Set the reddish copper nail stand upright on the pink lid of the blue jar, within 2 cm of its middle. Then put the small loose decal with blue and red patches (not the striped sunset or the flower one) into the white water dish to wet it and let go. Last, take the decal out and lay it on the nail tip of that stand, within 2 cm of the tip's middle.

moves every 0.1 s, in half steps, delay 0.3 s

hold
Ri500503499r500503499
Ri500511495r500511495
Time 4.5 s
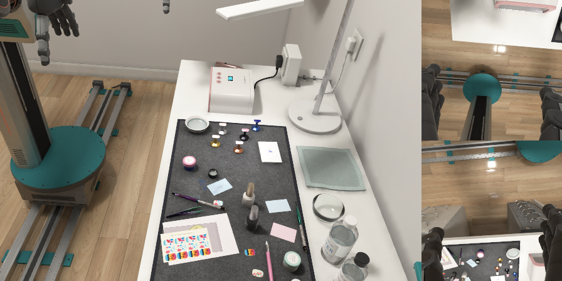C542 R410607448500600500503500600126t500425645i523574647m500574647r477574647e333550416 L469610539500600500498500400126t500576645i523426647m500426647r477426647e435566614

Ri500517491r500517491
Ri500520489r500520489
hold
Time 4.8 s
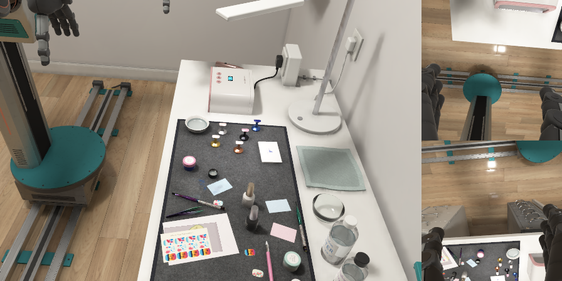C542 R410607448500600500503500600126t500425645i523575646m500574647r477575646e333550416 L469610539500600500498500400126t500576645i523426647m500426647r477426647e435566614

Ri500513490r500513490
Ri500507494r500507494
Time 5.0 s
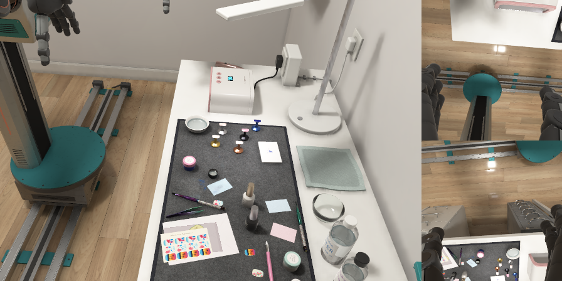C542 R410607448500600500503500600126t500425645i523585641m500574647r477585641e333550416 L469610539500600500498500400126t500576645i523426647m500426647r477426647e435566614

Ri500504497r500504497
hold
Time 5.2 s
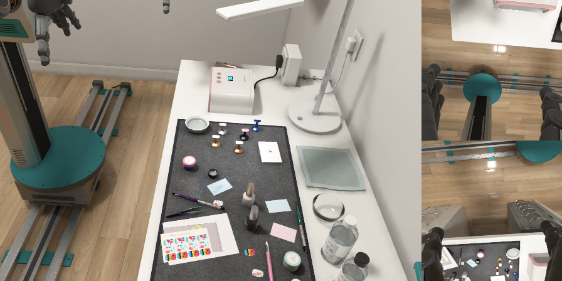C542 R410607448500600500503500600126t500424645i523597634m500574647r477597634e333550416 L469610539500600500498500400126t500576645i523426647m500426647r477426647e435566614

Ri500504496r500504496
R502502493502504499500
R504506482505508496500
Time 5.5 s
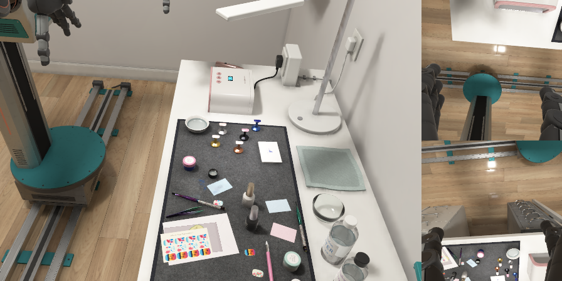C542 R410607448500600500503500600126t500424645i523599632m500574647r477599632e333550416 L469610539500600500498500400126t500576645i523426647m500426647r477426647e435566614

R505512471508512494500e487536480
R508518461511516494500e488550471
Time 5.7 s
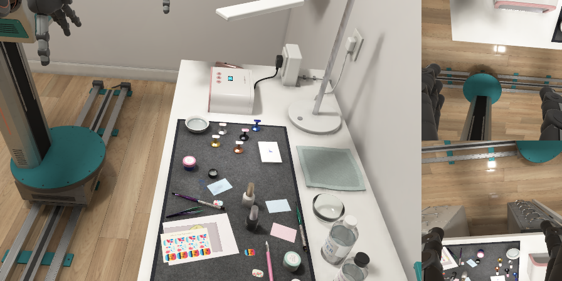C542 R410607448500600500503500600126t500424645i523601631m500574647r477601631e332550416 L469610539500600500498500400126t500576645i523426647m500426647r477426647e435566614

R513528455514518495500e490558470
R518538451514520495500e493570468
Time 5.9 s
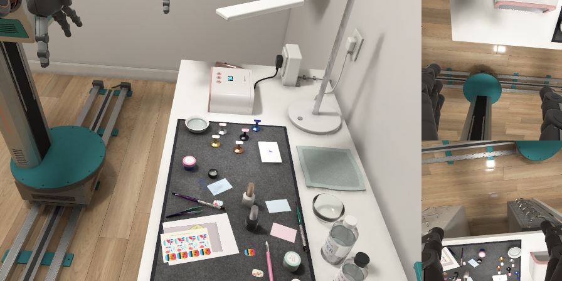C542 R410607447501600502506498600126t500424645i523602630m500574647r477602630e332551415 L469610539500600500498500400126t500576645i523426647m500426647r477426647e435566614

R522546450514522495500e499582466
R529556455518522497500e509588465
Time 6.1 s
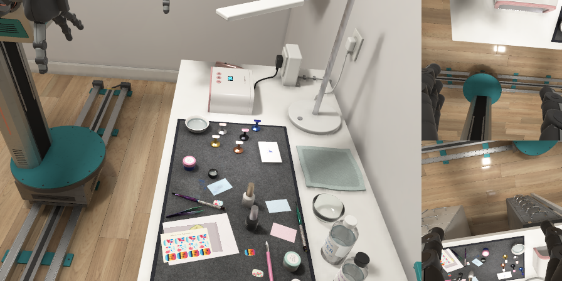C542 R411610441505600507513492599126t500424645i523602629m500574647r477602629e330560410 L469610539500600500498500400126t500576645i523426647m500426647r477426647e435566614

R536568462519520498500e523594467
R546576472516518501500e538596471
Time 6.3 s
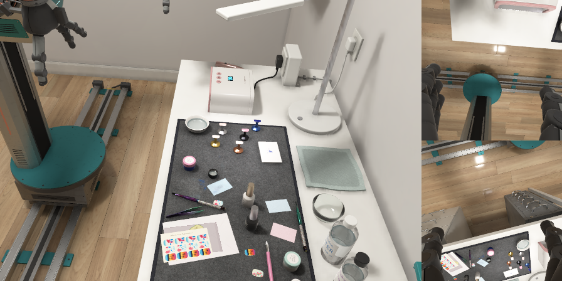C542 R413613437507599511519488597126t500424645i523602629m500574647r477602629e329565408 L469610539500600500498500400126t500576645i523426647m500426647r477426647e435566614

R555580486512514503500e553590477
R564580501509510505500e568580483
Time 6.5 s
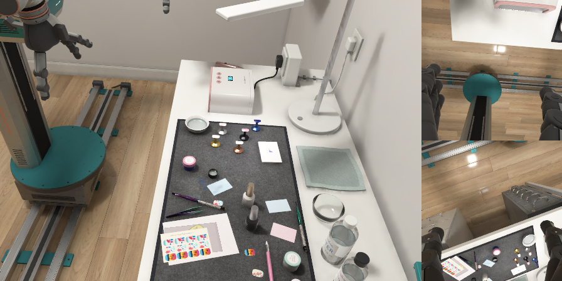C542 R417621431510598520529478593126t500424645i523602629m500574647r477602629e331580403 L469610539500600500498500400126t500576645i523426647m500426647r477426647e435566614

R571576513505508506500e583568489
R574570521500504507500e589556497
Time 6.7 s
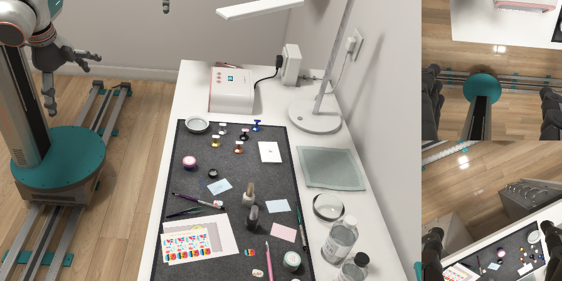C542 R423630428511596525535473590126t500424645i523602629m500574647r477602629e337590400 L469610539500600500498500400126t500576645i523426647m500426647r477426647e435566614

R576560527496502508500e593540506 Le500500500
R575550528490500507500e596524510
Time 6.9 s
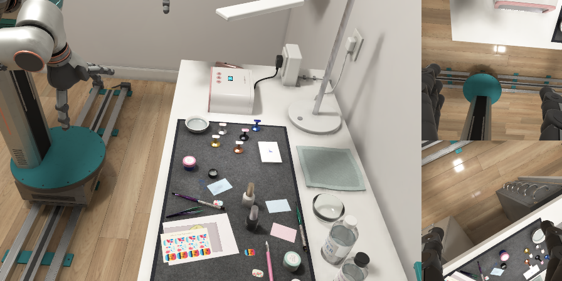C542 R430639429509596528538471588126t500424645i523602629m500574647r477602629e346598399 L469610539500600500498500400126t500576645i523426647m500426647r477426647e435566614

R576536530485500507500e598508515
R568528526481500505500e589494520 Le500498500
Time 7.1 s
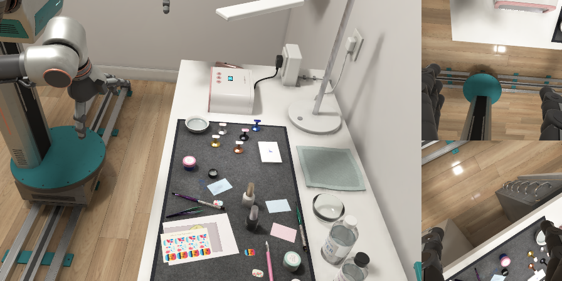C542 R438647432506596528540472587126t500424645i523602629m500574647r477602629e356603399 L469610539500600500498500400126t500576645i523426647m500426647r477426647e435566614

R560516519480498503500e574484521 Le499500498
R551506514480498503500e566478523 Le499500498
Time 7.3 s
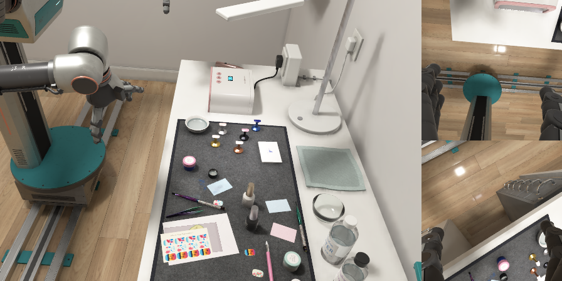C542 R447651435503597524541477588126t500424645i523602629m500574647r477602629e367604401 L469610539500600500498500400126t500576645i523426647m500426647r477426647e436566614

R545500509480500500500e554476521
R536496505482500499500e542478518
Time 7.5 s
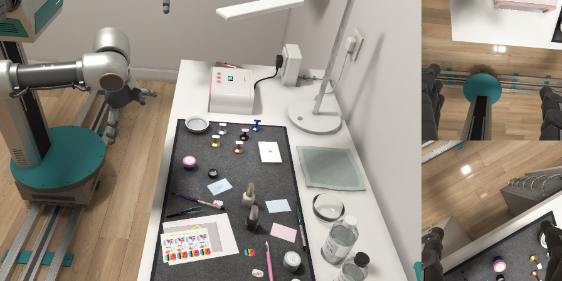C542 R452654437501598519541482589126t500424645i523602629m500574647r477602629e372603402 L469610539500600500498500400126t500576645i523426647m500426647r477426647e435566614

R527494502487500500500e528482514
R517494499492500499500e517482509
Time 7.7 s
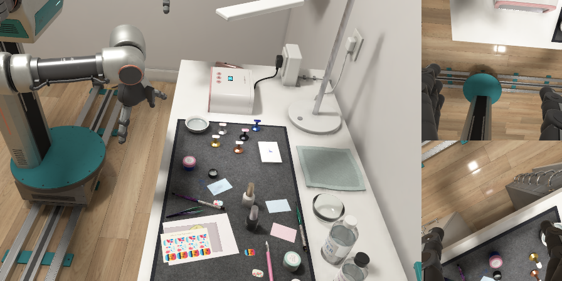C542 R458654438500599511541490591126t500424645i523602629m500574647r477602629e380601405 L469610539500600500498500400126t500576645i523426647m500426647r477426647e435566614

R509496498494500499500e509488505
Re504498502
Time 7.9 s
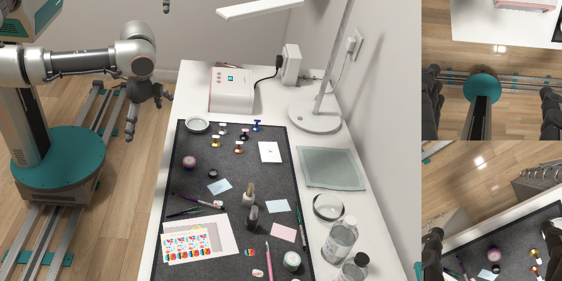C542 R462654438500600504541496591126t500424645i523602629m500574647r477602629e385598407 L469610539500600500498500400126t500576645i523426647m500426647r477426647e435566614

hold
hold
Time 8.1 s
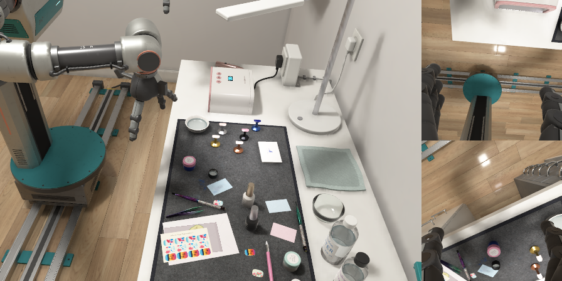C542 R464653438500600501541499591126t500424645i523602629m500574647r477602629e387597408 L469610539500600500498500400126t500576645i523426647m500426647r477426647e435566614

hold
B500495507
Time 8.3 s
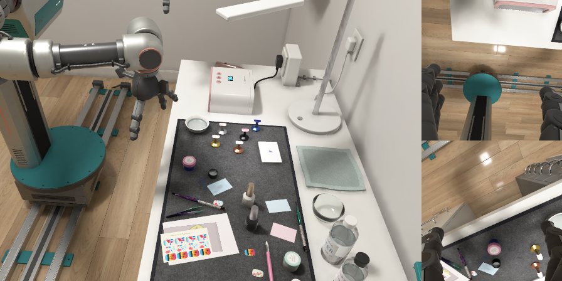C542 R465653438500600500541500591126t500424645i523602629m500574647r477602629e387596409 L469610539500600500498500400126t500576645i523426647m500426647r477426647e435566614

B500484520
R500502500 B500471536
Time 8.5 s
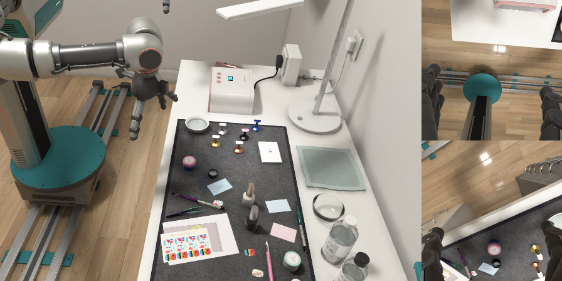C542 R465653438500600500541500591126t500424645i523602629m500574647r477602629e387596409 L469610539500600500498500400126t500576645i523426647m500426647r477426647e435566614

B499460549
B496452559
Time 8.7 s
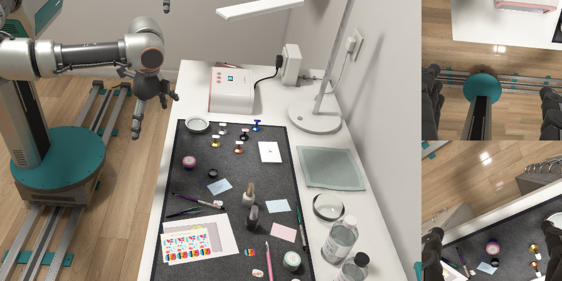C542 R466653439500600500540500592126t500424645i523602629m500574647r477602629e388596408 L469610540500600500499500400126t500576645i523426647m500426647r477426647e435566614

B494447566
B492446568
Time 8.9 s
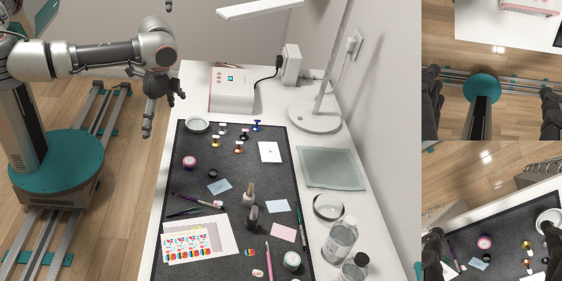C542 R476653441500600500532500595126t500424645i523602629m500574647r477602629e402596404 L470610542500600500508500400126t500576645i523426647m500426647r477426647e429566613

B490450565
B489456557
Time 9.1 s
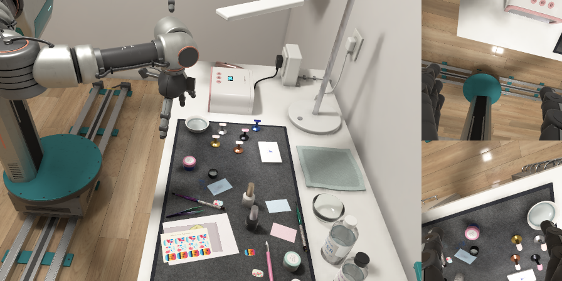C542 R483654443500600500525500597126t500424645i523602629m500574647r477602629e408596402 L470610543500600500515500401126t500576645i523426647m500426647r477426647e425566612

B489465546
B491476533
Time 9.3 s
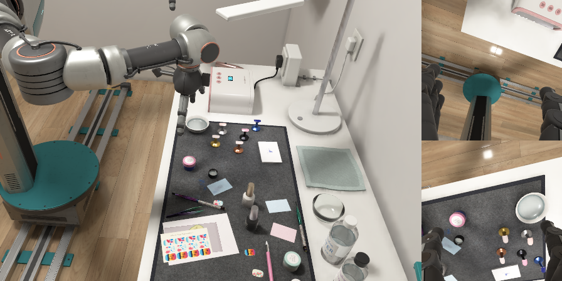C542 R492653448500600500514500599126t500424645i523602629m500574647r477602629e422596398 L468610546500600500525500403126t500576645i523426647m500426647r477426647e417566609

B495489517
hold
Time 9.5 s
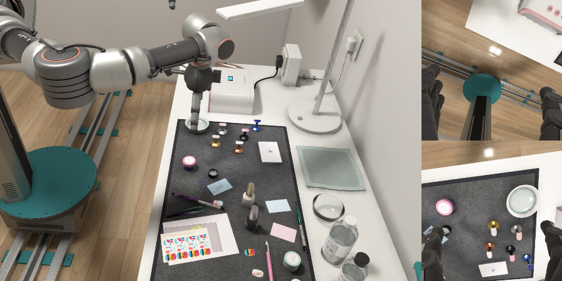C542 R498654452500600500506500600126t500424645i523602629m500574647r477602629e434596397 L466610548500600500533500406126t500576645i523426647m500426647r477426647e409566606

hold
hold
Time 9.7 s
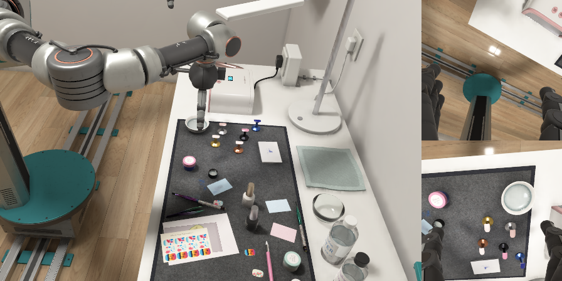C542 R500653454500600500501500600126t500424645i523602629m500574647r477602629e441596397 L463609548500600500538500407126t500576645i523426647m500426647r477426647e403566604

hold
hold
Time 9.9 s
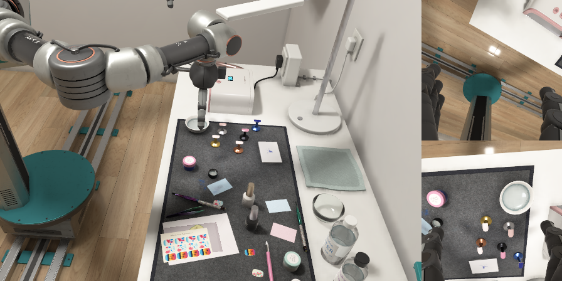C542 R500653455500600500501500600126t500424645i523602629m500574647r477602629e441596397 L464610549500600500538500407126t500576645i523426647m500426647r477426647e403566604

hold
hold
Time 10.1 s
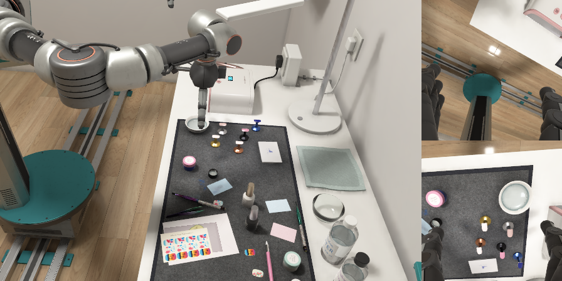C542 R500653455500600500501500600126t500424645i523602629m500574647r477602629e441596397 L464610549500600500538500407126t500576645i523426647m500426647r477426647e403566604

R514506495t500503500m500497500
R527510489497500500500t500509500m500491500
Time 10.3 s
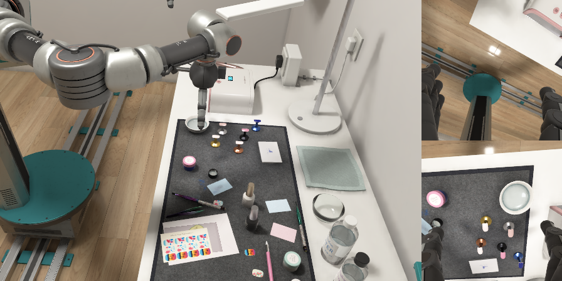C542 R500653455500600500501500600126t500424645i523602629m500574647r477602629e441596397 L464610549500600500538500407126t500576645i523426647m500426647r477426647e403566604

R536514488t500512500m500488500
R539514488t500511500m500489500
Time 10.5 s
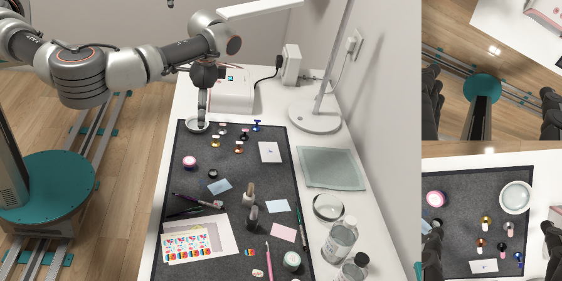C542 R501654454500600500501500600126t500425645i523602629m500573647r477602629e441596397 L464610549500600500538500407126t500576645i523426647m500426647r477426647e403566604

R540514487t500509499m500489499
R539514485t500507499m500489499
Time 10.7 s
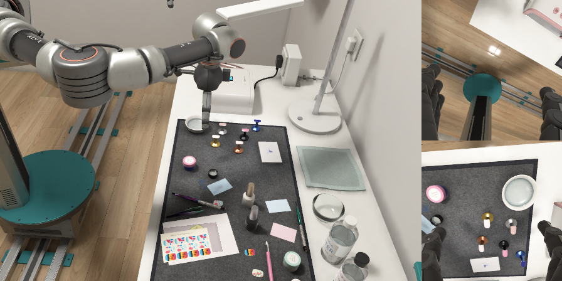C542 R505655453500600499501501600116t500432646i523602629m500565647r477602629e443597399 L464610549500600500538500407126t500576645i523426647m500426647r477426647e403566604

R539514485t500506500m500489500
R540514487t500506500m500488500
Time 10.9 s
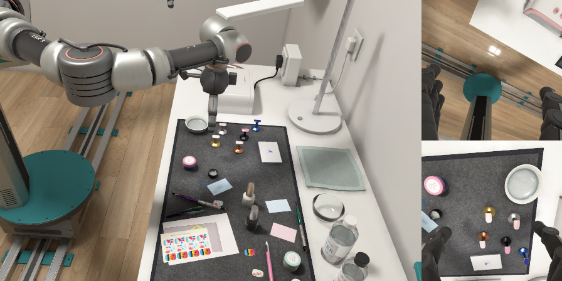C542 R508656452500600499501501600107t500436645i523602629m500561647r477602629e443597400 L464610549500600500538500407126t500576645i523426647m500426647r477426647e403566604

R540516487t500507500m500487500
R539516485500502500500t500508500m500488500
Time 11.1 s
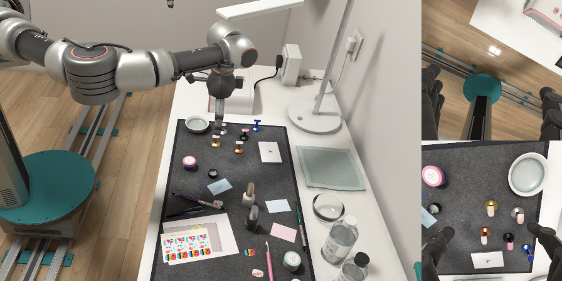C542 R513658450499600499501501600096t500440645i523602629m500554646r477602629e445598402 L464610549500600500538500407126t500576645i523426647m500426647r477426647e403566604

R539514485t500509500m500488500
R539514488t500509500m500488500
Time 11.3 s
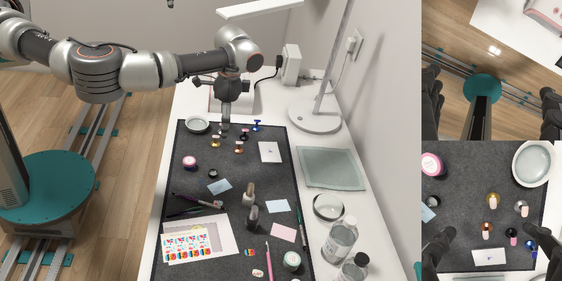C542 R517660449500600499501501600087t500443645i523602629m500547647r477602629e447598404 L464610549500600500538500407126t500576645i523426647m500426647r477426647e403566604

R534514489t500509500m500488500
R530510490t500509500m500488500
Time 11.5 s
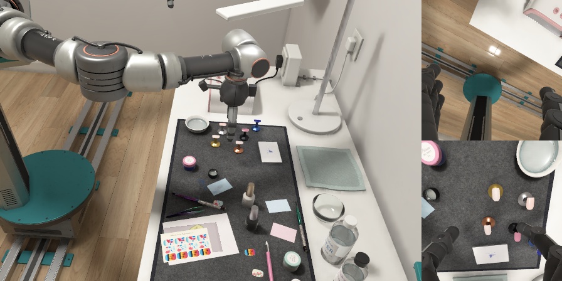C542 R522661447499600499502501600075t500447645i523602629m500540646r477602629e449599407 L464610549500600500538500407126t500576645i523426647m500426647r477426647e403566604

R518506494t500509500m500489500
Rt500510500m500495500
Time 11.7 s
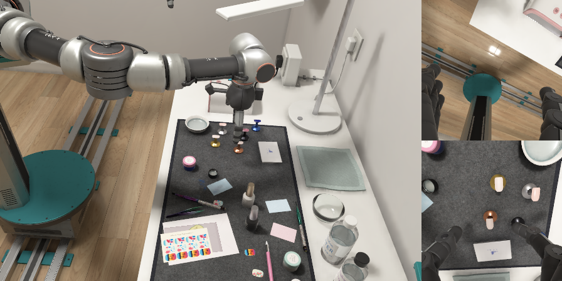C542 R526663446499600499502501600064t500452645i523602629m500533647r477602629e451600410 L464610549500600500538500407126t500576645i523426647m500426647r477426647e403566604

Rt500511500m500495500
R499500498t500512500
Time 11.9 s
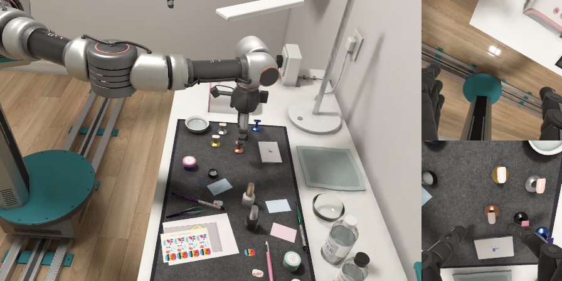C542 R529664445499600499502501600050t500458645i523602629m500525647r477602629e453601414 L464610549500600500538500407126t500576645i523426647m500426647r477426647e403566604

Rt500512500
Rt500512500
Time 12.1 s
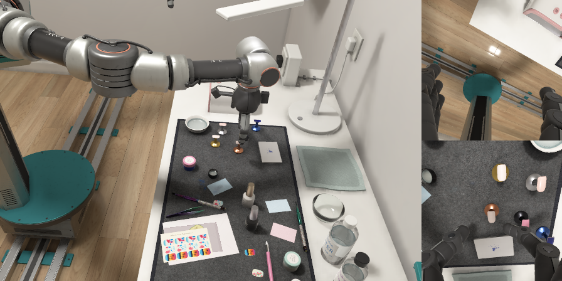C542 R529664445499600499502501600042t500463645i523602629m500522647r477602629e453601414 L464610549500600500538500407126t500576645i523426647m500426647r477426647e403566604

Rt500508498i500498502m500487496r500498502
Rt500503499i500501500m500499500r500501500
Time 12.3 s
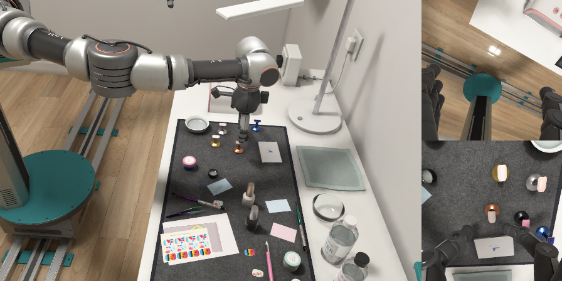C542 R529664444500600499502501600033t500469645i523602629m500520647r477602629e452601413 L464610549500600500538500407126t500576645i523426647m500426647r477426647e403566604

R500502500t500504499m500497499
R500516500t500502501m500506502
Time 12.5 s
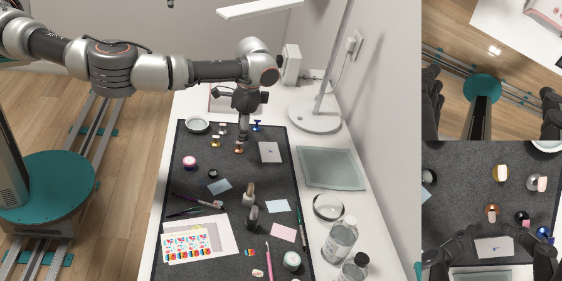C542 R529664445500600499502501600025t500475645i523602629m500518646r477602629e452601413 L464610549500600500538500407126t500576645i523426647m500426647r477426647e403566604

R501532502500502500500
R501544502
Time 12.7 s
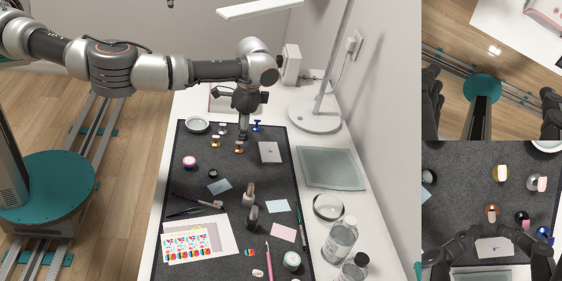C542 R529664445500600499502501600021t500476644i523603629m500515645r477603629e452601413 L464610549500600500538500407126t500576645i523426647m500426647r477426647e403566604

R501550502
R498546501
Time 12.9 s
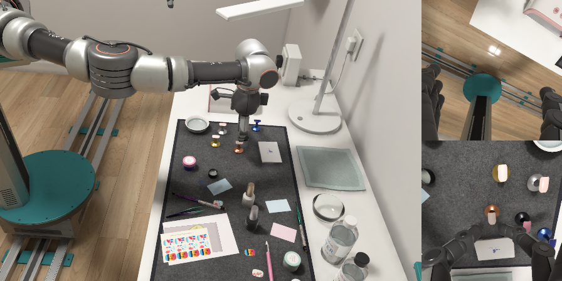C542 R529668445499600499503501600022t500478645i523602630m500518646r477602630e453602414 L464610549500600500538500407126t500576645i523426647m500426647r477426647e403566604

R498534501
R501518502
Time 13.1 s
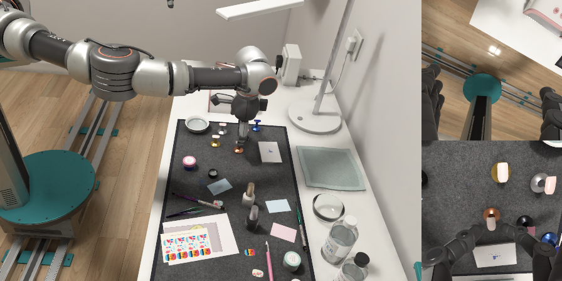C542 R529672445499600499503501600023t500478645i523601630m500519647r477601630e453604414 L464610549500600500538500407126t500576645i523426647m500426647r477426647e403566604

hold
R500500500
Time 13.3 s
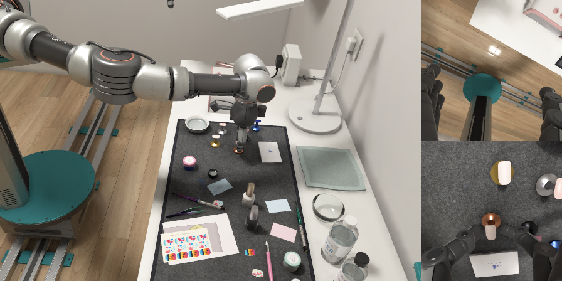C542 R529677445499600499503501600023t500478645i523601630m500519647r477601630e453607415 L464610549500600500538500407126t500576645i523426647m500426647r477426647e403566604

Rt500504500m500497500
Rt500506500m500495500
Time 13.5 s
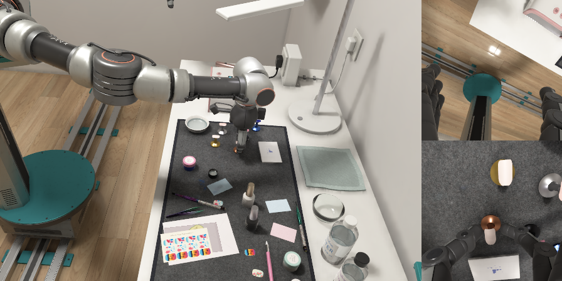C542 R529678445499600499503501600023t500478645i523601630m500519647r477601630e453607415 L464610549500600500538500407126t500576645i523426647m500426647r477426647e403566604

Rt500506500m500495500
Rt500506500m500495500
Rt500506500m500495500
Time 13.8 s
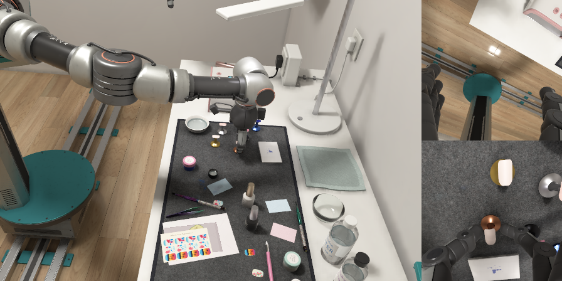C542 R529678445500600499503501600019t500481645i523601630m500518647r477601630e453607415 L464610549500600500538500407126t500576645i523426647m500426647r477426647e403566604

Rt500506500m500495500
Rt500506500m500494500
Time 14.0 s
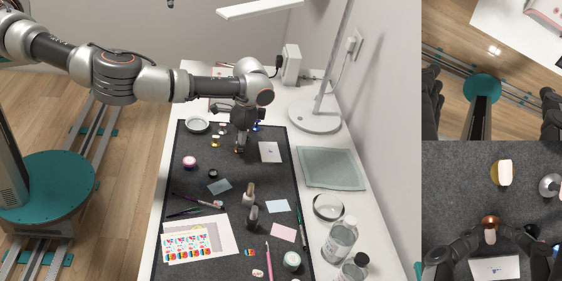C542 R529678445500600499503501600013t500484645i523601630m500515647r477601630e453607415 L464610549500600500538500407126t500576645i523426647m500426647r477426647e403566604

Rt500506500m500494500
Rt500503498i500501499m500496498r500501499
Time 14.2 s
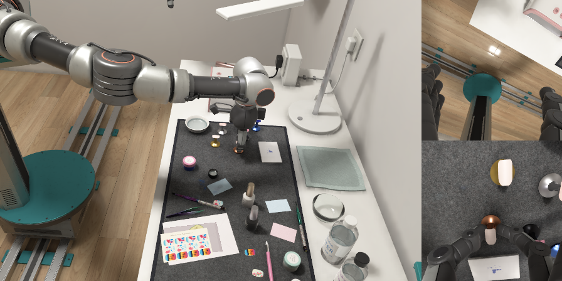C542 R529678445500600499503501600007t500487645i523601630m500512647r477601630e453607415 L464610549500600500538500407126t500576645i523426647m500426647r477426647e403566604

Rt500506497i500499501m500491496r500499501
R500502500t500509495i500496504m500486493r500496504
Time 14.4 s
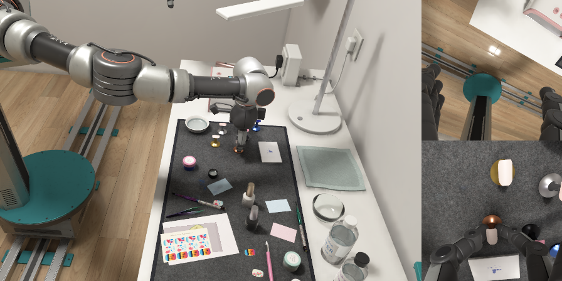C542 R529678445500600499503501600005t500489646i523601630m500511648r477601630e453607415 L464610549500600500538500407126t500576645i523426647m500426647r477426647e403566604

Ri500493506r500493506
Rt500509496i500492506m500486494r500492506
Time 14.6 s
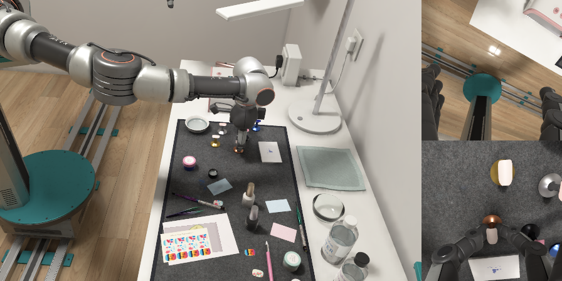C542 R529678445500600499503501600004t500489646i523601631m500511647r477601631e453607415 L464610549500600500538500407126t500576645i523426647m500426647r477426647e403566604

hold
Ri500494504r500494504
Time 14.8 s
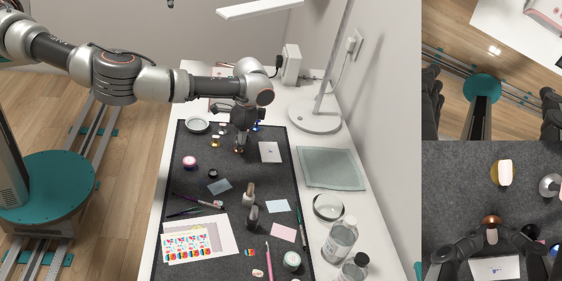C542 R529678445500600499503501600003t500490645i523598633m500510647r477598633e453607415 L464610549500600500538500407126t500576645i523426647m500426647r477426647e403566604

Ri500493504r500493504
hold
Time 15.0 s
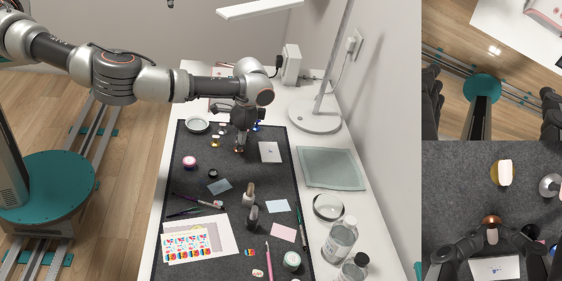C542 R529678445500600499503501600003t500490645i523592638m500510647r477592638e453607415 L464610549500600500538500407126t500576645i523426647m500426647r477426647e403566604

Ri500493504r500493504
Ri500493504r500493504
R500498500
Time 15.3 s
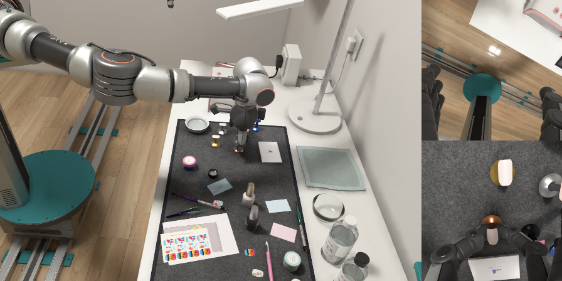C542 R529678445500600499503501600003t500490645i523590639m500510647r477590639e453607415 L464610549500600500538500407126t500576645i523426647m500426647r477426647e403566604

R500484500
R500468500
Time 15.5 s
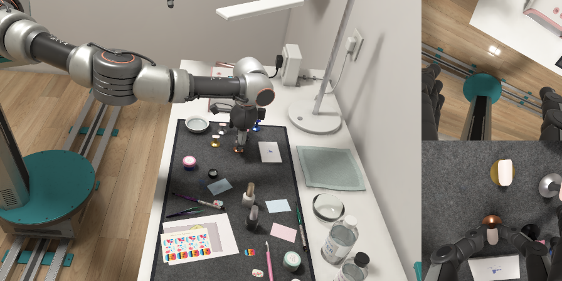C542 R529678445500600499503501600003t500490645i523585642m500510647r477585642e453607415 L464610549500600500538500407126t500576645i523426647m500426647r477426647e403566604

R497454500499490498500
R493446498500480500500
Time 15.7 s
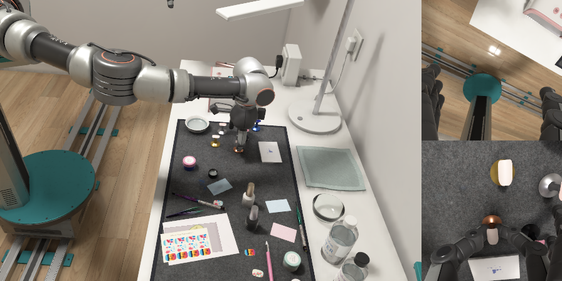C542 R529678445499600499503501600003t500490645i523582644m500510647r477582644e453606415 L464610549500600500538500407126t500576645i523426647m500426647r477426647e403566604

R487452493500472500500
R480466490500466500500
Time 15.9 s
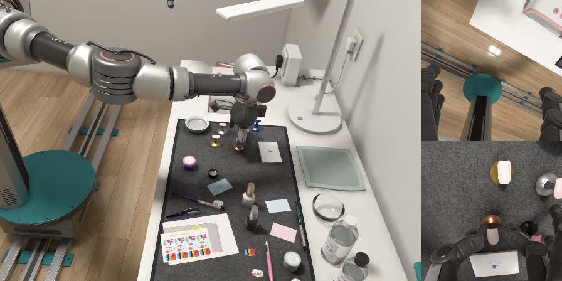C542 R529673445500600499502501600003t500490645i523581644m500510647r477581644e453604414 L464610549500600500538500407126t500576645i523426647m500426647r477426647e403566604

R473480488500464500500
R469488486500464500500
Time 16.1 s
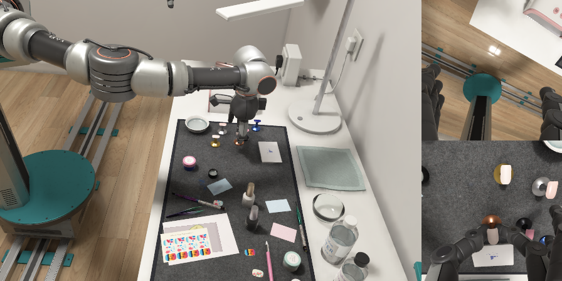C542 R528667444500600499493501600003t500490645i523581644m500510647r477581644e451602411 L464610549500600500538500407126t500576645i523426647m500426647r477426647e403566604

R468494484501466502500
R471500485501466502500e478492471
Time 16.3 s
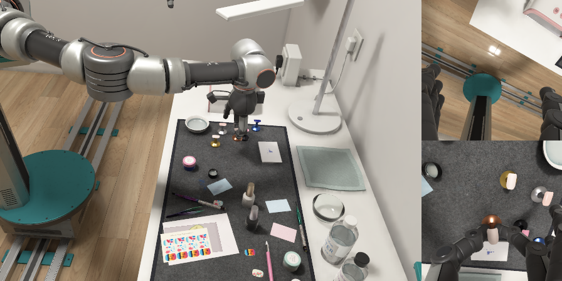C542 R525664443501600499479502598003t500490645i523581644m500510647r477581644e449601408 L464610549500600500538500407126t500576645i523426647m500426647r477426647e403566604

R472502486500464500500
R470500488498464501500
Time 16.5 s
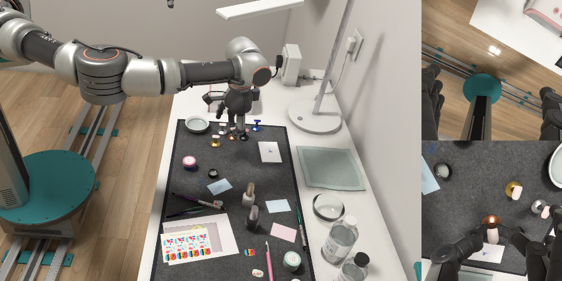C542 R522663442501600499466502594003t500490645i523581644m500510647r477581644e447601404 L464610549500600500538500407126t500576645i523426647m500426647r477426647e403566604

R472500486500464500500
R472502486501464502500
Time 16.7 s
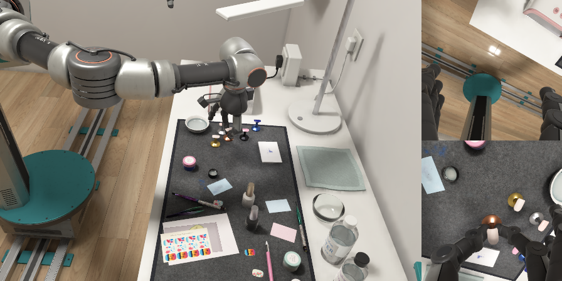C542 R519664440501600499453501588003t500490645i523581644m500510647r477581644e444600401 L464610549500600500538500407126t500576645i523426647m500426647r477426647e403566604

R472502486501466502500
R472502486500466500500
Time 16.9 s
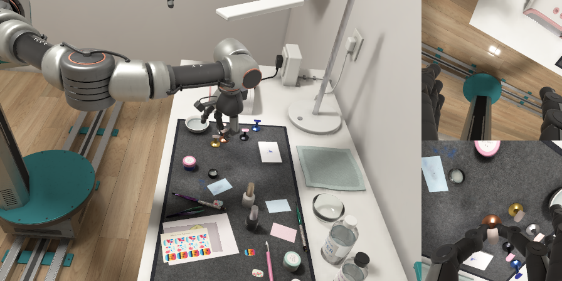C542 R515663439501600499441502581003t500490645i523581644m500510647r477581644e442600398 L464610549500600500538500407126t500576645i523426647m500426647r477426647e403566604

R472502486498464501500
R472502486498464501500
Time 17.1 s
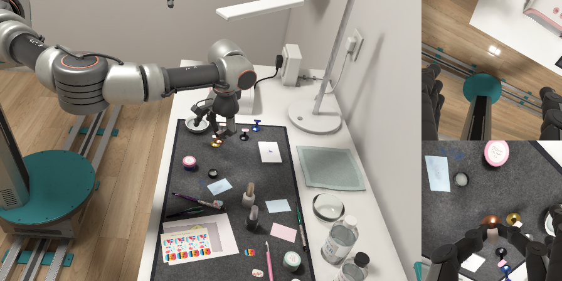C542 R512664437501600499431501572003t500490645i523581644m500510647r477581644e439600395 L464610549500600500538500407126t500576645i523426647m500426647r477426647e403566604

R472502486500464500500i500499500m500485493r500499500
R470500488501464502500
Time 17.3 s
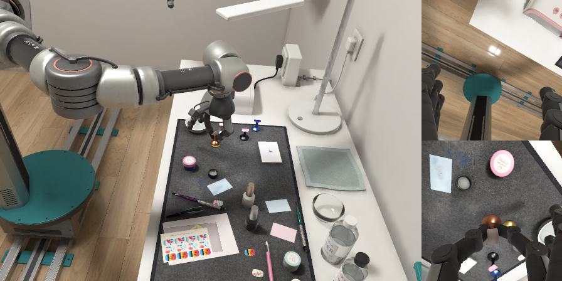C542 R510664436501600499424501565003t500490645i523581644m500510647r477581644e438600393 L464610549500600500538500407126t500576645i523426647m500426647r477426647e403566604

R469500486501466502500
R468502484500466500500i500498501r500498501
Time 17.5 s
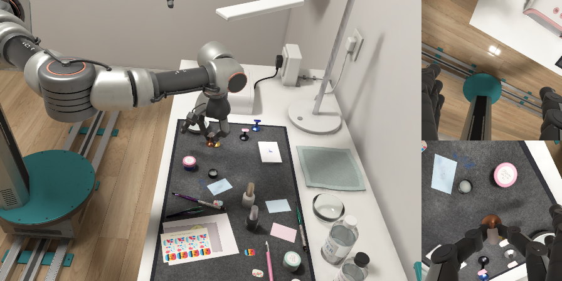C542 R507664434501600499415502553003t500490645i523581644m500510647r477581644e436601391 L464610549500600500538500407126t500576645i523426647m500426647r477426647e403566604

R465502484500464500500
R464502482500466500500
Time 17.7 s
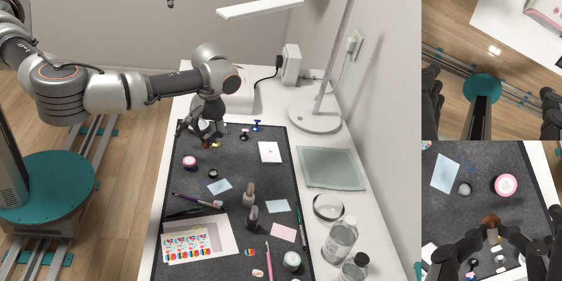C542 R503664433501600499409501541003t500490645i523580644m500510647r477580644e433601388 L464610549500600500538500407126t500576645i523426647m500426647r477426647e403566604

R467502483500472500500
R472500486500478500500
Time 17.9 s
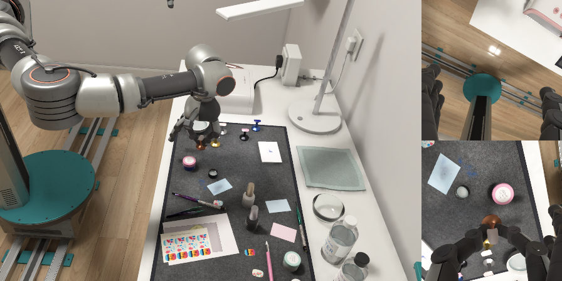C542 R499664431502600500403502525003t500490645i523579645m500510647r477579645e428601384 L464610549500600500538500407126t500576645i523426647m500426647r477426647e403566604

R484500492500486503500
hold
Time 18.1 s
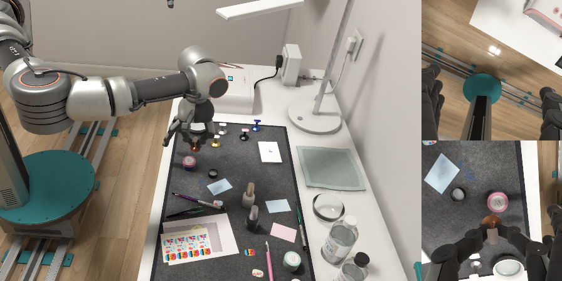C542 R495665429502600500401502513003t500490645i523578645m500510647r477578645e424602381 L464610549500600500538500407126t500576645i523426647m500426647r477426647e403566604

hold
R500500500
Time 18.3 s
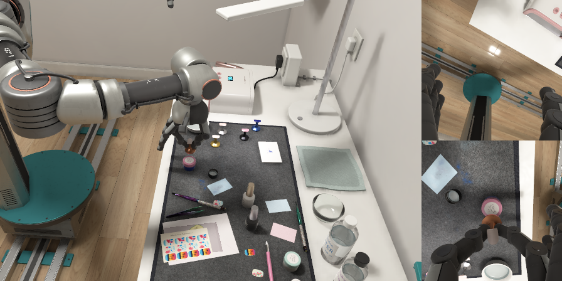C542 R492665428502600500400502506003t500490645i523578645m500510647r477578645e423602381 L464610549500600500538500407126t500576645i523426647m500426647r477426647e403566604

hold
R500504497
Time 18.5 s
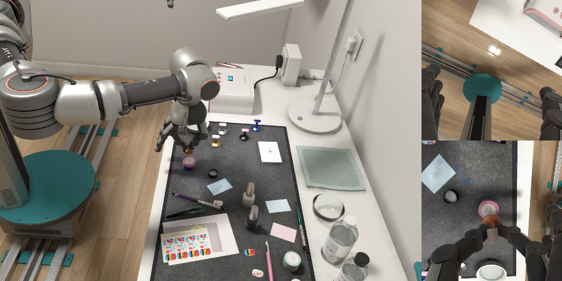C542 R492665427501600500400501504003t500490645i523578645m500510647r477578645e423602380 L464610549500600500538500407126t500576645i523426647m500426647r477426647e403566604

R504510492
R504516489
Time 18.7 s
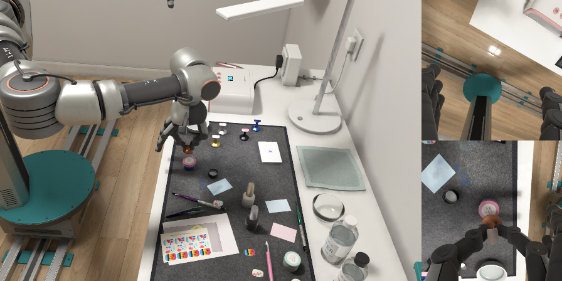C542 R492665427501600500400501504003t500490645i523578645m500510647r477578645e423602380 L464610549500600500538500407126t500576645i523426647m500426647r477426647e403566604

R504520489
R504522492
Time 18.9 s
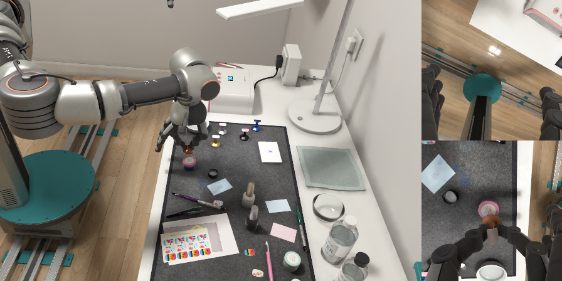C542 R492665427501600500400501504003t500490645i523578645m500510647r477578645e423602380 L464610549500600500538500407126t500576645i523426647m500426647r477426647e403566604

R503520498500500497500
R502514499
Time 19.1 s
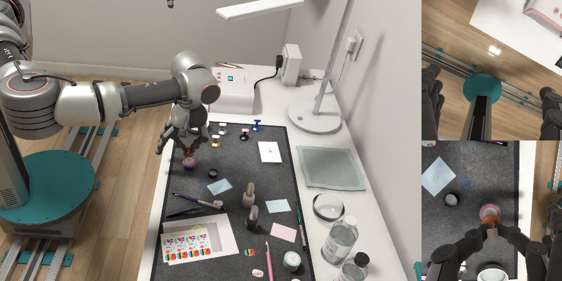C542 R492667426501600500400501504003t500490645i523578645m500510647r477578645e423602380 L464610549500600500538500407126t500576645i523426647m500426647r477426647e403566604

hold
Rt500504498m500492497
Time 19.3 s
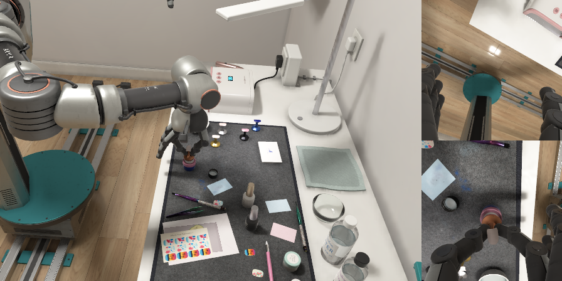C542 R493670425501600500400501504003t500490645i523578645m500510647r477578645e423603380 L464610549500600500538500407126t500576645i523426647m500426647r477426647e403566604

Rt500501500m500500501
Rt500499500m500501500
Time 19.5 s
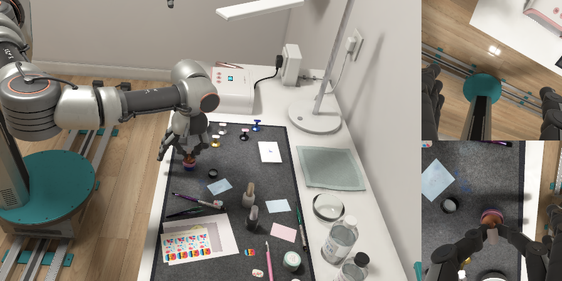C542 R493671425502600500400502504003t500490645i523578645m500510647r477578645e423603380 L464610549500600500538500407126t500576645i523426647m500426647r477426647e403566604

Rt500498500m500502500
R500502500m500502499
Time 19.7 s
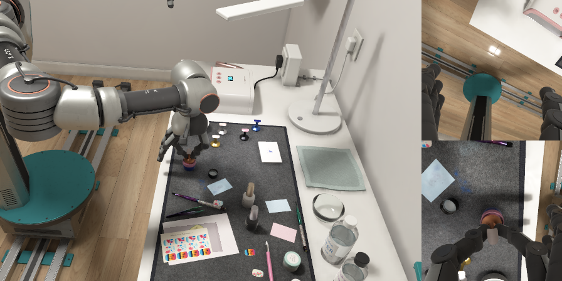C542 R493671425502600500400502504003t500489645i523578645m500510647r477578645e422603380 L464610549500600500538500407126t500576645i523426647m500426647r477426647e403566604

Rt500497499m500502499
Rt500492500i500510495m500507500r500510495
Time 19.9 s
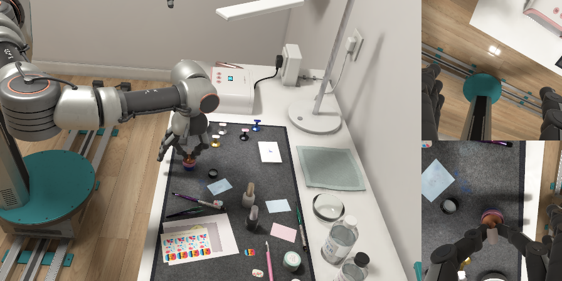C542 R493671425502600500400502504006t500488645i523578645m500512648r477578645e422603380 L464610549500600500538500407126t500576645i523426647m500426647r477426647e403566604

Rt500492500i500514492m500506500r500514492
Ri500517489r500517489
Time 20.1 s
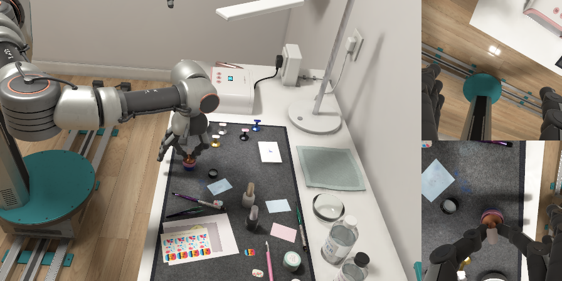C542 R493671425502600500400502504008t500487645i523578645m500513647r477578645e422603380 L464610549500600500538500407126t500576645i523426647m500426647r477426647e403566604

Ri500516489r500516489
hold
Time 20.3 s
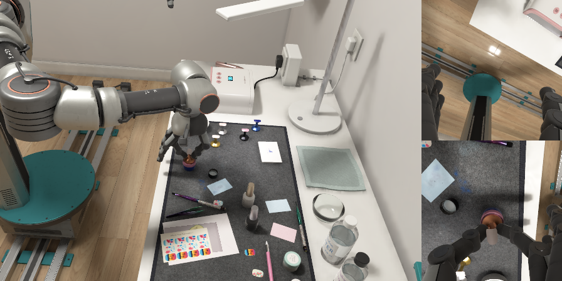C542 R493671425502600500400502504011t500486645i523579645m500514647r477579645e422603380 L464610549500600500538500407126t500576645i523426647m500426647r477426647e403566604

Ri500508494r500508494
hold
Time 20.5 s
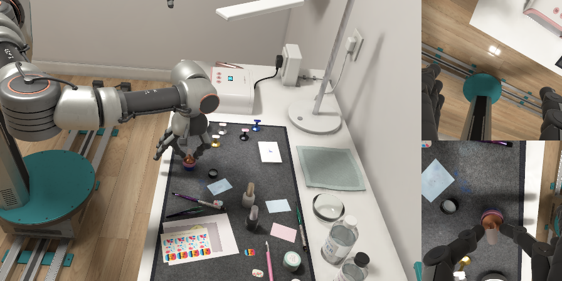C542 R493671425502600500400502504020t500480645i523592637m500518647r477592637e422603380 L464610549500600500538500407126t500576645i523426647m500426647r477426647e403566604

hold
R500484500i500501499r500501499
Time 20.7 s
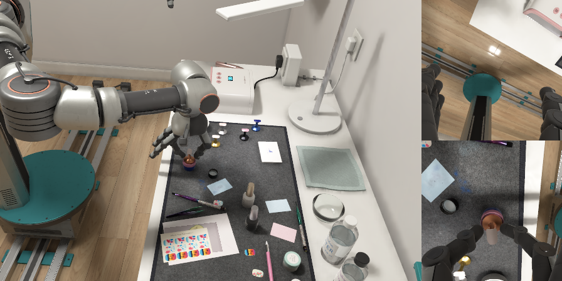C542 R493671425502600500400502504021t500480645i523599632m500519647r477599632e422603380 L464610549500600500538500407126t500576645i523426647m500426647r477426647e403566604

R500468500500502500500
R504452492
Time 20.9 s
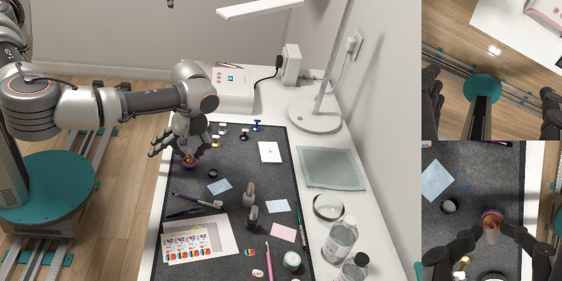C542 R493671425502600500400502504022t500479645i523602630m500519647r477602630e423603380 L464610549500600500538500407126t500576645i523426647m500426647r477426647e403566604

R513444480500504500500i500501499r500501499
R528460458500506500500i500502498r500502498
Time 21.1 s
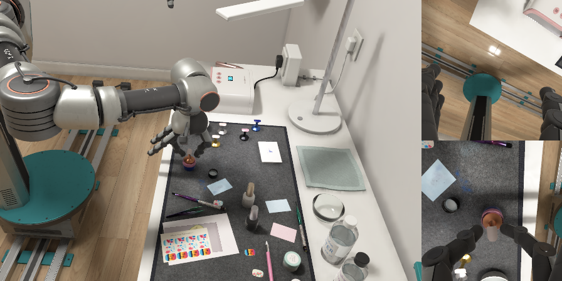C542 R493668425502600500400502505022t500479645i523602630m500519647r477602630e422603380 L464610549500600500538500407126t500576645i523426647m500426647r477426647e403566604

R541486438t500503500i500502498m500497500e508492507
R549502429498504501500t500503499i500501499m500497499r500501499e516494511
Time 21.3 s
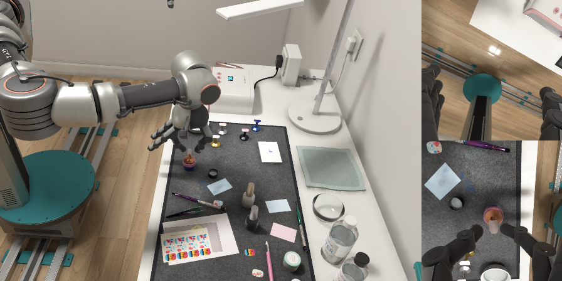C542 R494661423502600500400502506022t500479645i523601631m500519647r477601631e422602380 L464610549500600500538500407126t500576645i523426647m500426647r477426647e403566604

R549508427500506500500t500506498i500499500m500492497r500499500e517498512
R549510427499506498500t500504500i500502498m500497500r500502498e519498515
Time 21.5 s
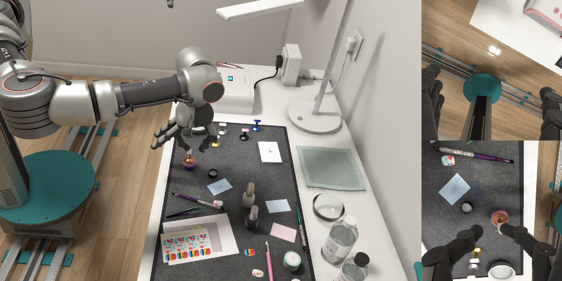C542 R497659418502600500400502508022t500479645i523601631m500519647r477601631e422602380 L464610549500600500538500407126t500576645i523426647m500426647r477426647e403566604

R548512428499506498500t500502499i500502498m500496499r500502498
R539528442499506498500t500500501i500504496m500501502r500504496
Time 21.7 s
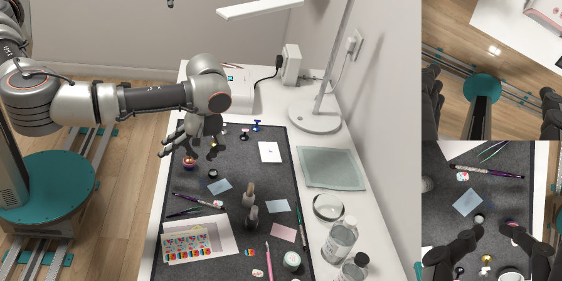C542 R503660410501600500400501509018t500481645i523601631m500517646r477601631e424601381 L464610549500600500538500407126t500576645i523426647m500426647r477426647e403566604

R528544458t500501500m500499500
R516544478497502500500t500504499i500502499m500494498r500501499
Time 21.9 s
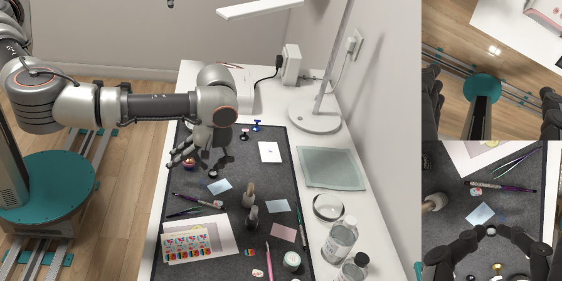C542 R508661402501600501401501511012t500484644i523599633m500513646r477599633e426601383 L464610549500600500538500407126t500576645i523426647m500426647r477426647e403566604

R505534494t500501500i500504496m500499500r500504497
Rm500502501
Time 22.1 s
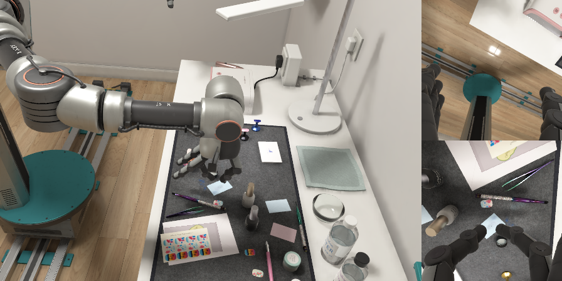C542 R512666395501600501401501513012t500484644i523599633m500514646r477599633e430602385 L464610549500600500538500407126t500576645i523426647m500426647r477426647e403566604

R499504498i500503497
Rt500499501
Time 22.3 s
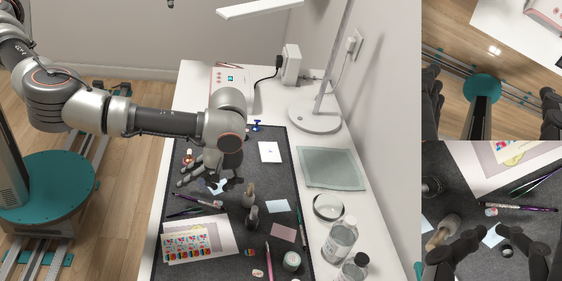C542 R513670394501600500401501514007t500486644i523600632m500510645r477598633e431603386 L464610549500600500538500407126t500576645i523426647m500426647r477426647e403566604

hold
R500504500
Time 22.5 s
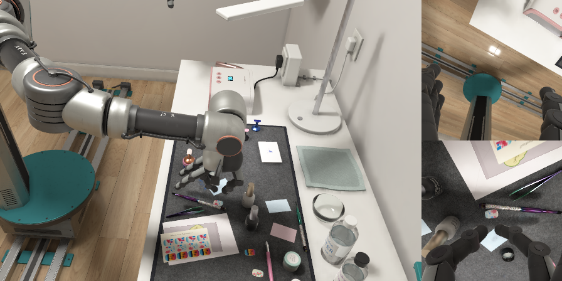C542 R513670394501600500401501514010t500485644i523602629m500513646r477602630e430603386 L464610549500600500538500407126t500576645i523426647m500426647r477426647e403566604

R500514500
R500528500500496500500
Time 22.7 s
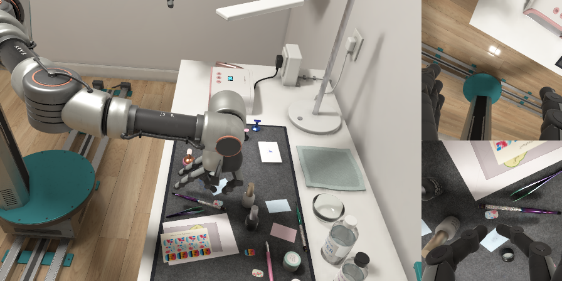C542 R513670394501600500401501514012t500485645i523602629m500514647r477602630e430603386 L464610549500600500538500407126t500576645i523426647m500426647r477426647e403566604

R502536499
R500538500
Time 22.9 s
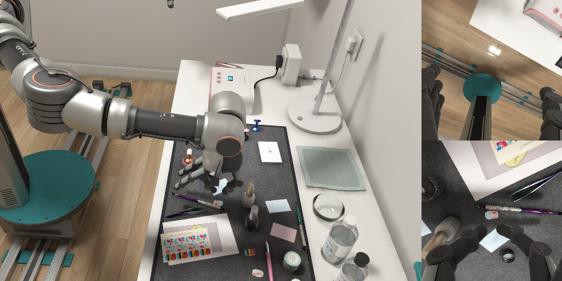C542 R513672394501600500401501514012t500484645i523602629m500514647r477602629e430603386 L464610549500600500538500407126t500576645i523426647m500426647r477426647e403566604

R500530500502498499500
R500522500
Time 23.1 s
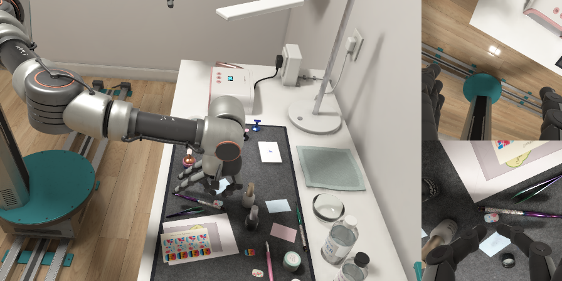C542 R513676394501600500401501512012t500484645i523602629m500514647r477602629e431604387 L464610549500600500538500407126t500576645i523426647m500426647r477426647e403566604

hold
R500504500
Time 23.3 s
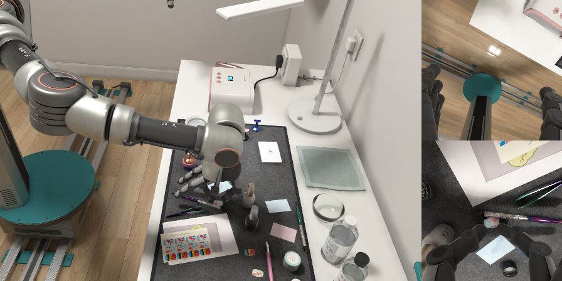C542 R513679394501600500401501512012t500484645i523602629m500514647r477602629e431606387 L464610549500600500538500407126t500576645i523426647m500426647r477426647e403566604

hold
hold
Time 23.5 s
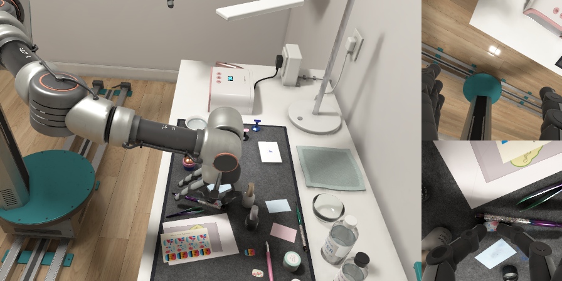C542 R513680394502600500401502511012t500484645i523602629m500514646r477602629e431606387 L464610549500600500538500407126t500576645i523426647m500426647r477426647e403566604

Rt500505500m500495500
hold
Rt500505500
Rt500505500m500495500
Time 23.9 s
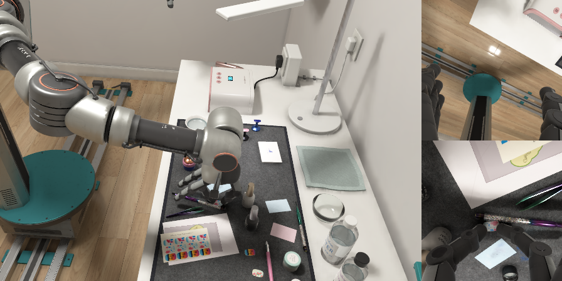C542 R513680394502600500401502511012t500485645i523602629m500514646r477602629e431606387 L464610549500600500538500407126t500576645i523426647m500426647r477426647e403566604

Rt500506500m500495500
Rm500495500
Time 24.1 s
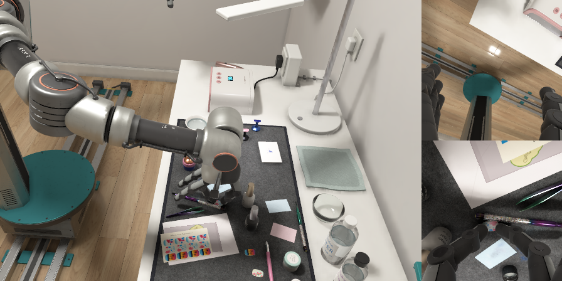C542 R513680394502600500401502511006t500487645i523602629m500511647r477602629e431606387 L464610549500600500538500407126t500576645i523426647m500426647r477426647e403566604

Rt500506500m500494500
Rt500507499m500498499
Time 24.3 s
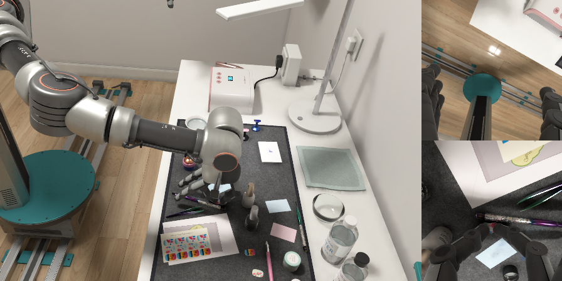C542 R513680394502600500401502511003t500489645i523602629m500509647r477602629e431606387 L464610549500600500538500407126t500576645i523426647m500426647r477426647e403566604

Rt500507499
Rt500503498i500499501m500495498
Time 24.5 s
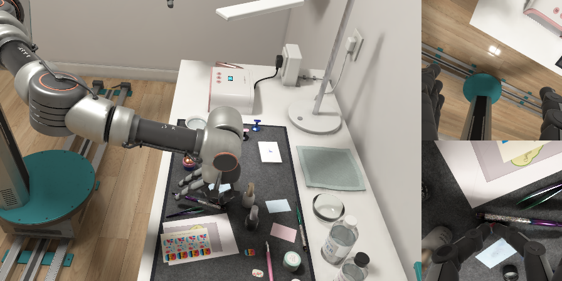C542 R513680394502600500401502511001t500490646i523602629m500508647r477602629e431606387 L464610549500600500538500407126t500576645i523426647m500426647r477426647e403566604

Ri500498502r500498501
Rr500498502
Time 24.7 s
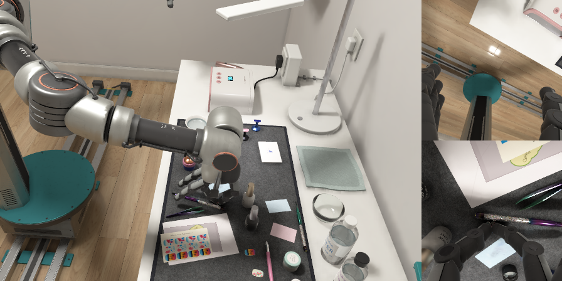C542 R513680394502600500401502511000t500492646i523602629m500508648r477602629e431606387 L463610549500600500538500407126t500576645i523426647m500426647r477426647e403566604

Ri500498502r500498502
Ri500498502
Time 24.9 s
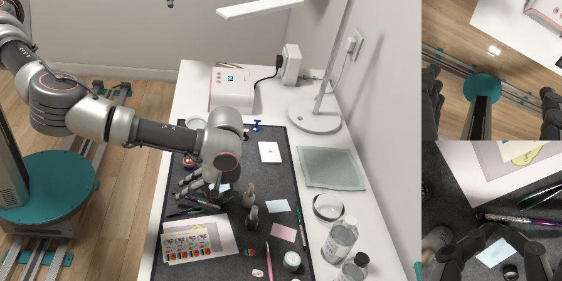C542 R513680394502600500401502511000t500493646i523602629m500508647r477602629e431606387 L464610549500600500538500407126t500576645i523426647m500426647r477426647e403566604

Rr500499501
R502498499
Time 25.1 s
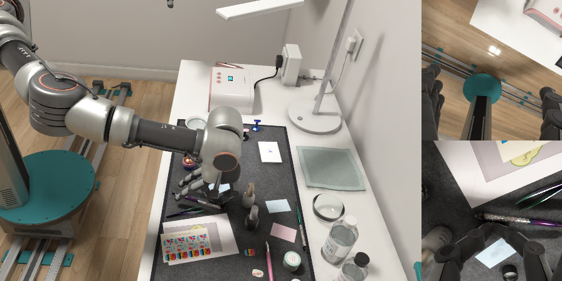C542 R513680394502600500401502511000t500492645i523601630m500508647r477601631e431606387 L463610549500600500538500407126t500576645i523426647m500426647r477426647e403566604

R502482499
R500458500i500501499
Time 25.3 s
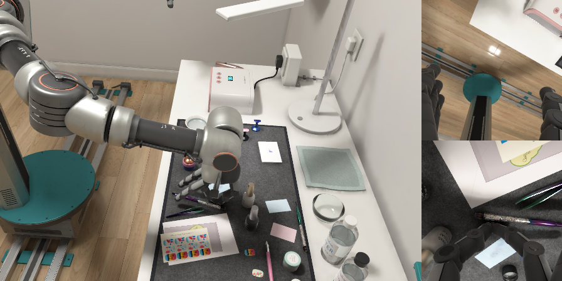C542 R513680394502600500401502511000t500492645i523600632m500507647r477600631e431606387 L464610549500600500538500407126t500576645i523426647m500426647r477426647e403566604

R498434501
R496424508
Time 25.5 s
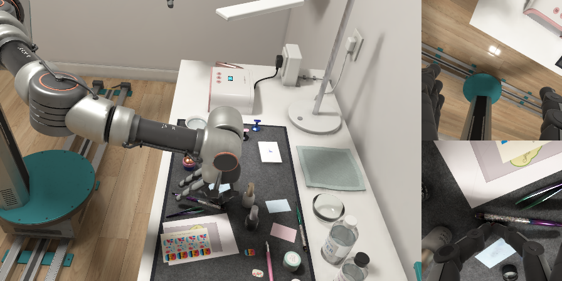C542 R513680394501600500401501511000t500492645i523599632m500507647r477600631e431606387 L464610549500600500538500407126t500576645i523426647m500426647r477426647e403566604

R494428525i500499500
R491446547i500499501
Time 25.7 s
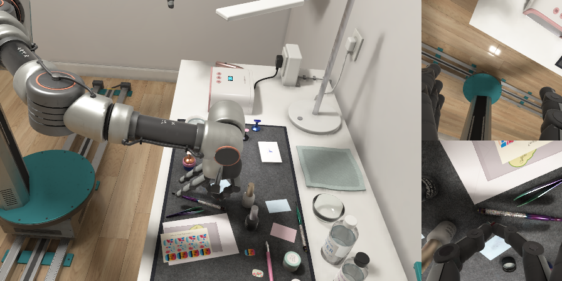C542 R513672394502600500401501511000t500492645i523600632m500507647r477600631e430604386 L464610549500600500538500407126t500576645i523426647m500426647r477426647e403566604

R486470567498498501500
R483486579
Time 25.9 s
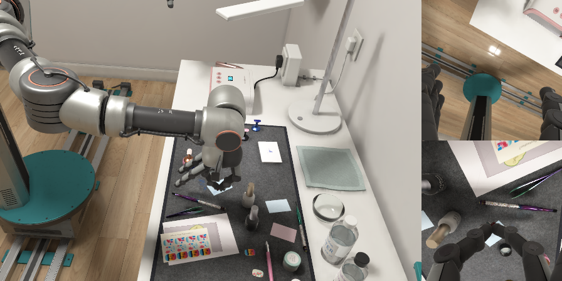C542 R513665395502600500401502511000t500492645i523600631m500507647r477600631e430603385 L464610549500600500538500407126t500576645i523426647m500426647r477426647e403566604

R481494583e506492508
R481496583501498502500i500501499e510490510
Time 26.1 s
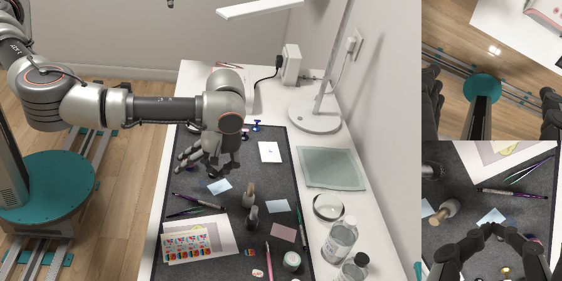C542 R511660404502600500401502511000t500492645i523600632m500507647r477600631e429601385 L464610549500600500538500407126t500576645i523426647m500426647r477426647e403566604

R482496582
R482496582501498502500
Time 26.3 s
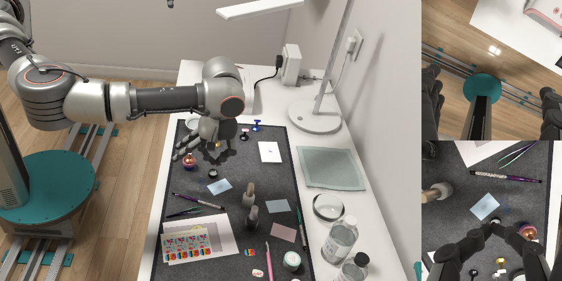C542 R509659413502600499401502511000t500492645i523600632m500507647r477600631e430600386 L464610549500600500538500407126t500576645i523426647m500426647r477426647e403566604

R482498582501496502500i500499500
R481500583i500499501
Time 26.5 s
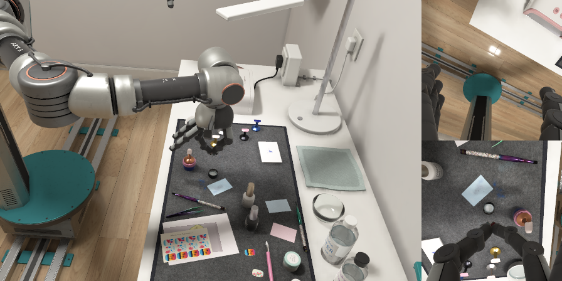C542 R507658422501600499400502510000t500492645i523600632m500507647r477600631e431599387 L464610549500600500538500407126t500576645i523426647m500426647r477426647e403566604

R481502583502498499500i500499501
R482502582502496499500
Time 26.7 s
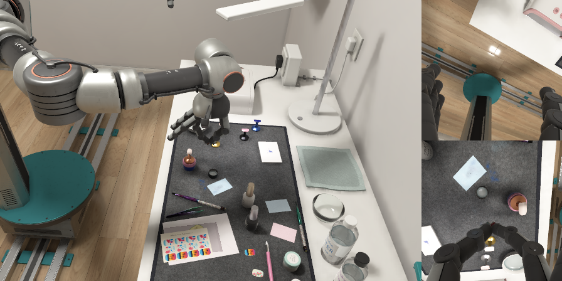C542 R505658429501600499400501509000t500492645i523600631m500507647r477600631e432599388 L464610549500600500538500407126t500576645i523426647m500426647r477426647e403566604

R482502582
R481504583501498502500
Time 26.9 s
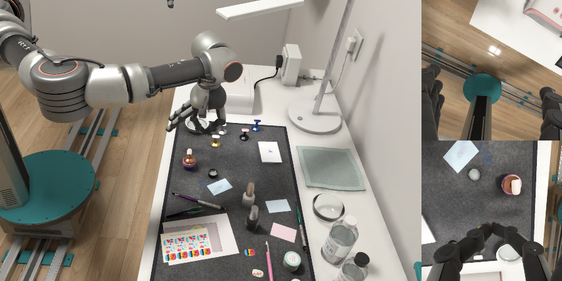C542 R503658438501600499400501508000t500492645i523600632m500507647r477600631e434599390 L464610549500600500538500407126t500576645i523426647m500426647r477426647e403566604

R482504582e528490534
R485514575500498500500e530496535
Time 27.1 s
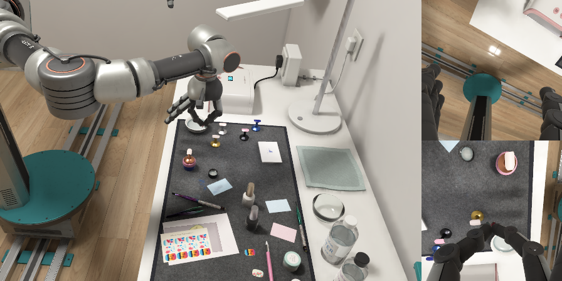C542 R501658450502600500400502506000t500492645i523599632m500507647r477600631e438599394 L464610549500600500538500407126t500576645i523426647m500426647r477426647e403566604

R485532562e526504533
R490542543501498502500e518510524
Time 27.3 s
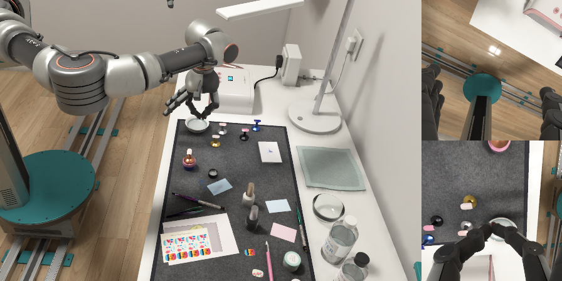C542 R499659457501600500400501506000t500492645i523599632m500507647r477600631e440599396 L464610549500600500538500407126t500576645i523426647m500426647r477426647e403566604

R496536521
R499526506
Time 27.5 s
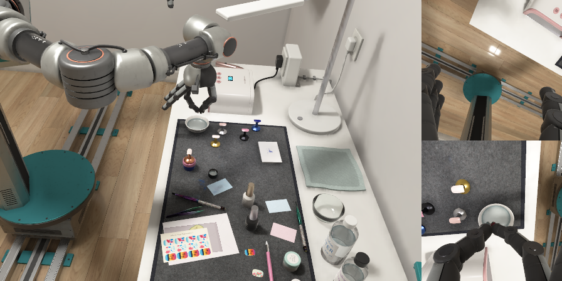C542 R497662466502600499400502505000t500492645i523599632m500507647r477600631e445599401 L464610549500600500538500407126t500576645i523426647m500426647r477426647e403566604

R499512498
hold
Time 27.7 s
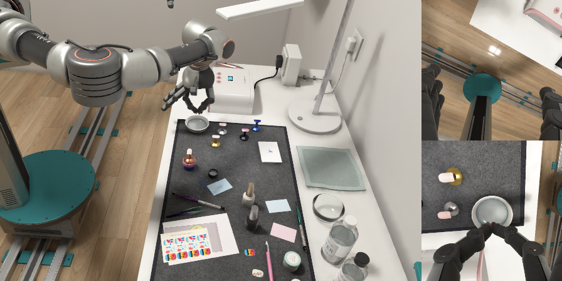C542 R497666469501600500400501505000t500492645i523599632m500507647r477600631e446599403 L464610549500600500538500407126t500576645i523426647m500426647r477426647e403566604

hold
R502510499
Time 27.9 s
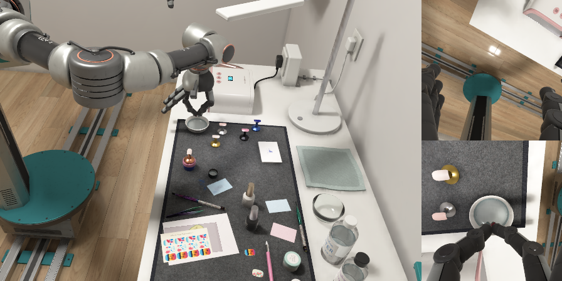C542 R496668469501600500400501505000t500492645i523599632m500507647r477600631e446601403 L464610549500600500538500407126t500576645i523426647m500426647r477426647e403566604

R504522499
R504528499
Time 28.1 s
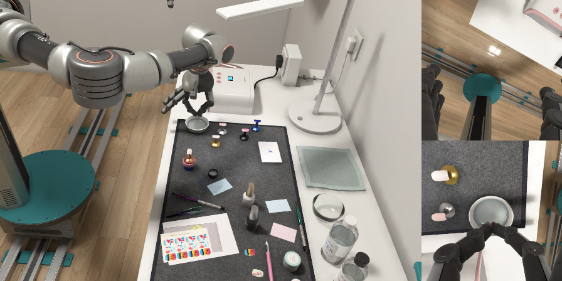C542 R496668469501600500400501505000t500492645i523599632m500507647r477600631e446601403 L464610549500600500538500407126t500576645i523426647m500426647r477426647e403566604

R502530499
R500526500
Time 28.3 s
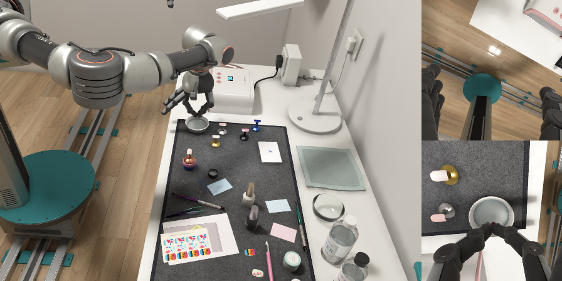C542 R497670469501600500400501505000t500492645i523599632m500507647r477600631e446601403 L464610549500600500538500407126t500576645i523426647m500426647r477426647e403566604

R500516500t500503499
R500508500t500500499i500501499m500499499r500501499
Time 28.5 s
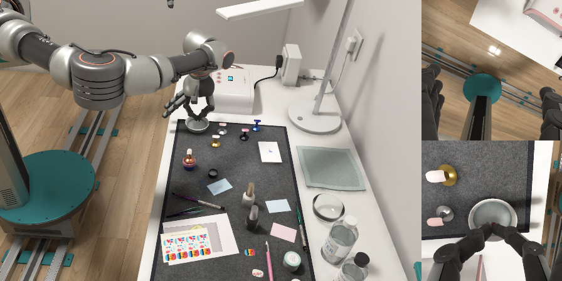C542 R497674469501600500400501505000t500492645i523599632m500507647r477600631e446603404 L464610549500600500538500407126t500576645i523426647m500426647r477426647e403566604

Rt500493500i500502498m500506499r500502498
Rt500489499i500503497m500510499
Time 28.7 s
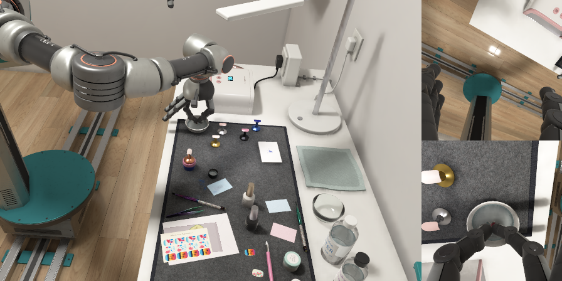C542 R497675469501600500400501505000t500492645i523599632m500507647r477600631e447603404 L464610549500600500538500407126t500576645i523426647m500426647r477426647e403566604

Rm500511500r500503497
Rt500493500m500507500
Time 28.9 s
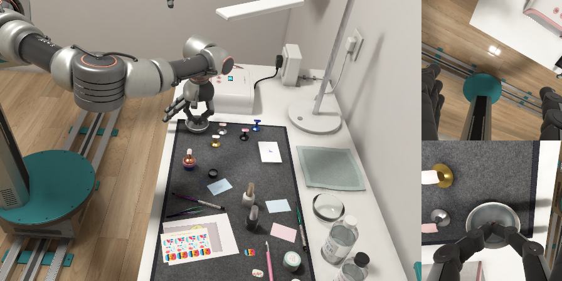C542 R497676469501600500400501505000t500491645i523600632m500508647r477600632e447603404 L464610549500600500538500407126t500576645i523426647m500426647r477426647e403566604

Ri500501499
Rr500504496
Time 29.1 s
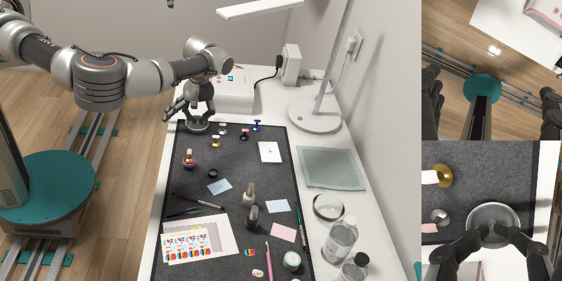C542 R497676469501600500400501505013t500484645i523601630m500515646r477600632e447603404 L464610549500600500538500407126t500576645i523426647m500426647r477426647e403566604

R500498500
R500488500
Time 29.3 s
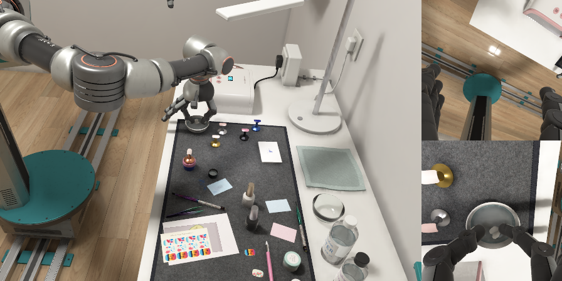C542 R497676469501600500400501505018t500482645i523602629m500517647r477600632e447603404 L464610549500600500538500407126t500576645i523426647m500426647r477426647e403566604

R500476500
R500472500
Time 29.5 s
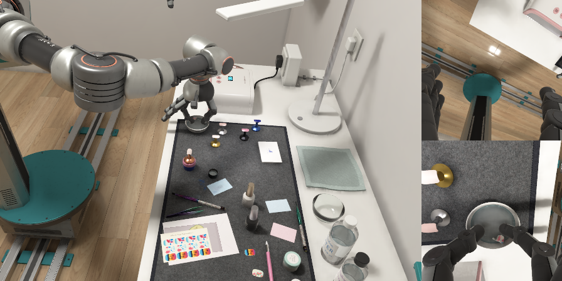C542 R497676469501600500400501505019t500481645i523602629m500518647r477600631e447603404 L464610549500600500538500407126t500576645i523426647m500426647r477426647e403566604

R499474498
R500484500
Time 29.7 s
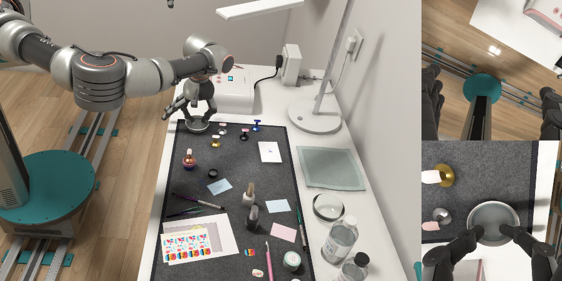C542 R497673469501600500400501505019t500481645i523602629m500518647r477600631e446603404 L464610549500600500538500407126t500576645i523426647m500426647r477426647e403566604

hold
hold
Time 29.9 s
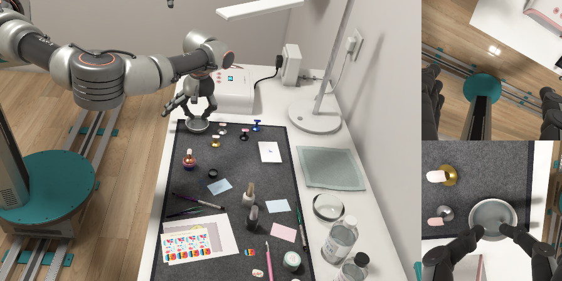C542 R497670469501600500400501505019t500481645i523602629m500518647r477600631e446602403 L464610549500600500538500407126t500576645i523426647m500426647r477426647e403566604

hold
hold
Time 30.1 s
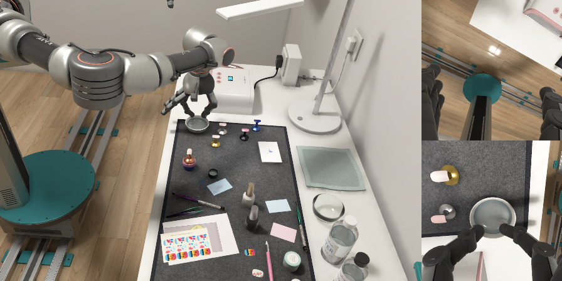C542 R497670469501600500400501505019t500481645i523602629m500518647r477600631e446602403 L464610549500600500538500407126t500576645i523426647m500426647r477426647e403566604

hold
hold
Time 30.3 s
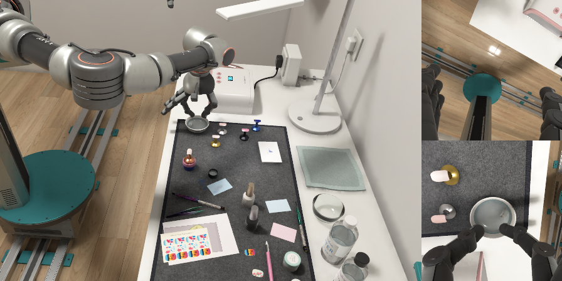C542 R497670469501600500400501505019t500481645i523602629m500518647r477600631e446602403 L464610549500600500538500407126t500576645i523426647m500426647r477426647e403566604

hold
hold
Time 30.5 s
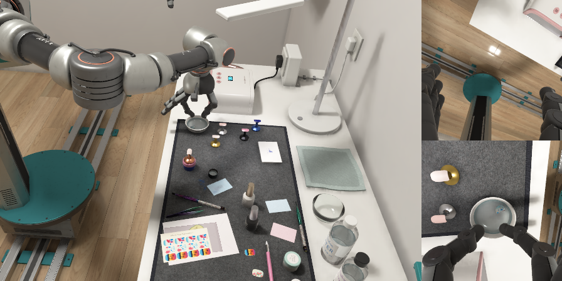C542 R497670469501600500400501505019t500481645i523602629m500518647r477600631e446602403 L464610549500600500538500407126t500576645i523426647m500426647r477426647e403566604

hold
hold
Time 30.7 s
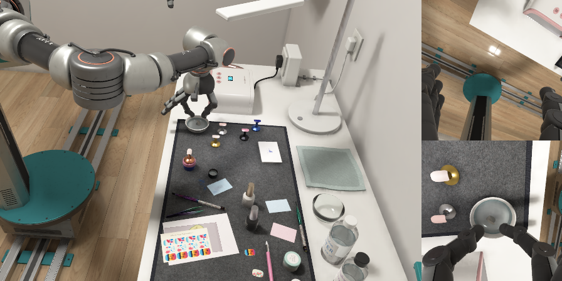C542 R497670469501600500400501505019t500481645i523602629m500518647r477600631e446602403 L464610549500600500538500407126t500576645i523426647m500426647r477426647e403566604

hold
hold
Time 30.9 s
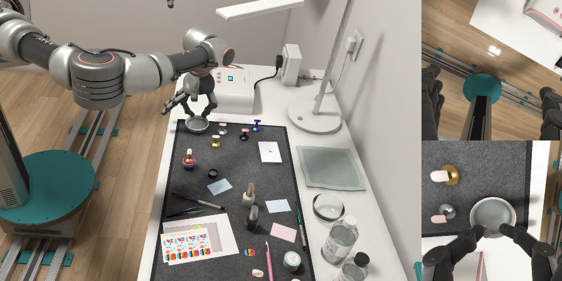C542 R497670469501600500400501505019t500481645i523602629m500518647r477600631e446602403 L464610549500600500538500407126t500576645i523426647m500426647r477426647e403566604

hold
hold
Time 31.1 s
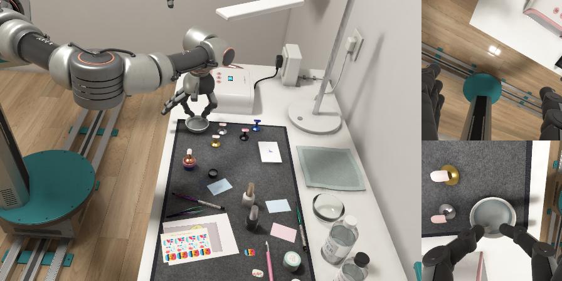C542 R497670469501600500400501505019t500481645i523602629m500518647r477600631e446602403 L464610549500600500538500407126t500576645i523426647m500426647r477426647e403566604

R500500500500476500500t500503500m500497500r500502498
R500500500500448500500t500503499m500495499
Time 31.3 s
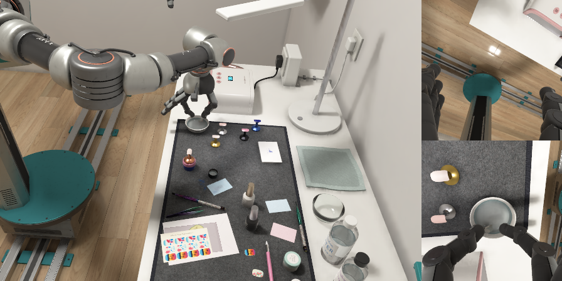C542 R497670469501600500400501505019t500481645i523602629m500518647r477600631e446602403 L464610549500600500538500407126t500576645i523426647m500426647r477426647e403566604

R500500500499426498500t500512496i500497503m500482493r500500499
R500500500499410498500t500501500i500501500m500499500r500503497
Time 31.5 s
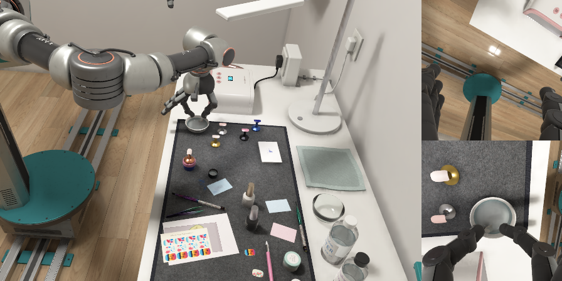C542 R497670469501600500400501502019t500481645i523602629m500518647r477600631e446602403 L464610549500600500538500407126t500576645i523426647m500426647r477426647e403566604

R500500500498400501500t500509497i500497503m500488495r500502498e502498499
R500500500498398501500t500497502i500501499m500507504r500505496
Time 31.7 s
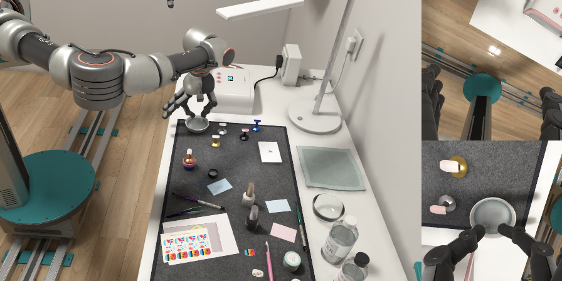C542 R497670469501600500405501470010t500484644i523602629m500512645r477599633e446602403 L464610549500600500538500407126t500576645i523426647m500426647r477426647e403566604

R500500500499398498500
R500500500499404498500t500496502
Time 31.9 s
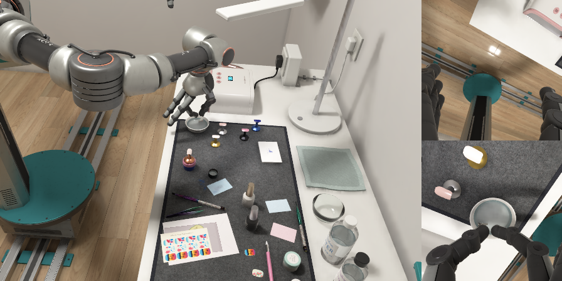C542 R497670469501600500423501437004t500487643i523602630m500508644r477598633e446602403 L464610549500600500538500407126t500576645i523426647m500426647r477426647e403566604

R500500500500420500500i500503497r500503497e500494500 Le500502500
R500500500500438500500m500501500
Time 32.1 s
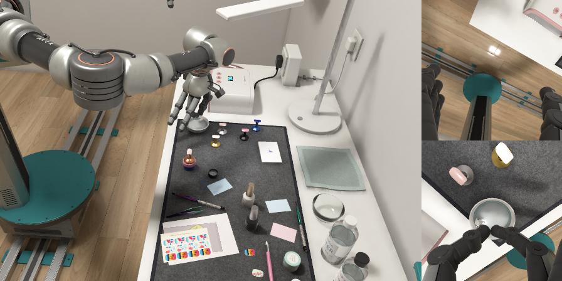C542 R497670469501600500453501412005t500487644i523600631m500510646r477600632e446602403 L464610549500600500538500407126t500576645i523426647m500426647r477426647e403566604

R500500500500466500500r500502498
Rr500503497
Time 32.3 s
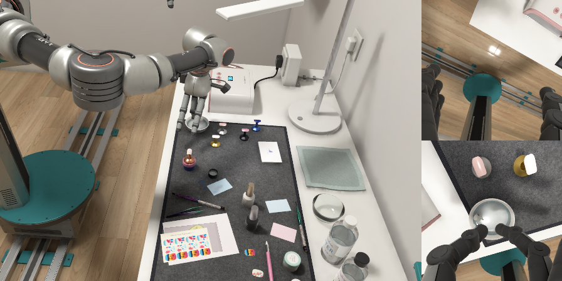C542 R497670469501600500476500403010t500486645i523600631m500513647r477601631e446602403 L464610549500600500538500407126t500576645i523426647m500426647r477426647e403566604

hold
hold
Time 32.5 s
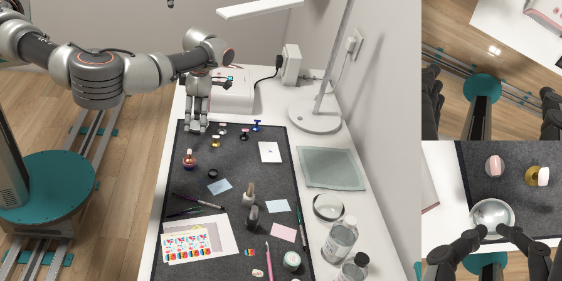C542 R497670469501600500497500400010t500485645i523600631m500513647r477600632e446601403 L464610549500600500538500407126t500576645i523426647m500426647r477426647e403566604

R505508506
R510518513501500502500
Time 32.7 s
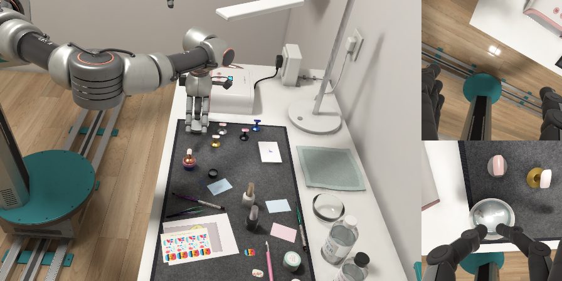C542 R497670469501600501498501400010t500485645i523600631m500513647r477600631e446601403 L464610549500600500538500407126t500576645i523426647m500426647r477426647e403566604

R510524513
R509524508
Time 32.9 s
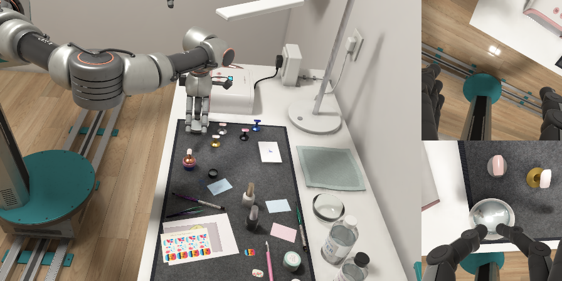C542 R497670469501600501497501400010t500485645i523600631m500513647r477600631e446602404 L464610549500600500538500407126t500576645i523426647m500426647r477426647e403566604

R504522502
R500520497
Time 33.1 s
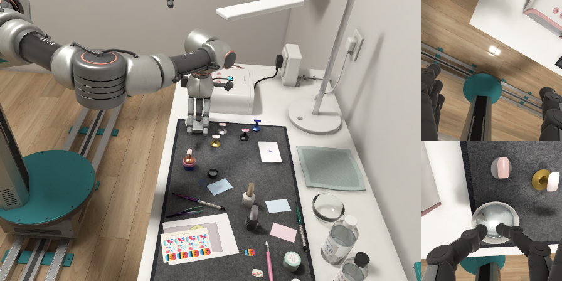C542 R499673471500600501497501400010t500485645i523600631m500513647r477600631e448603405 L464610549500600500538500407126t500576645i523426647m500426647r477426647e403566604

R500518493
R500516490
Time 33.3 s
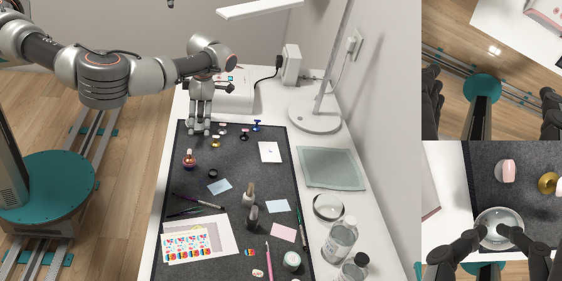C542 R499676471500600501498501400010t500485645i523600631m500513647r477600631e448604406 L464610549500600500538500407126t500576645i523426647m500426647r477426647e403566604

hold
hold
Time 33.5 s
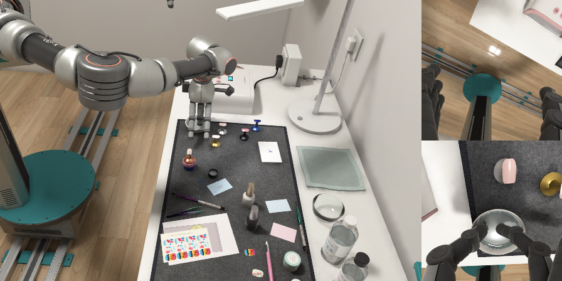C542 R499677471500600501498501400010t500485645i523600631m500513647r477600631e448604406 L464610549500600500538500407126t500576645i523426647m500426647r477426647e403566604

hold
R500502500t500502500i500502498m500498500r500502498
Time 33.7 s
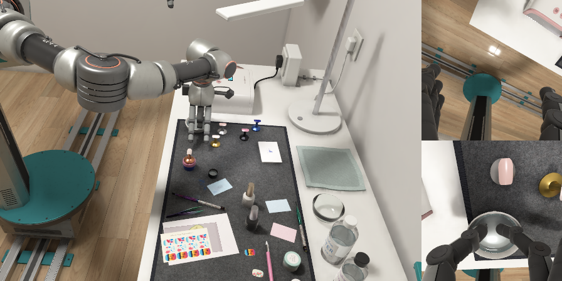C542 R499679470500600501498501400010t500485645i523600631m500513647r477600631e448605406 L464610549500600500538500407126t500576645i523426647m500426647r477426647e403566604

Rt500505500m500495500
R500500500
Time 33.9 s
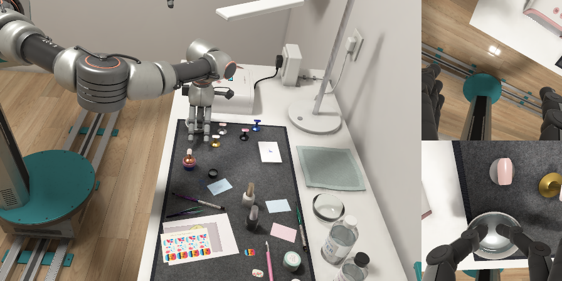C542 R499679470501600501498501400010t500485645i523600631m500513647r477600631e448605405 L464610549500600500538500407126t500576645i523426647m500426647r477426647e403566604

Rt500505500i500503497m500495500r500503497
Rt500505500m500495500
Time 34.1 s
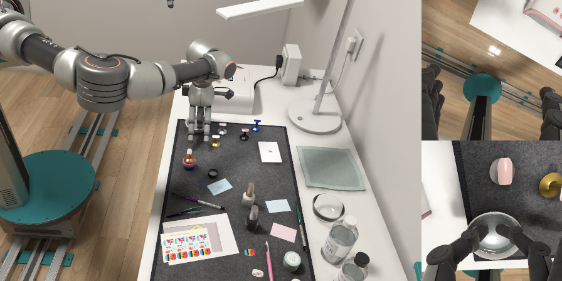C542 R499679470501600501498501400008t500486645i523600632m500512647r477600632e448605405 L464610549500600500538500407126t500576645i523426647m500426647r477426647e403566604

Rt500505500m500495500
Rt500505500m500495500
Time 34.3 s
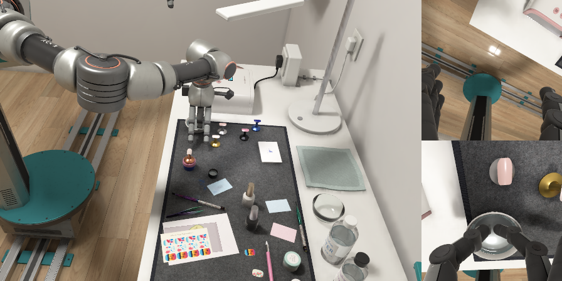C542 R499679470501600501498501400002t500489645i523599632m500509647r477599632e448605405 L464610549500600500538500407126t500576645i523426647m500426647r477426647e403566604

Rt500506499m500494499
Rt500507499m500493499
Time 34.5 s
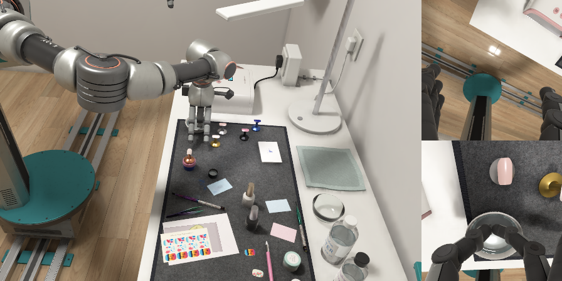C542 R499679470501600501498501400000t500491645i523599632m500507647r477599632e448605405 L464610549500600500538500407126t500576645i523426647m500426647r477426647e403566604

Rt500504499i500503497m500495498r500503497
Rt500504498i500502498m500494497r500502498
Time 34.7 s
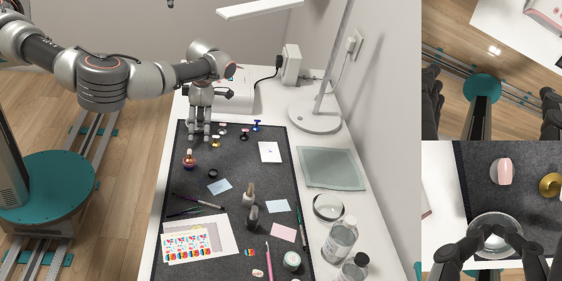C542 R499679470501600501498501400000t500491646i523599632m500507648r477599632e448605405 L464610549500600500538500407126t500576645i523426647m500426647r477426647e403566604

Rt500504498m500493497
R500490500
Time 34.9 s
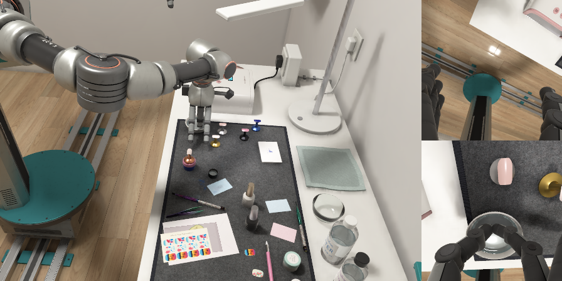C542 R499679470501600501498501400000t500492646i523599632m500507649r477599632e448605405 L464610549500600500538500407126t500576645i523426647m500426647r477426647e403566604

R500474500
R500458500500502500500i500503498
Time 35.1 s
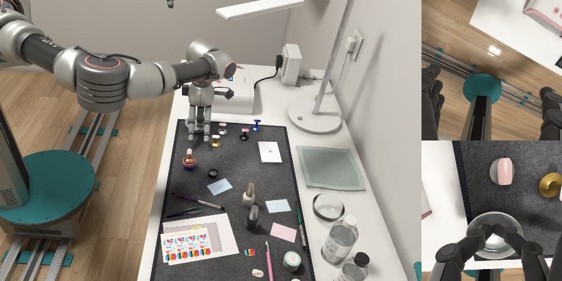C542 R499679470501600501498501400000t500492646i523598633m500508648r477598633e448605405 L464610549500600500538500407126t500576645i523426647m500426647r477426647e403566604

R500452500500508500500
R500456500500518500500
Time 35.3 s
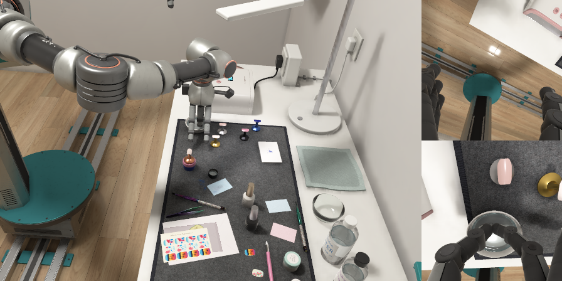C542 R499677470501600501497501400000t500492646i523598633m500507648r477598633e448605405 L464610549500600500538500407126t500576645i523426647m500426647r477426647e403566604

R498466501501528502500
R500472500501534502500
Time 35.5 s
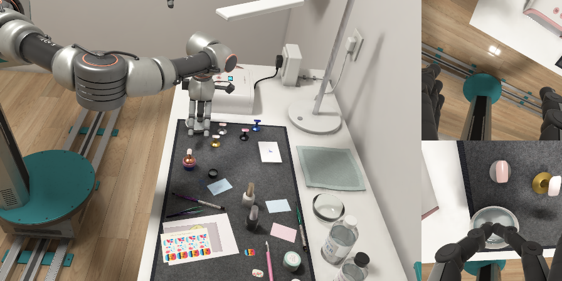C542 R499671470501600501495501400000t500492646i523599632m500507648r477598634e447602405 L464610549500600500538500407126t500576645i523426647m500426647r477426647e403566604

R500474500500534500500i500499501r500503498
R500476500498530501500
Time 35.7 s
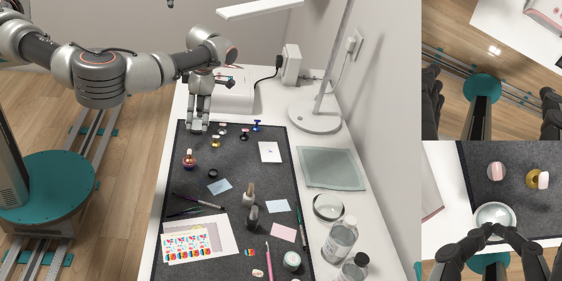C542 R499667470501600502484502401000t500492646i523600631m500507648r477598634e447601404 L464610549500600500538500407126t500576645i523426647m500426647r477426647e403566604

R501476502498526501500i500499500
R501484502500516500500
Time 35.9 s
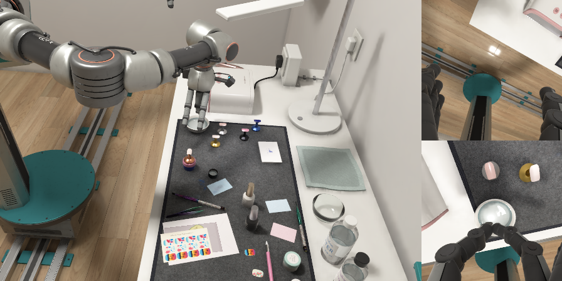C542 R499665470501600502474502403000t500492646i523600631m500507648r477598634e447601404 L464610549500600500538500407126t500576645i523426647m500426647r477426647e403566604

R500494500500506500500i500501499
hold
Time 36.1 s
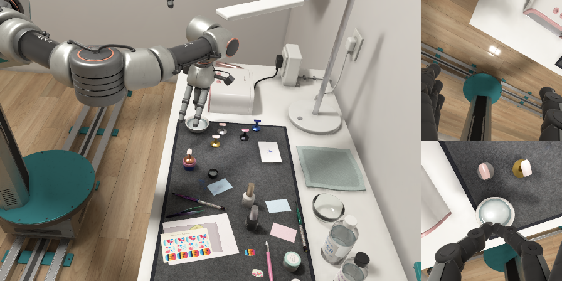C542 R499662470500600501464501407000t500492646i523600632m500507648r477599632e447600404 L464610549500600500538500407126t500576645i523426647m500426647r477426647e403566604

Rr500499500
hold
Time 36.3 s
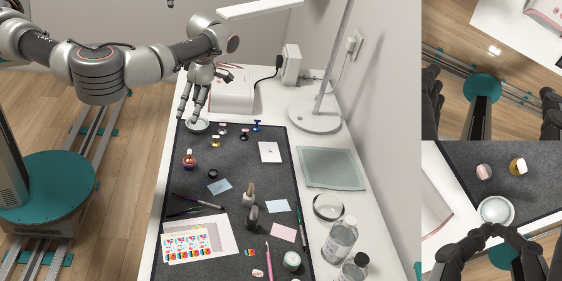C542 R499660470501600501459501409000t500492646i523597634m500507648r477600631e447599404 L464610549500600500538500407126t500576645i523426647m500426647r477426647e403566604

R499498488500506500500r500499501
R496494472500514500500
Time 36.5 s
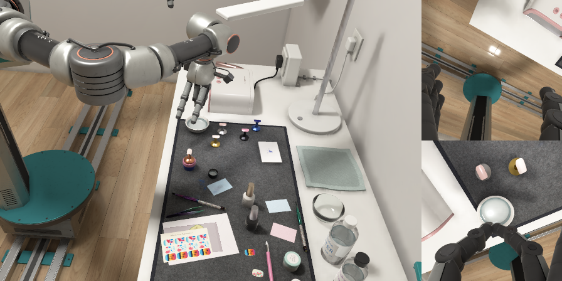C542 R499660470500600501459501409000t500492646i523598633m500507648r477600632e447599404 L464610549500600500538500407126t500576645i523426647m500426647r477426647e403566604

R495490461500524500500
R493490455500530500500
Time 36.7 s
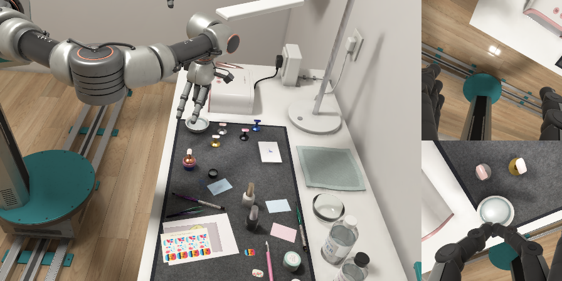C542 R499660469500600501457501410000t500492646i523598633m500507648r477599632e446599404 L464610549500600500538500407126t500576645i523426647m500426647r477426647e403566604

R492490453500534500500r500501499
R494492456500534500500e476494473
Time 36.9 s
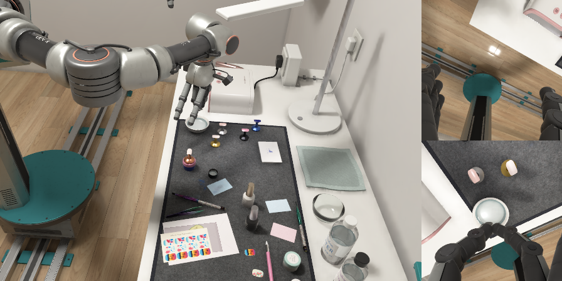C542 R498659465501600501450501414000t500492646i523598633m500507648r477599632e444599401 L464610549500600500538500407126t500576645i523426647m500426647r477426647e403566604

R494494459500534500500e479494476
R493496462500534500500r500499500e476496476
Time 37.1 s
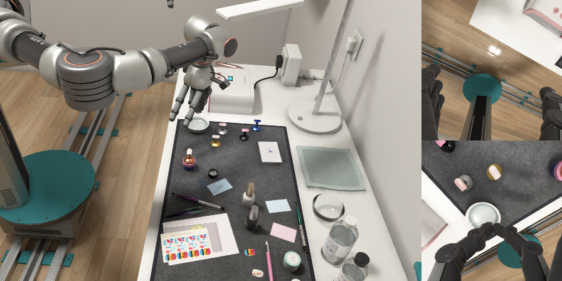C542 R497658459501600501439501421000t500492646i523598633m500507648r477599632e441599397 L464610549500600500538500407126t500576645i523426647m500426647r477426647e403566604

R493496462500534500500r500499501
R493496462500534500500
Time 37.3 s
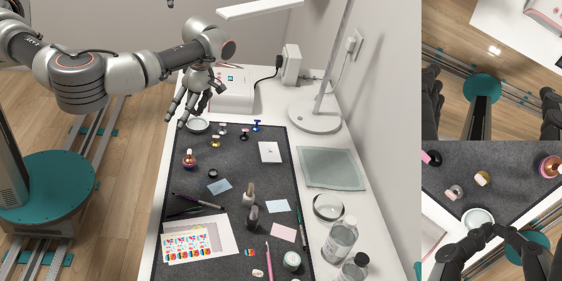C542 R497657456501600501431501427000t500492646i523598633m500507648r477600632e440598396 L464610549500600500538500407126t500576645i523426647m500426647r477426647e403566604

R495498461498534501500
R493498462498534501500
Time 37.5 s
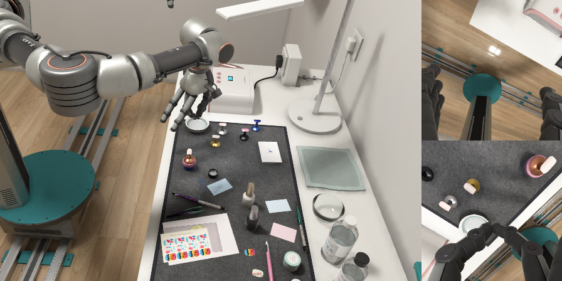C542 R496657451501600501420502440000t500492646i523598633m500507648r477599632e436598392 L464610549500600500538500407126t500576645i523426647m500426647r477426647e403566604

R493498462500534500500r500501499
R493500462500534500500
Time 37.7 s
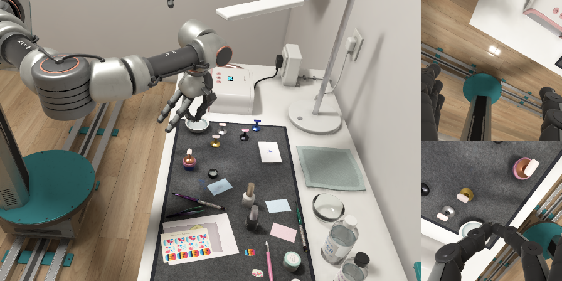C542 R496657447501600501415502448000t500492646i523598633m500507648r477600632e435598390 L464610549500600500538500407126t500576645i523426647m500426647r477426647e403566604

R492500461500534500500
R493500458500534500500r500499500
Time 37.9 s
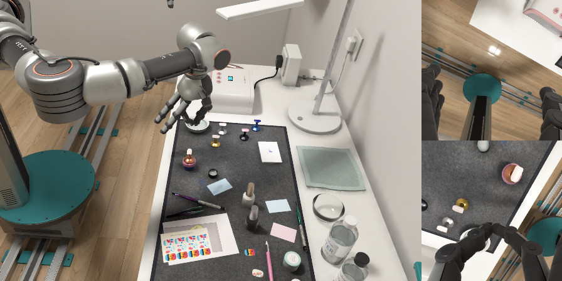C542 R495656443501600500408501460000t500492646i523599633m500507648r477599632e433599388 L464610549500600500538500407126t500576645i523426647m500426647r477426647e403566604

R493500455500534500500r500499501
R491500452500532500500
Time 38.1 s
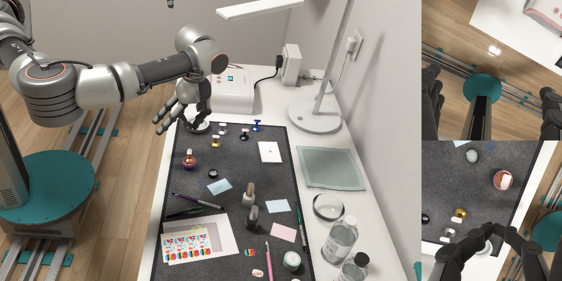C542 R494656439501600500404501472000t500492646i523599633m500507648r477600632e430599386 L464610549500600500538500407126t500576645i523426647m500426647r477426647e403566604

R491500456500526500500
R493500465500520500500
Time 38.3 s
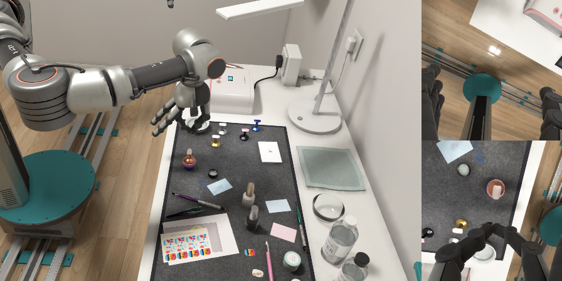C542 R493656434501600500401501485000t500492646i523599633m500507648r477599632e427600384 L464610549500600500538500407126t500576645i523426647m500426647r477426647e403566604

R497500480498512501500r500501499
hold
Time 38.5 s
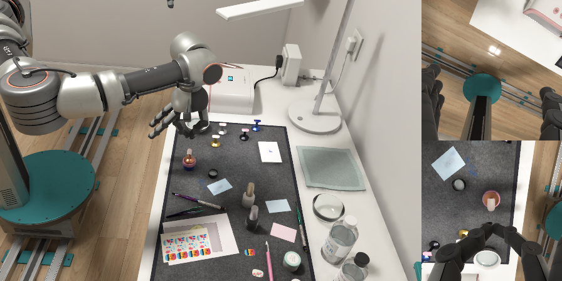C542 R492656429502600500400502497000t500492646i523599633m500507648r477600632e424600381 L464610549500600500538500407126t500576645i523426647m500426647r477426647e403566604

R500500500500500500500
R500500500r500499500
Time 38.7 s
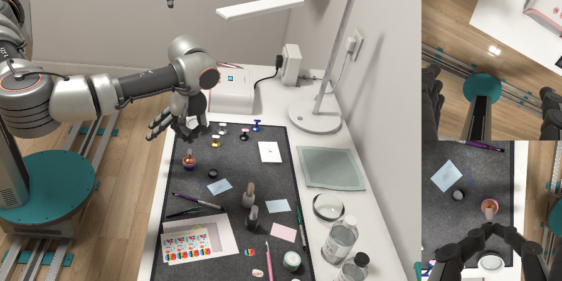C542 R491656425501600500400501504000t500492646i523599633m500507648r477599632e421601379 L464610549500600500538500407126t500576645i523426647m500426647r477426647e403566604

Rr500499501
R500508500
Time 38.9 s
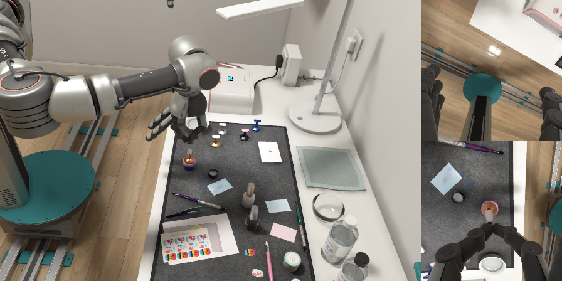C542 R492656425501600500400501504000t500492646i523599633m500507648r477600631e422601379 L464610549500600500538500407126t500576645i523426647m500426647r477426647e403566604

R498520501500498500500
R498528501
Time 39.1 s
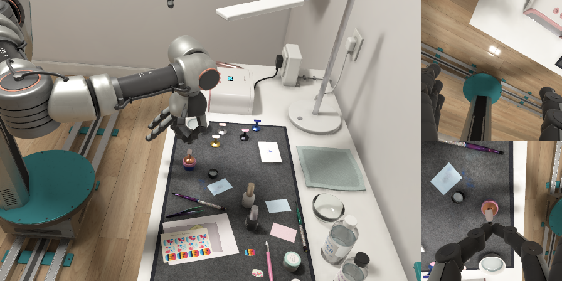C542 R491656425501600500400501504000t500492646i523599633m500507648r477599632e421601379 L464610549500600500538500407126t500576645i523426647m500426647r477426647e403566604

R499530498r500501499
R499528498
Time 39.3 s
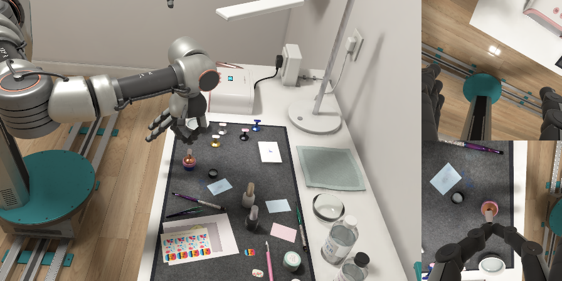C542 R491658425501600500400501504000t500492646i523599633m500507648r477600632e421601379 L464610549500600500538500407126t500576645i523426647m500426647r477426647e403566604

R500522500
R500512500r500499500
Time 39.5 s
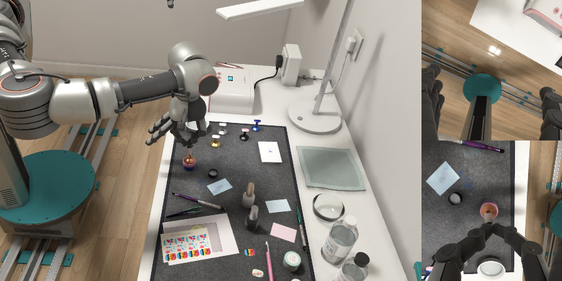C542 R491662425501600500400501503000t500492646i523599633m500507648r477599632e421602379 L464610549500600500538500407126t500576645i523426647m500426647r477426647e403566604

Rr500499501
Rr500499501
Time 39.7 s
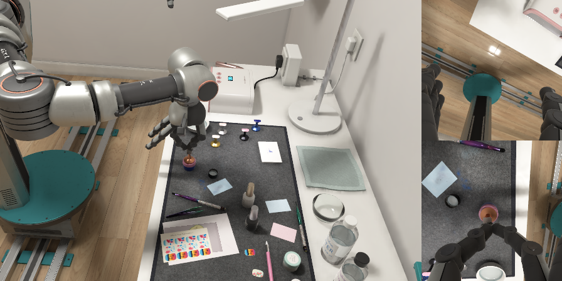C542 R491664425501600500400501503000t500492646i523599633m500507648r477600631e421602379 L464610549500600500538500407126t500576645i523426647m500426647r477426647e403566604

hold
hold
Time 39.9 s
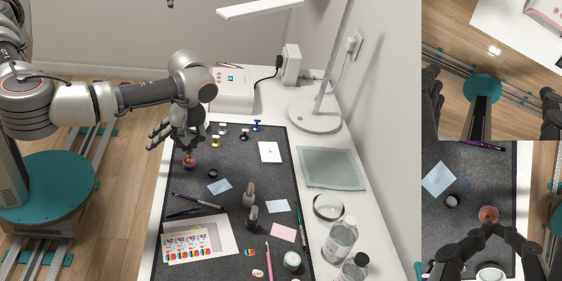C542 R491664425501600500400501503000t500493646i523599633m500507648r477599632e421602379 L464610549500600500538500407126t500576645i523426647m500426647r477426647e403566604

hold
hold
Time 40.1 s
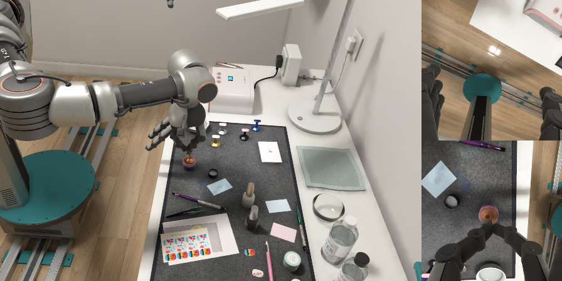C542 R491664425502600500400502503000t500493646i523599633m500507648r477600632e421602379 L464610549500600500538500407126t500576645i523426647m500426647r477426647e403566604

hold
hold
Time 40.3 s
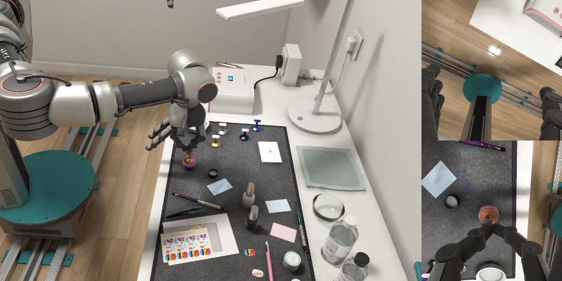C542 R491664425502600500400502503000t500493646i523599633m500507648r477599632e421602379 L464610549500600500538500407126t500576645i523426647m500426647r477426647e403566604

hold
hold
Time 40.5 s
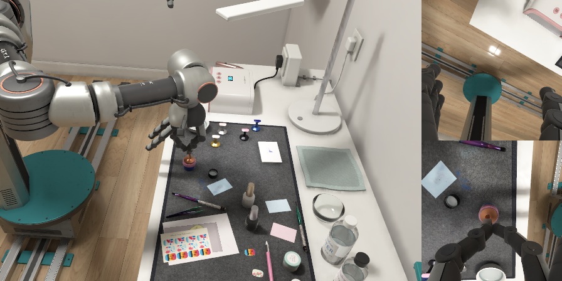C542 R491664425502600500400502503000t500493646i523599633m500507648r477599632e421602379 L464610549500600500538500407126t500576645i523426647m500426647r477426647e403566604

hold
hold
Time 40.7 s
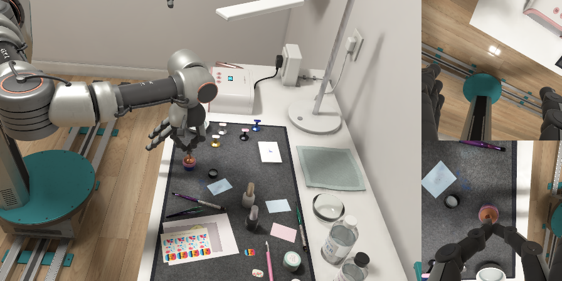C542 R491664425502600500400502503000t500493646i523599633m500507648r477599632e421602379 L464610549500600500538500407126t500576645i523426647m500426647r477426647e403566604

Rt500500499i500503497m500498498r500501499
Rt500490500i500504497m500508499r500502498
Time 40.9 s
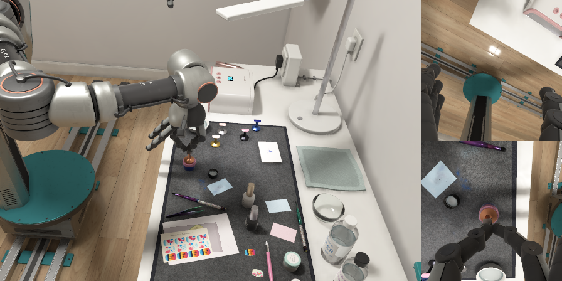C542 R491664425502600500400502503000t500493646i523599633m500507648r477599632e421602379 L464610549500600500538500407126t500576645i523426647m500426647r477426647e403566604

Rt500484499m500515498r500503497
Rt500483499m500515499
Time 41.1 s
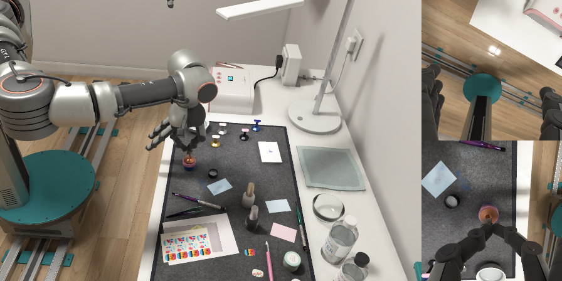C542 R491664425502600500400502503000t500492646i523599633m500507648r477599632e421602379 L464610549500600500538500407126t500576645i523426647m500426647r477426647e403566604

Rt500483500
Rt500487500r500501499
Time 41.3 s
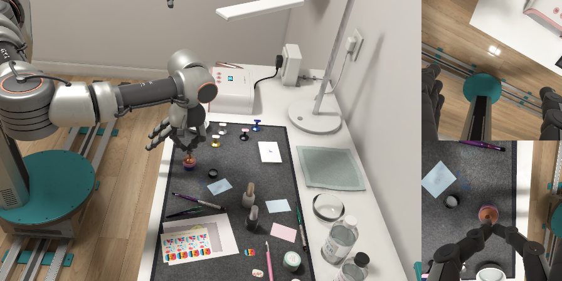C542 R491665425501600500400501503006t500488645i523601631m500512647r477601631e421602379 L464610549500600500538500407126t500576645i523426647m500426647r477426647e403566604

Rt500494500
Rt500501500
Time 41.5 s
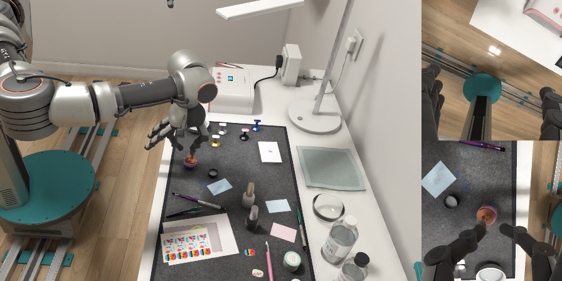C542 R491665425501600500400501503025t500478645i523602630m500521647r477602630e421602379 L464610549500600500538500407126t500576645i523426647m500426647r477426647e403566604

hold
hold
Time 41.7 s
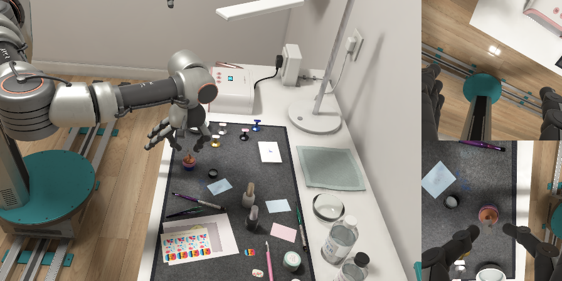C542 R491665425501600500400501503033t500472645i523602629m500523647r477602629e421602379 L464610549500600500538500407126t500576645i523426647m500426647r477426647e403566604

hold
hold
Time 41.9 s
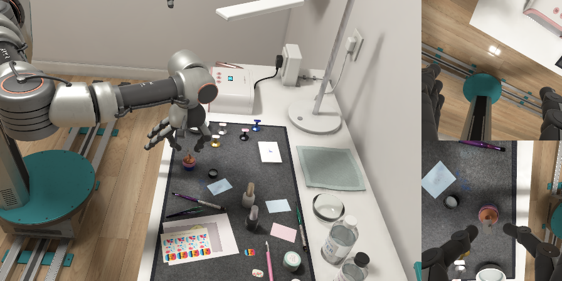C542 R491665425501600500400501503031t500474645i523602629m500523647r477602629e421602379 L464610549500600500538500407126t500576645i523426647m500426647r477426647e403566604

R500486500
R499470498
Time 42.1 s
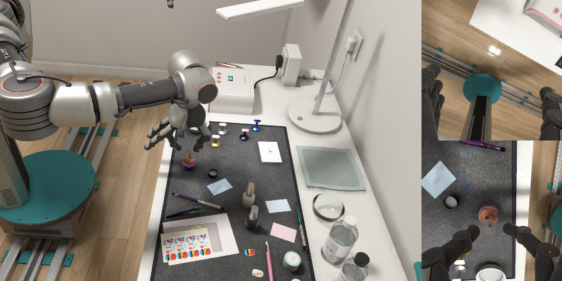C542 R491665425501600500400501503030t500475645i523602629m500523647r477602629e421602379 L464610549500600500538500407126t500576645i523426647m500426647r477426647e403566604

R490458493
R479452483t500497500m500503500
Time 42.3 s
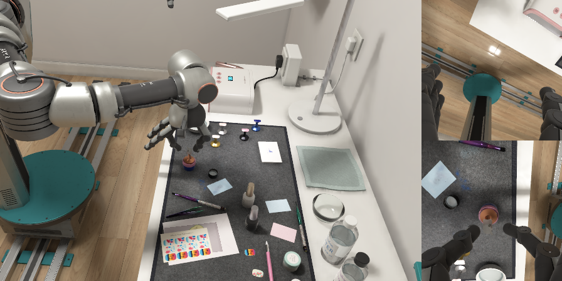C542 R491664425501600500400501503030t500475645i523602629m500523647r477602629e421602379 L464610549500600500538500407126t500576645i523426647m500426647r477426647e403566604

R466458473t500495500m500505500
R459474466
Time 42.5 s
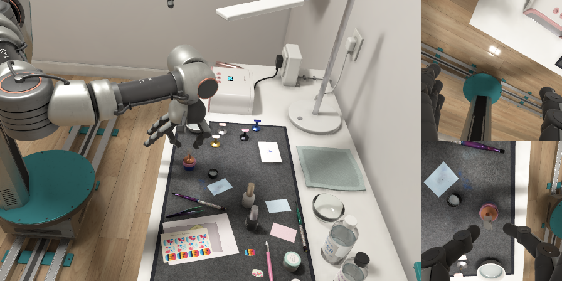C542 R490659424501600500400501503030t500475645i523602629m500523647r477602629e420602378 L464610549500600500538500407126t500576645i523426647m500426647r477426647e403566604

R464484470
R476492478
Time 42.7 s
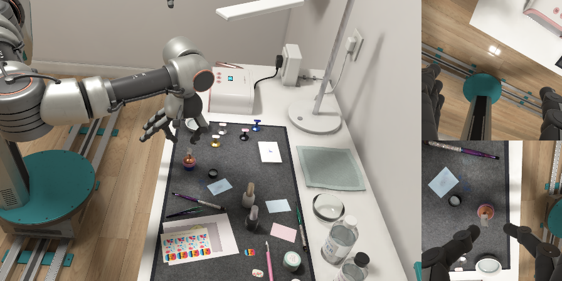C542 R487654421502600500400502504034t500474645i523602629m500525647r477602629e416601376 L464610549500600500538500407126t500576645i523426647m500426647r477426647e403566604

R488496491
hold
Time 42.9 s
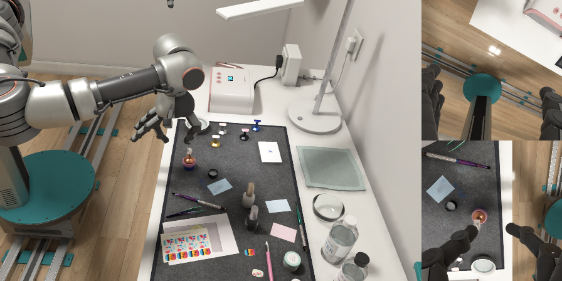C542 R483653418502600500400502503038t500471645i523602629m500527647r477602629e414602375 L464610549500600500538500407126t500576645i523426647m500426647r477426647e403566604

R500500500
hold
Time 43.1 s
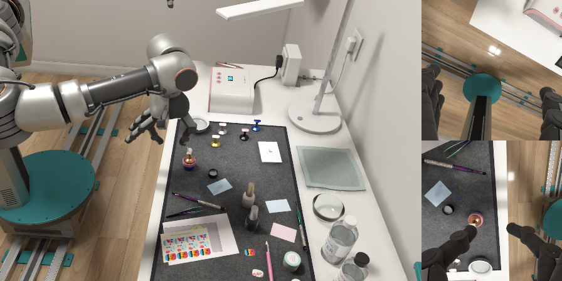C542 R481652416502600500400502503039t500471645i523602629m500528647r477602629e410602373 L464610549500600500538500407126t500576645i523426647m500426647r477426647e403566604

hold
hold
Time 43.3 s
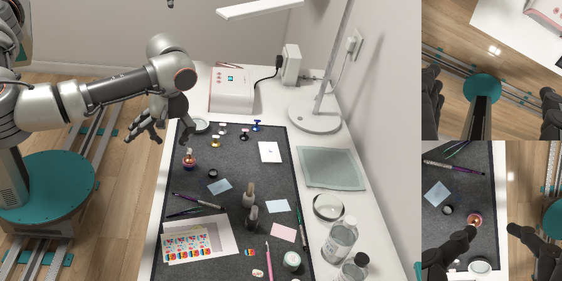C542 R481652417501600500400501503040t500470645i523602629m500528647r477602629e410602373 L464610549500600500538500407126t500576645i523426647m500426647r477426647e403566604

hold
hold
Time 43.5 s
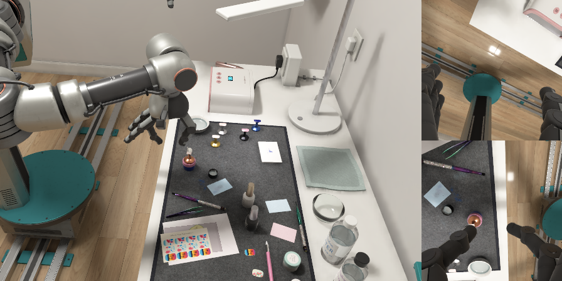C542 R481652416501600500400501503040t500470645i523602629m500528647r477602629e410602373 L464610549500600500538500407126t500576645i523426647m500426647r477426647e403566604

hold
hold
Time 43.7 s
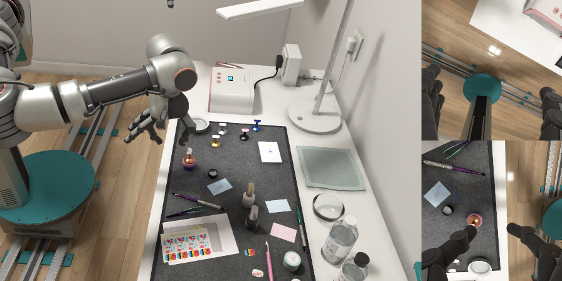C542 R481652416501600500400501503040t500470645i523602629m500528647r477602629e410602373 L464610549500600500538500407126t500576645i523426647m500426647r477426647e403566604

hold
hold
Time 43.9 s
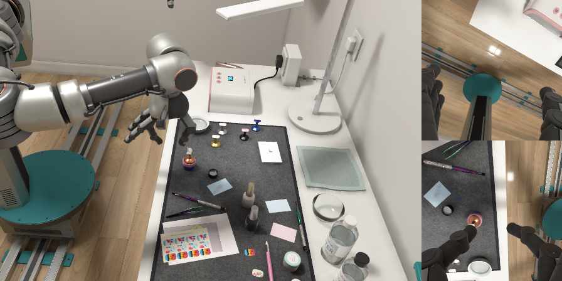C542 R481652416501600500400501503040t500470645i523602629m500528647r477602629e410602373 L464610549500600500538500407126t500576645i523426647m500426647r477426647e403566604

hold
hold
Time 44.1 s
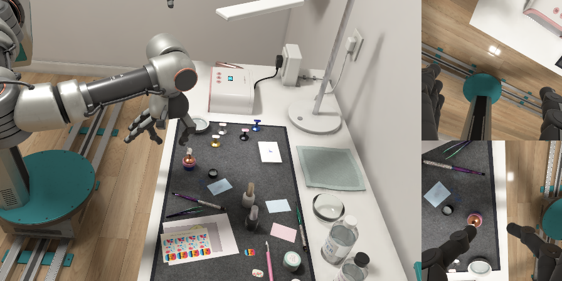C542 R481652416501600500400501503040t500470645i523602629m500528647r477602629e410602373 L464610549500600500538500407126t500576645i523426647m500426647r477426647e403566604

hold
hold
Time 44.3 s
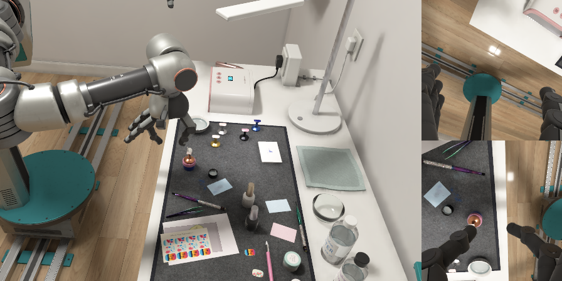C542 R481652416501600500400501503040t500470645i523602629m500528647r477602629e410602373 L464610549500600500538500407126t500576645i523426647m500426647r477426647e403566604

hold
hold
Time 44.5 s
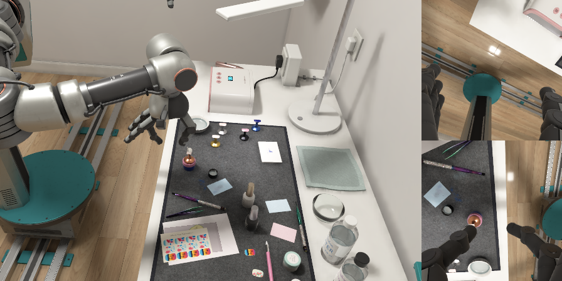C542 R481652416501600500400501503040t500470645i523602629m500528647r477602629e410602373 L464610549500600500538500407126t500576645i523426647m500426647r477426647e403566604

done
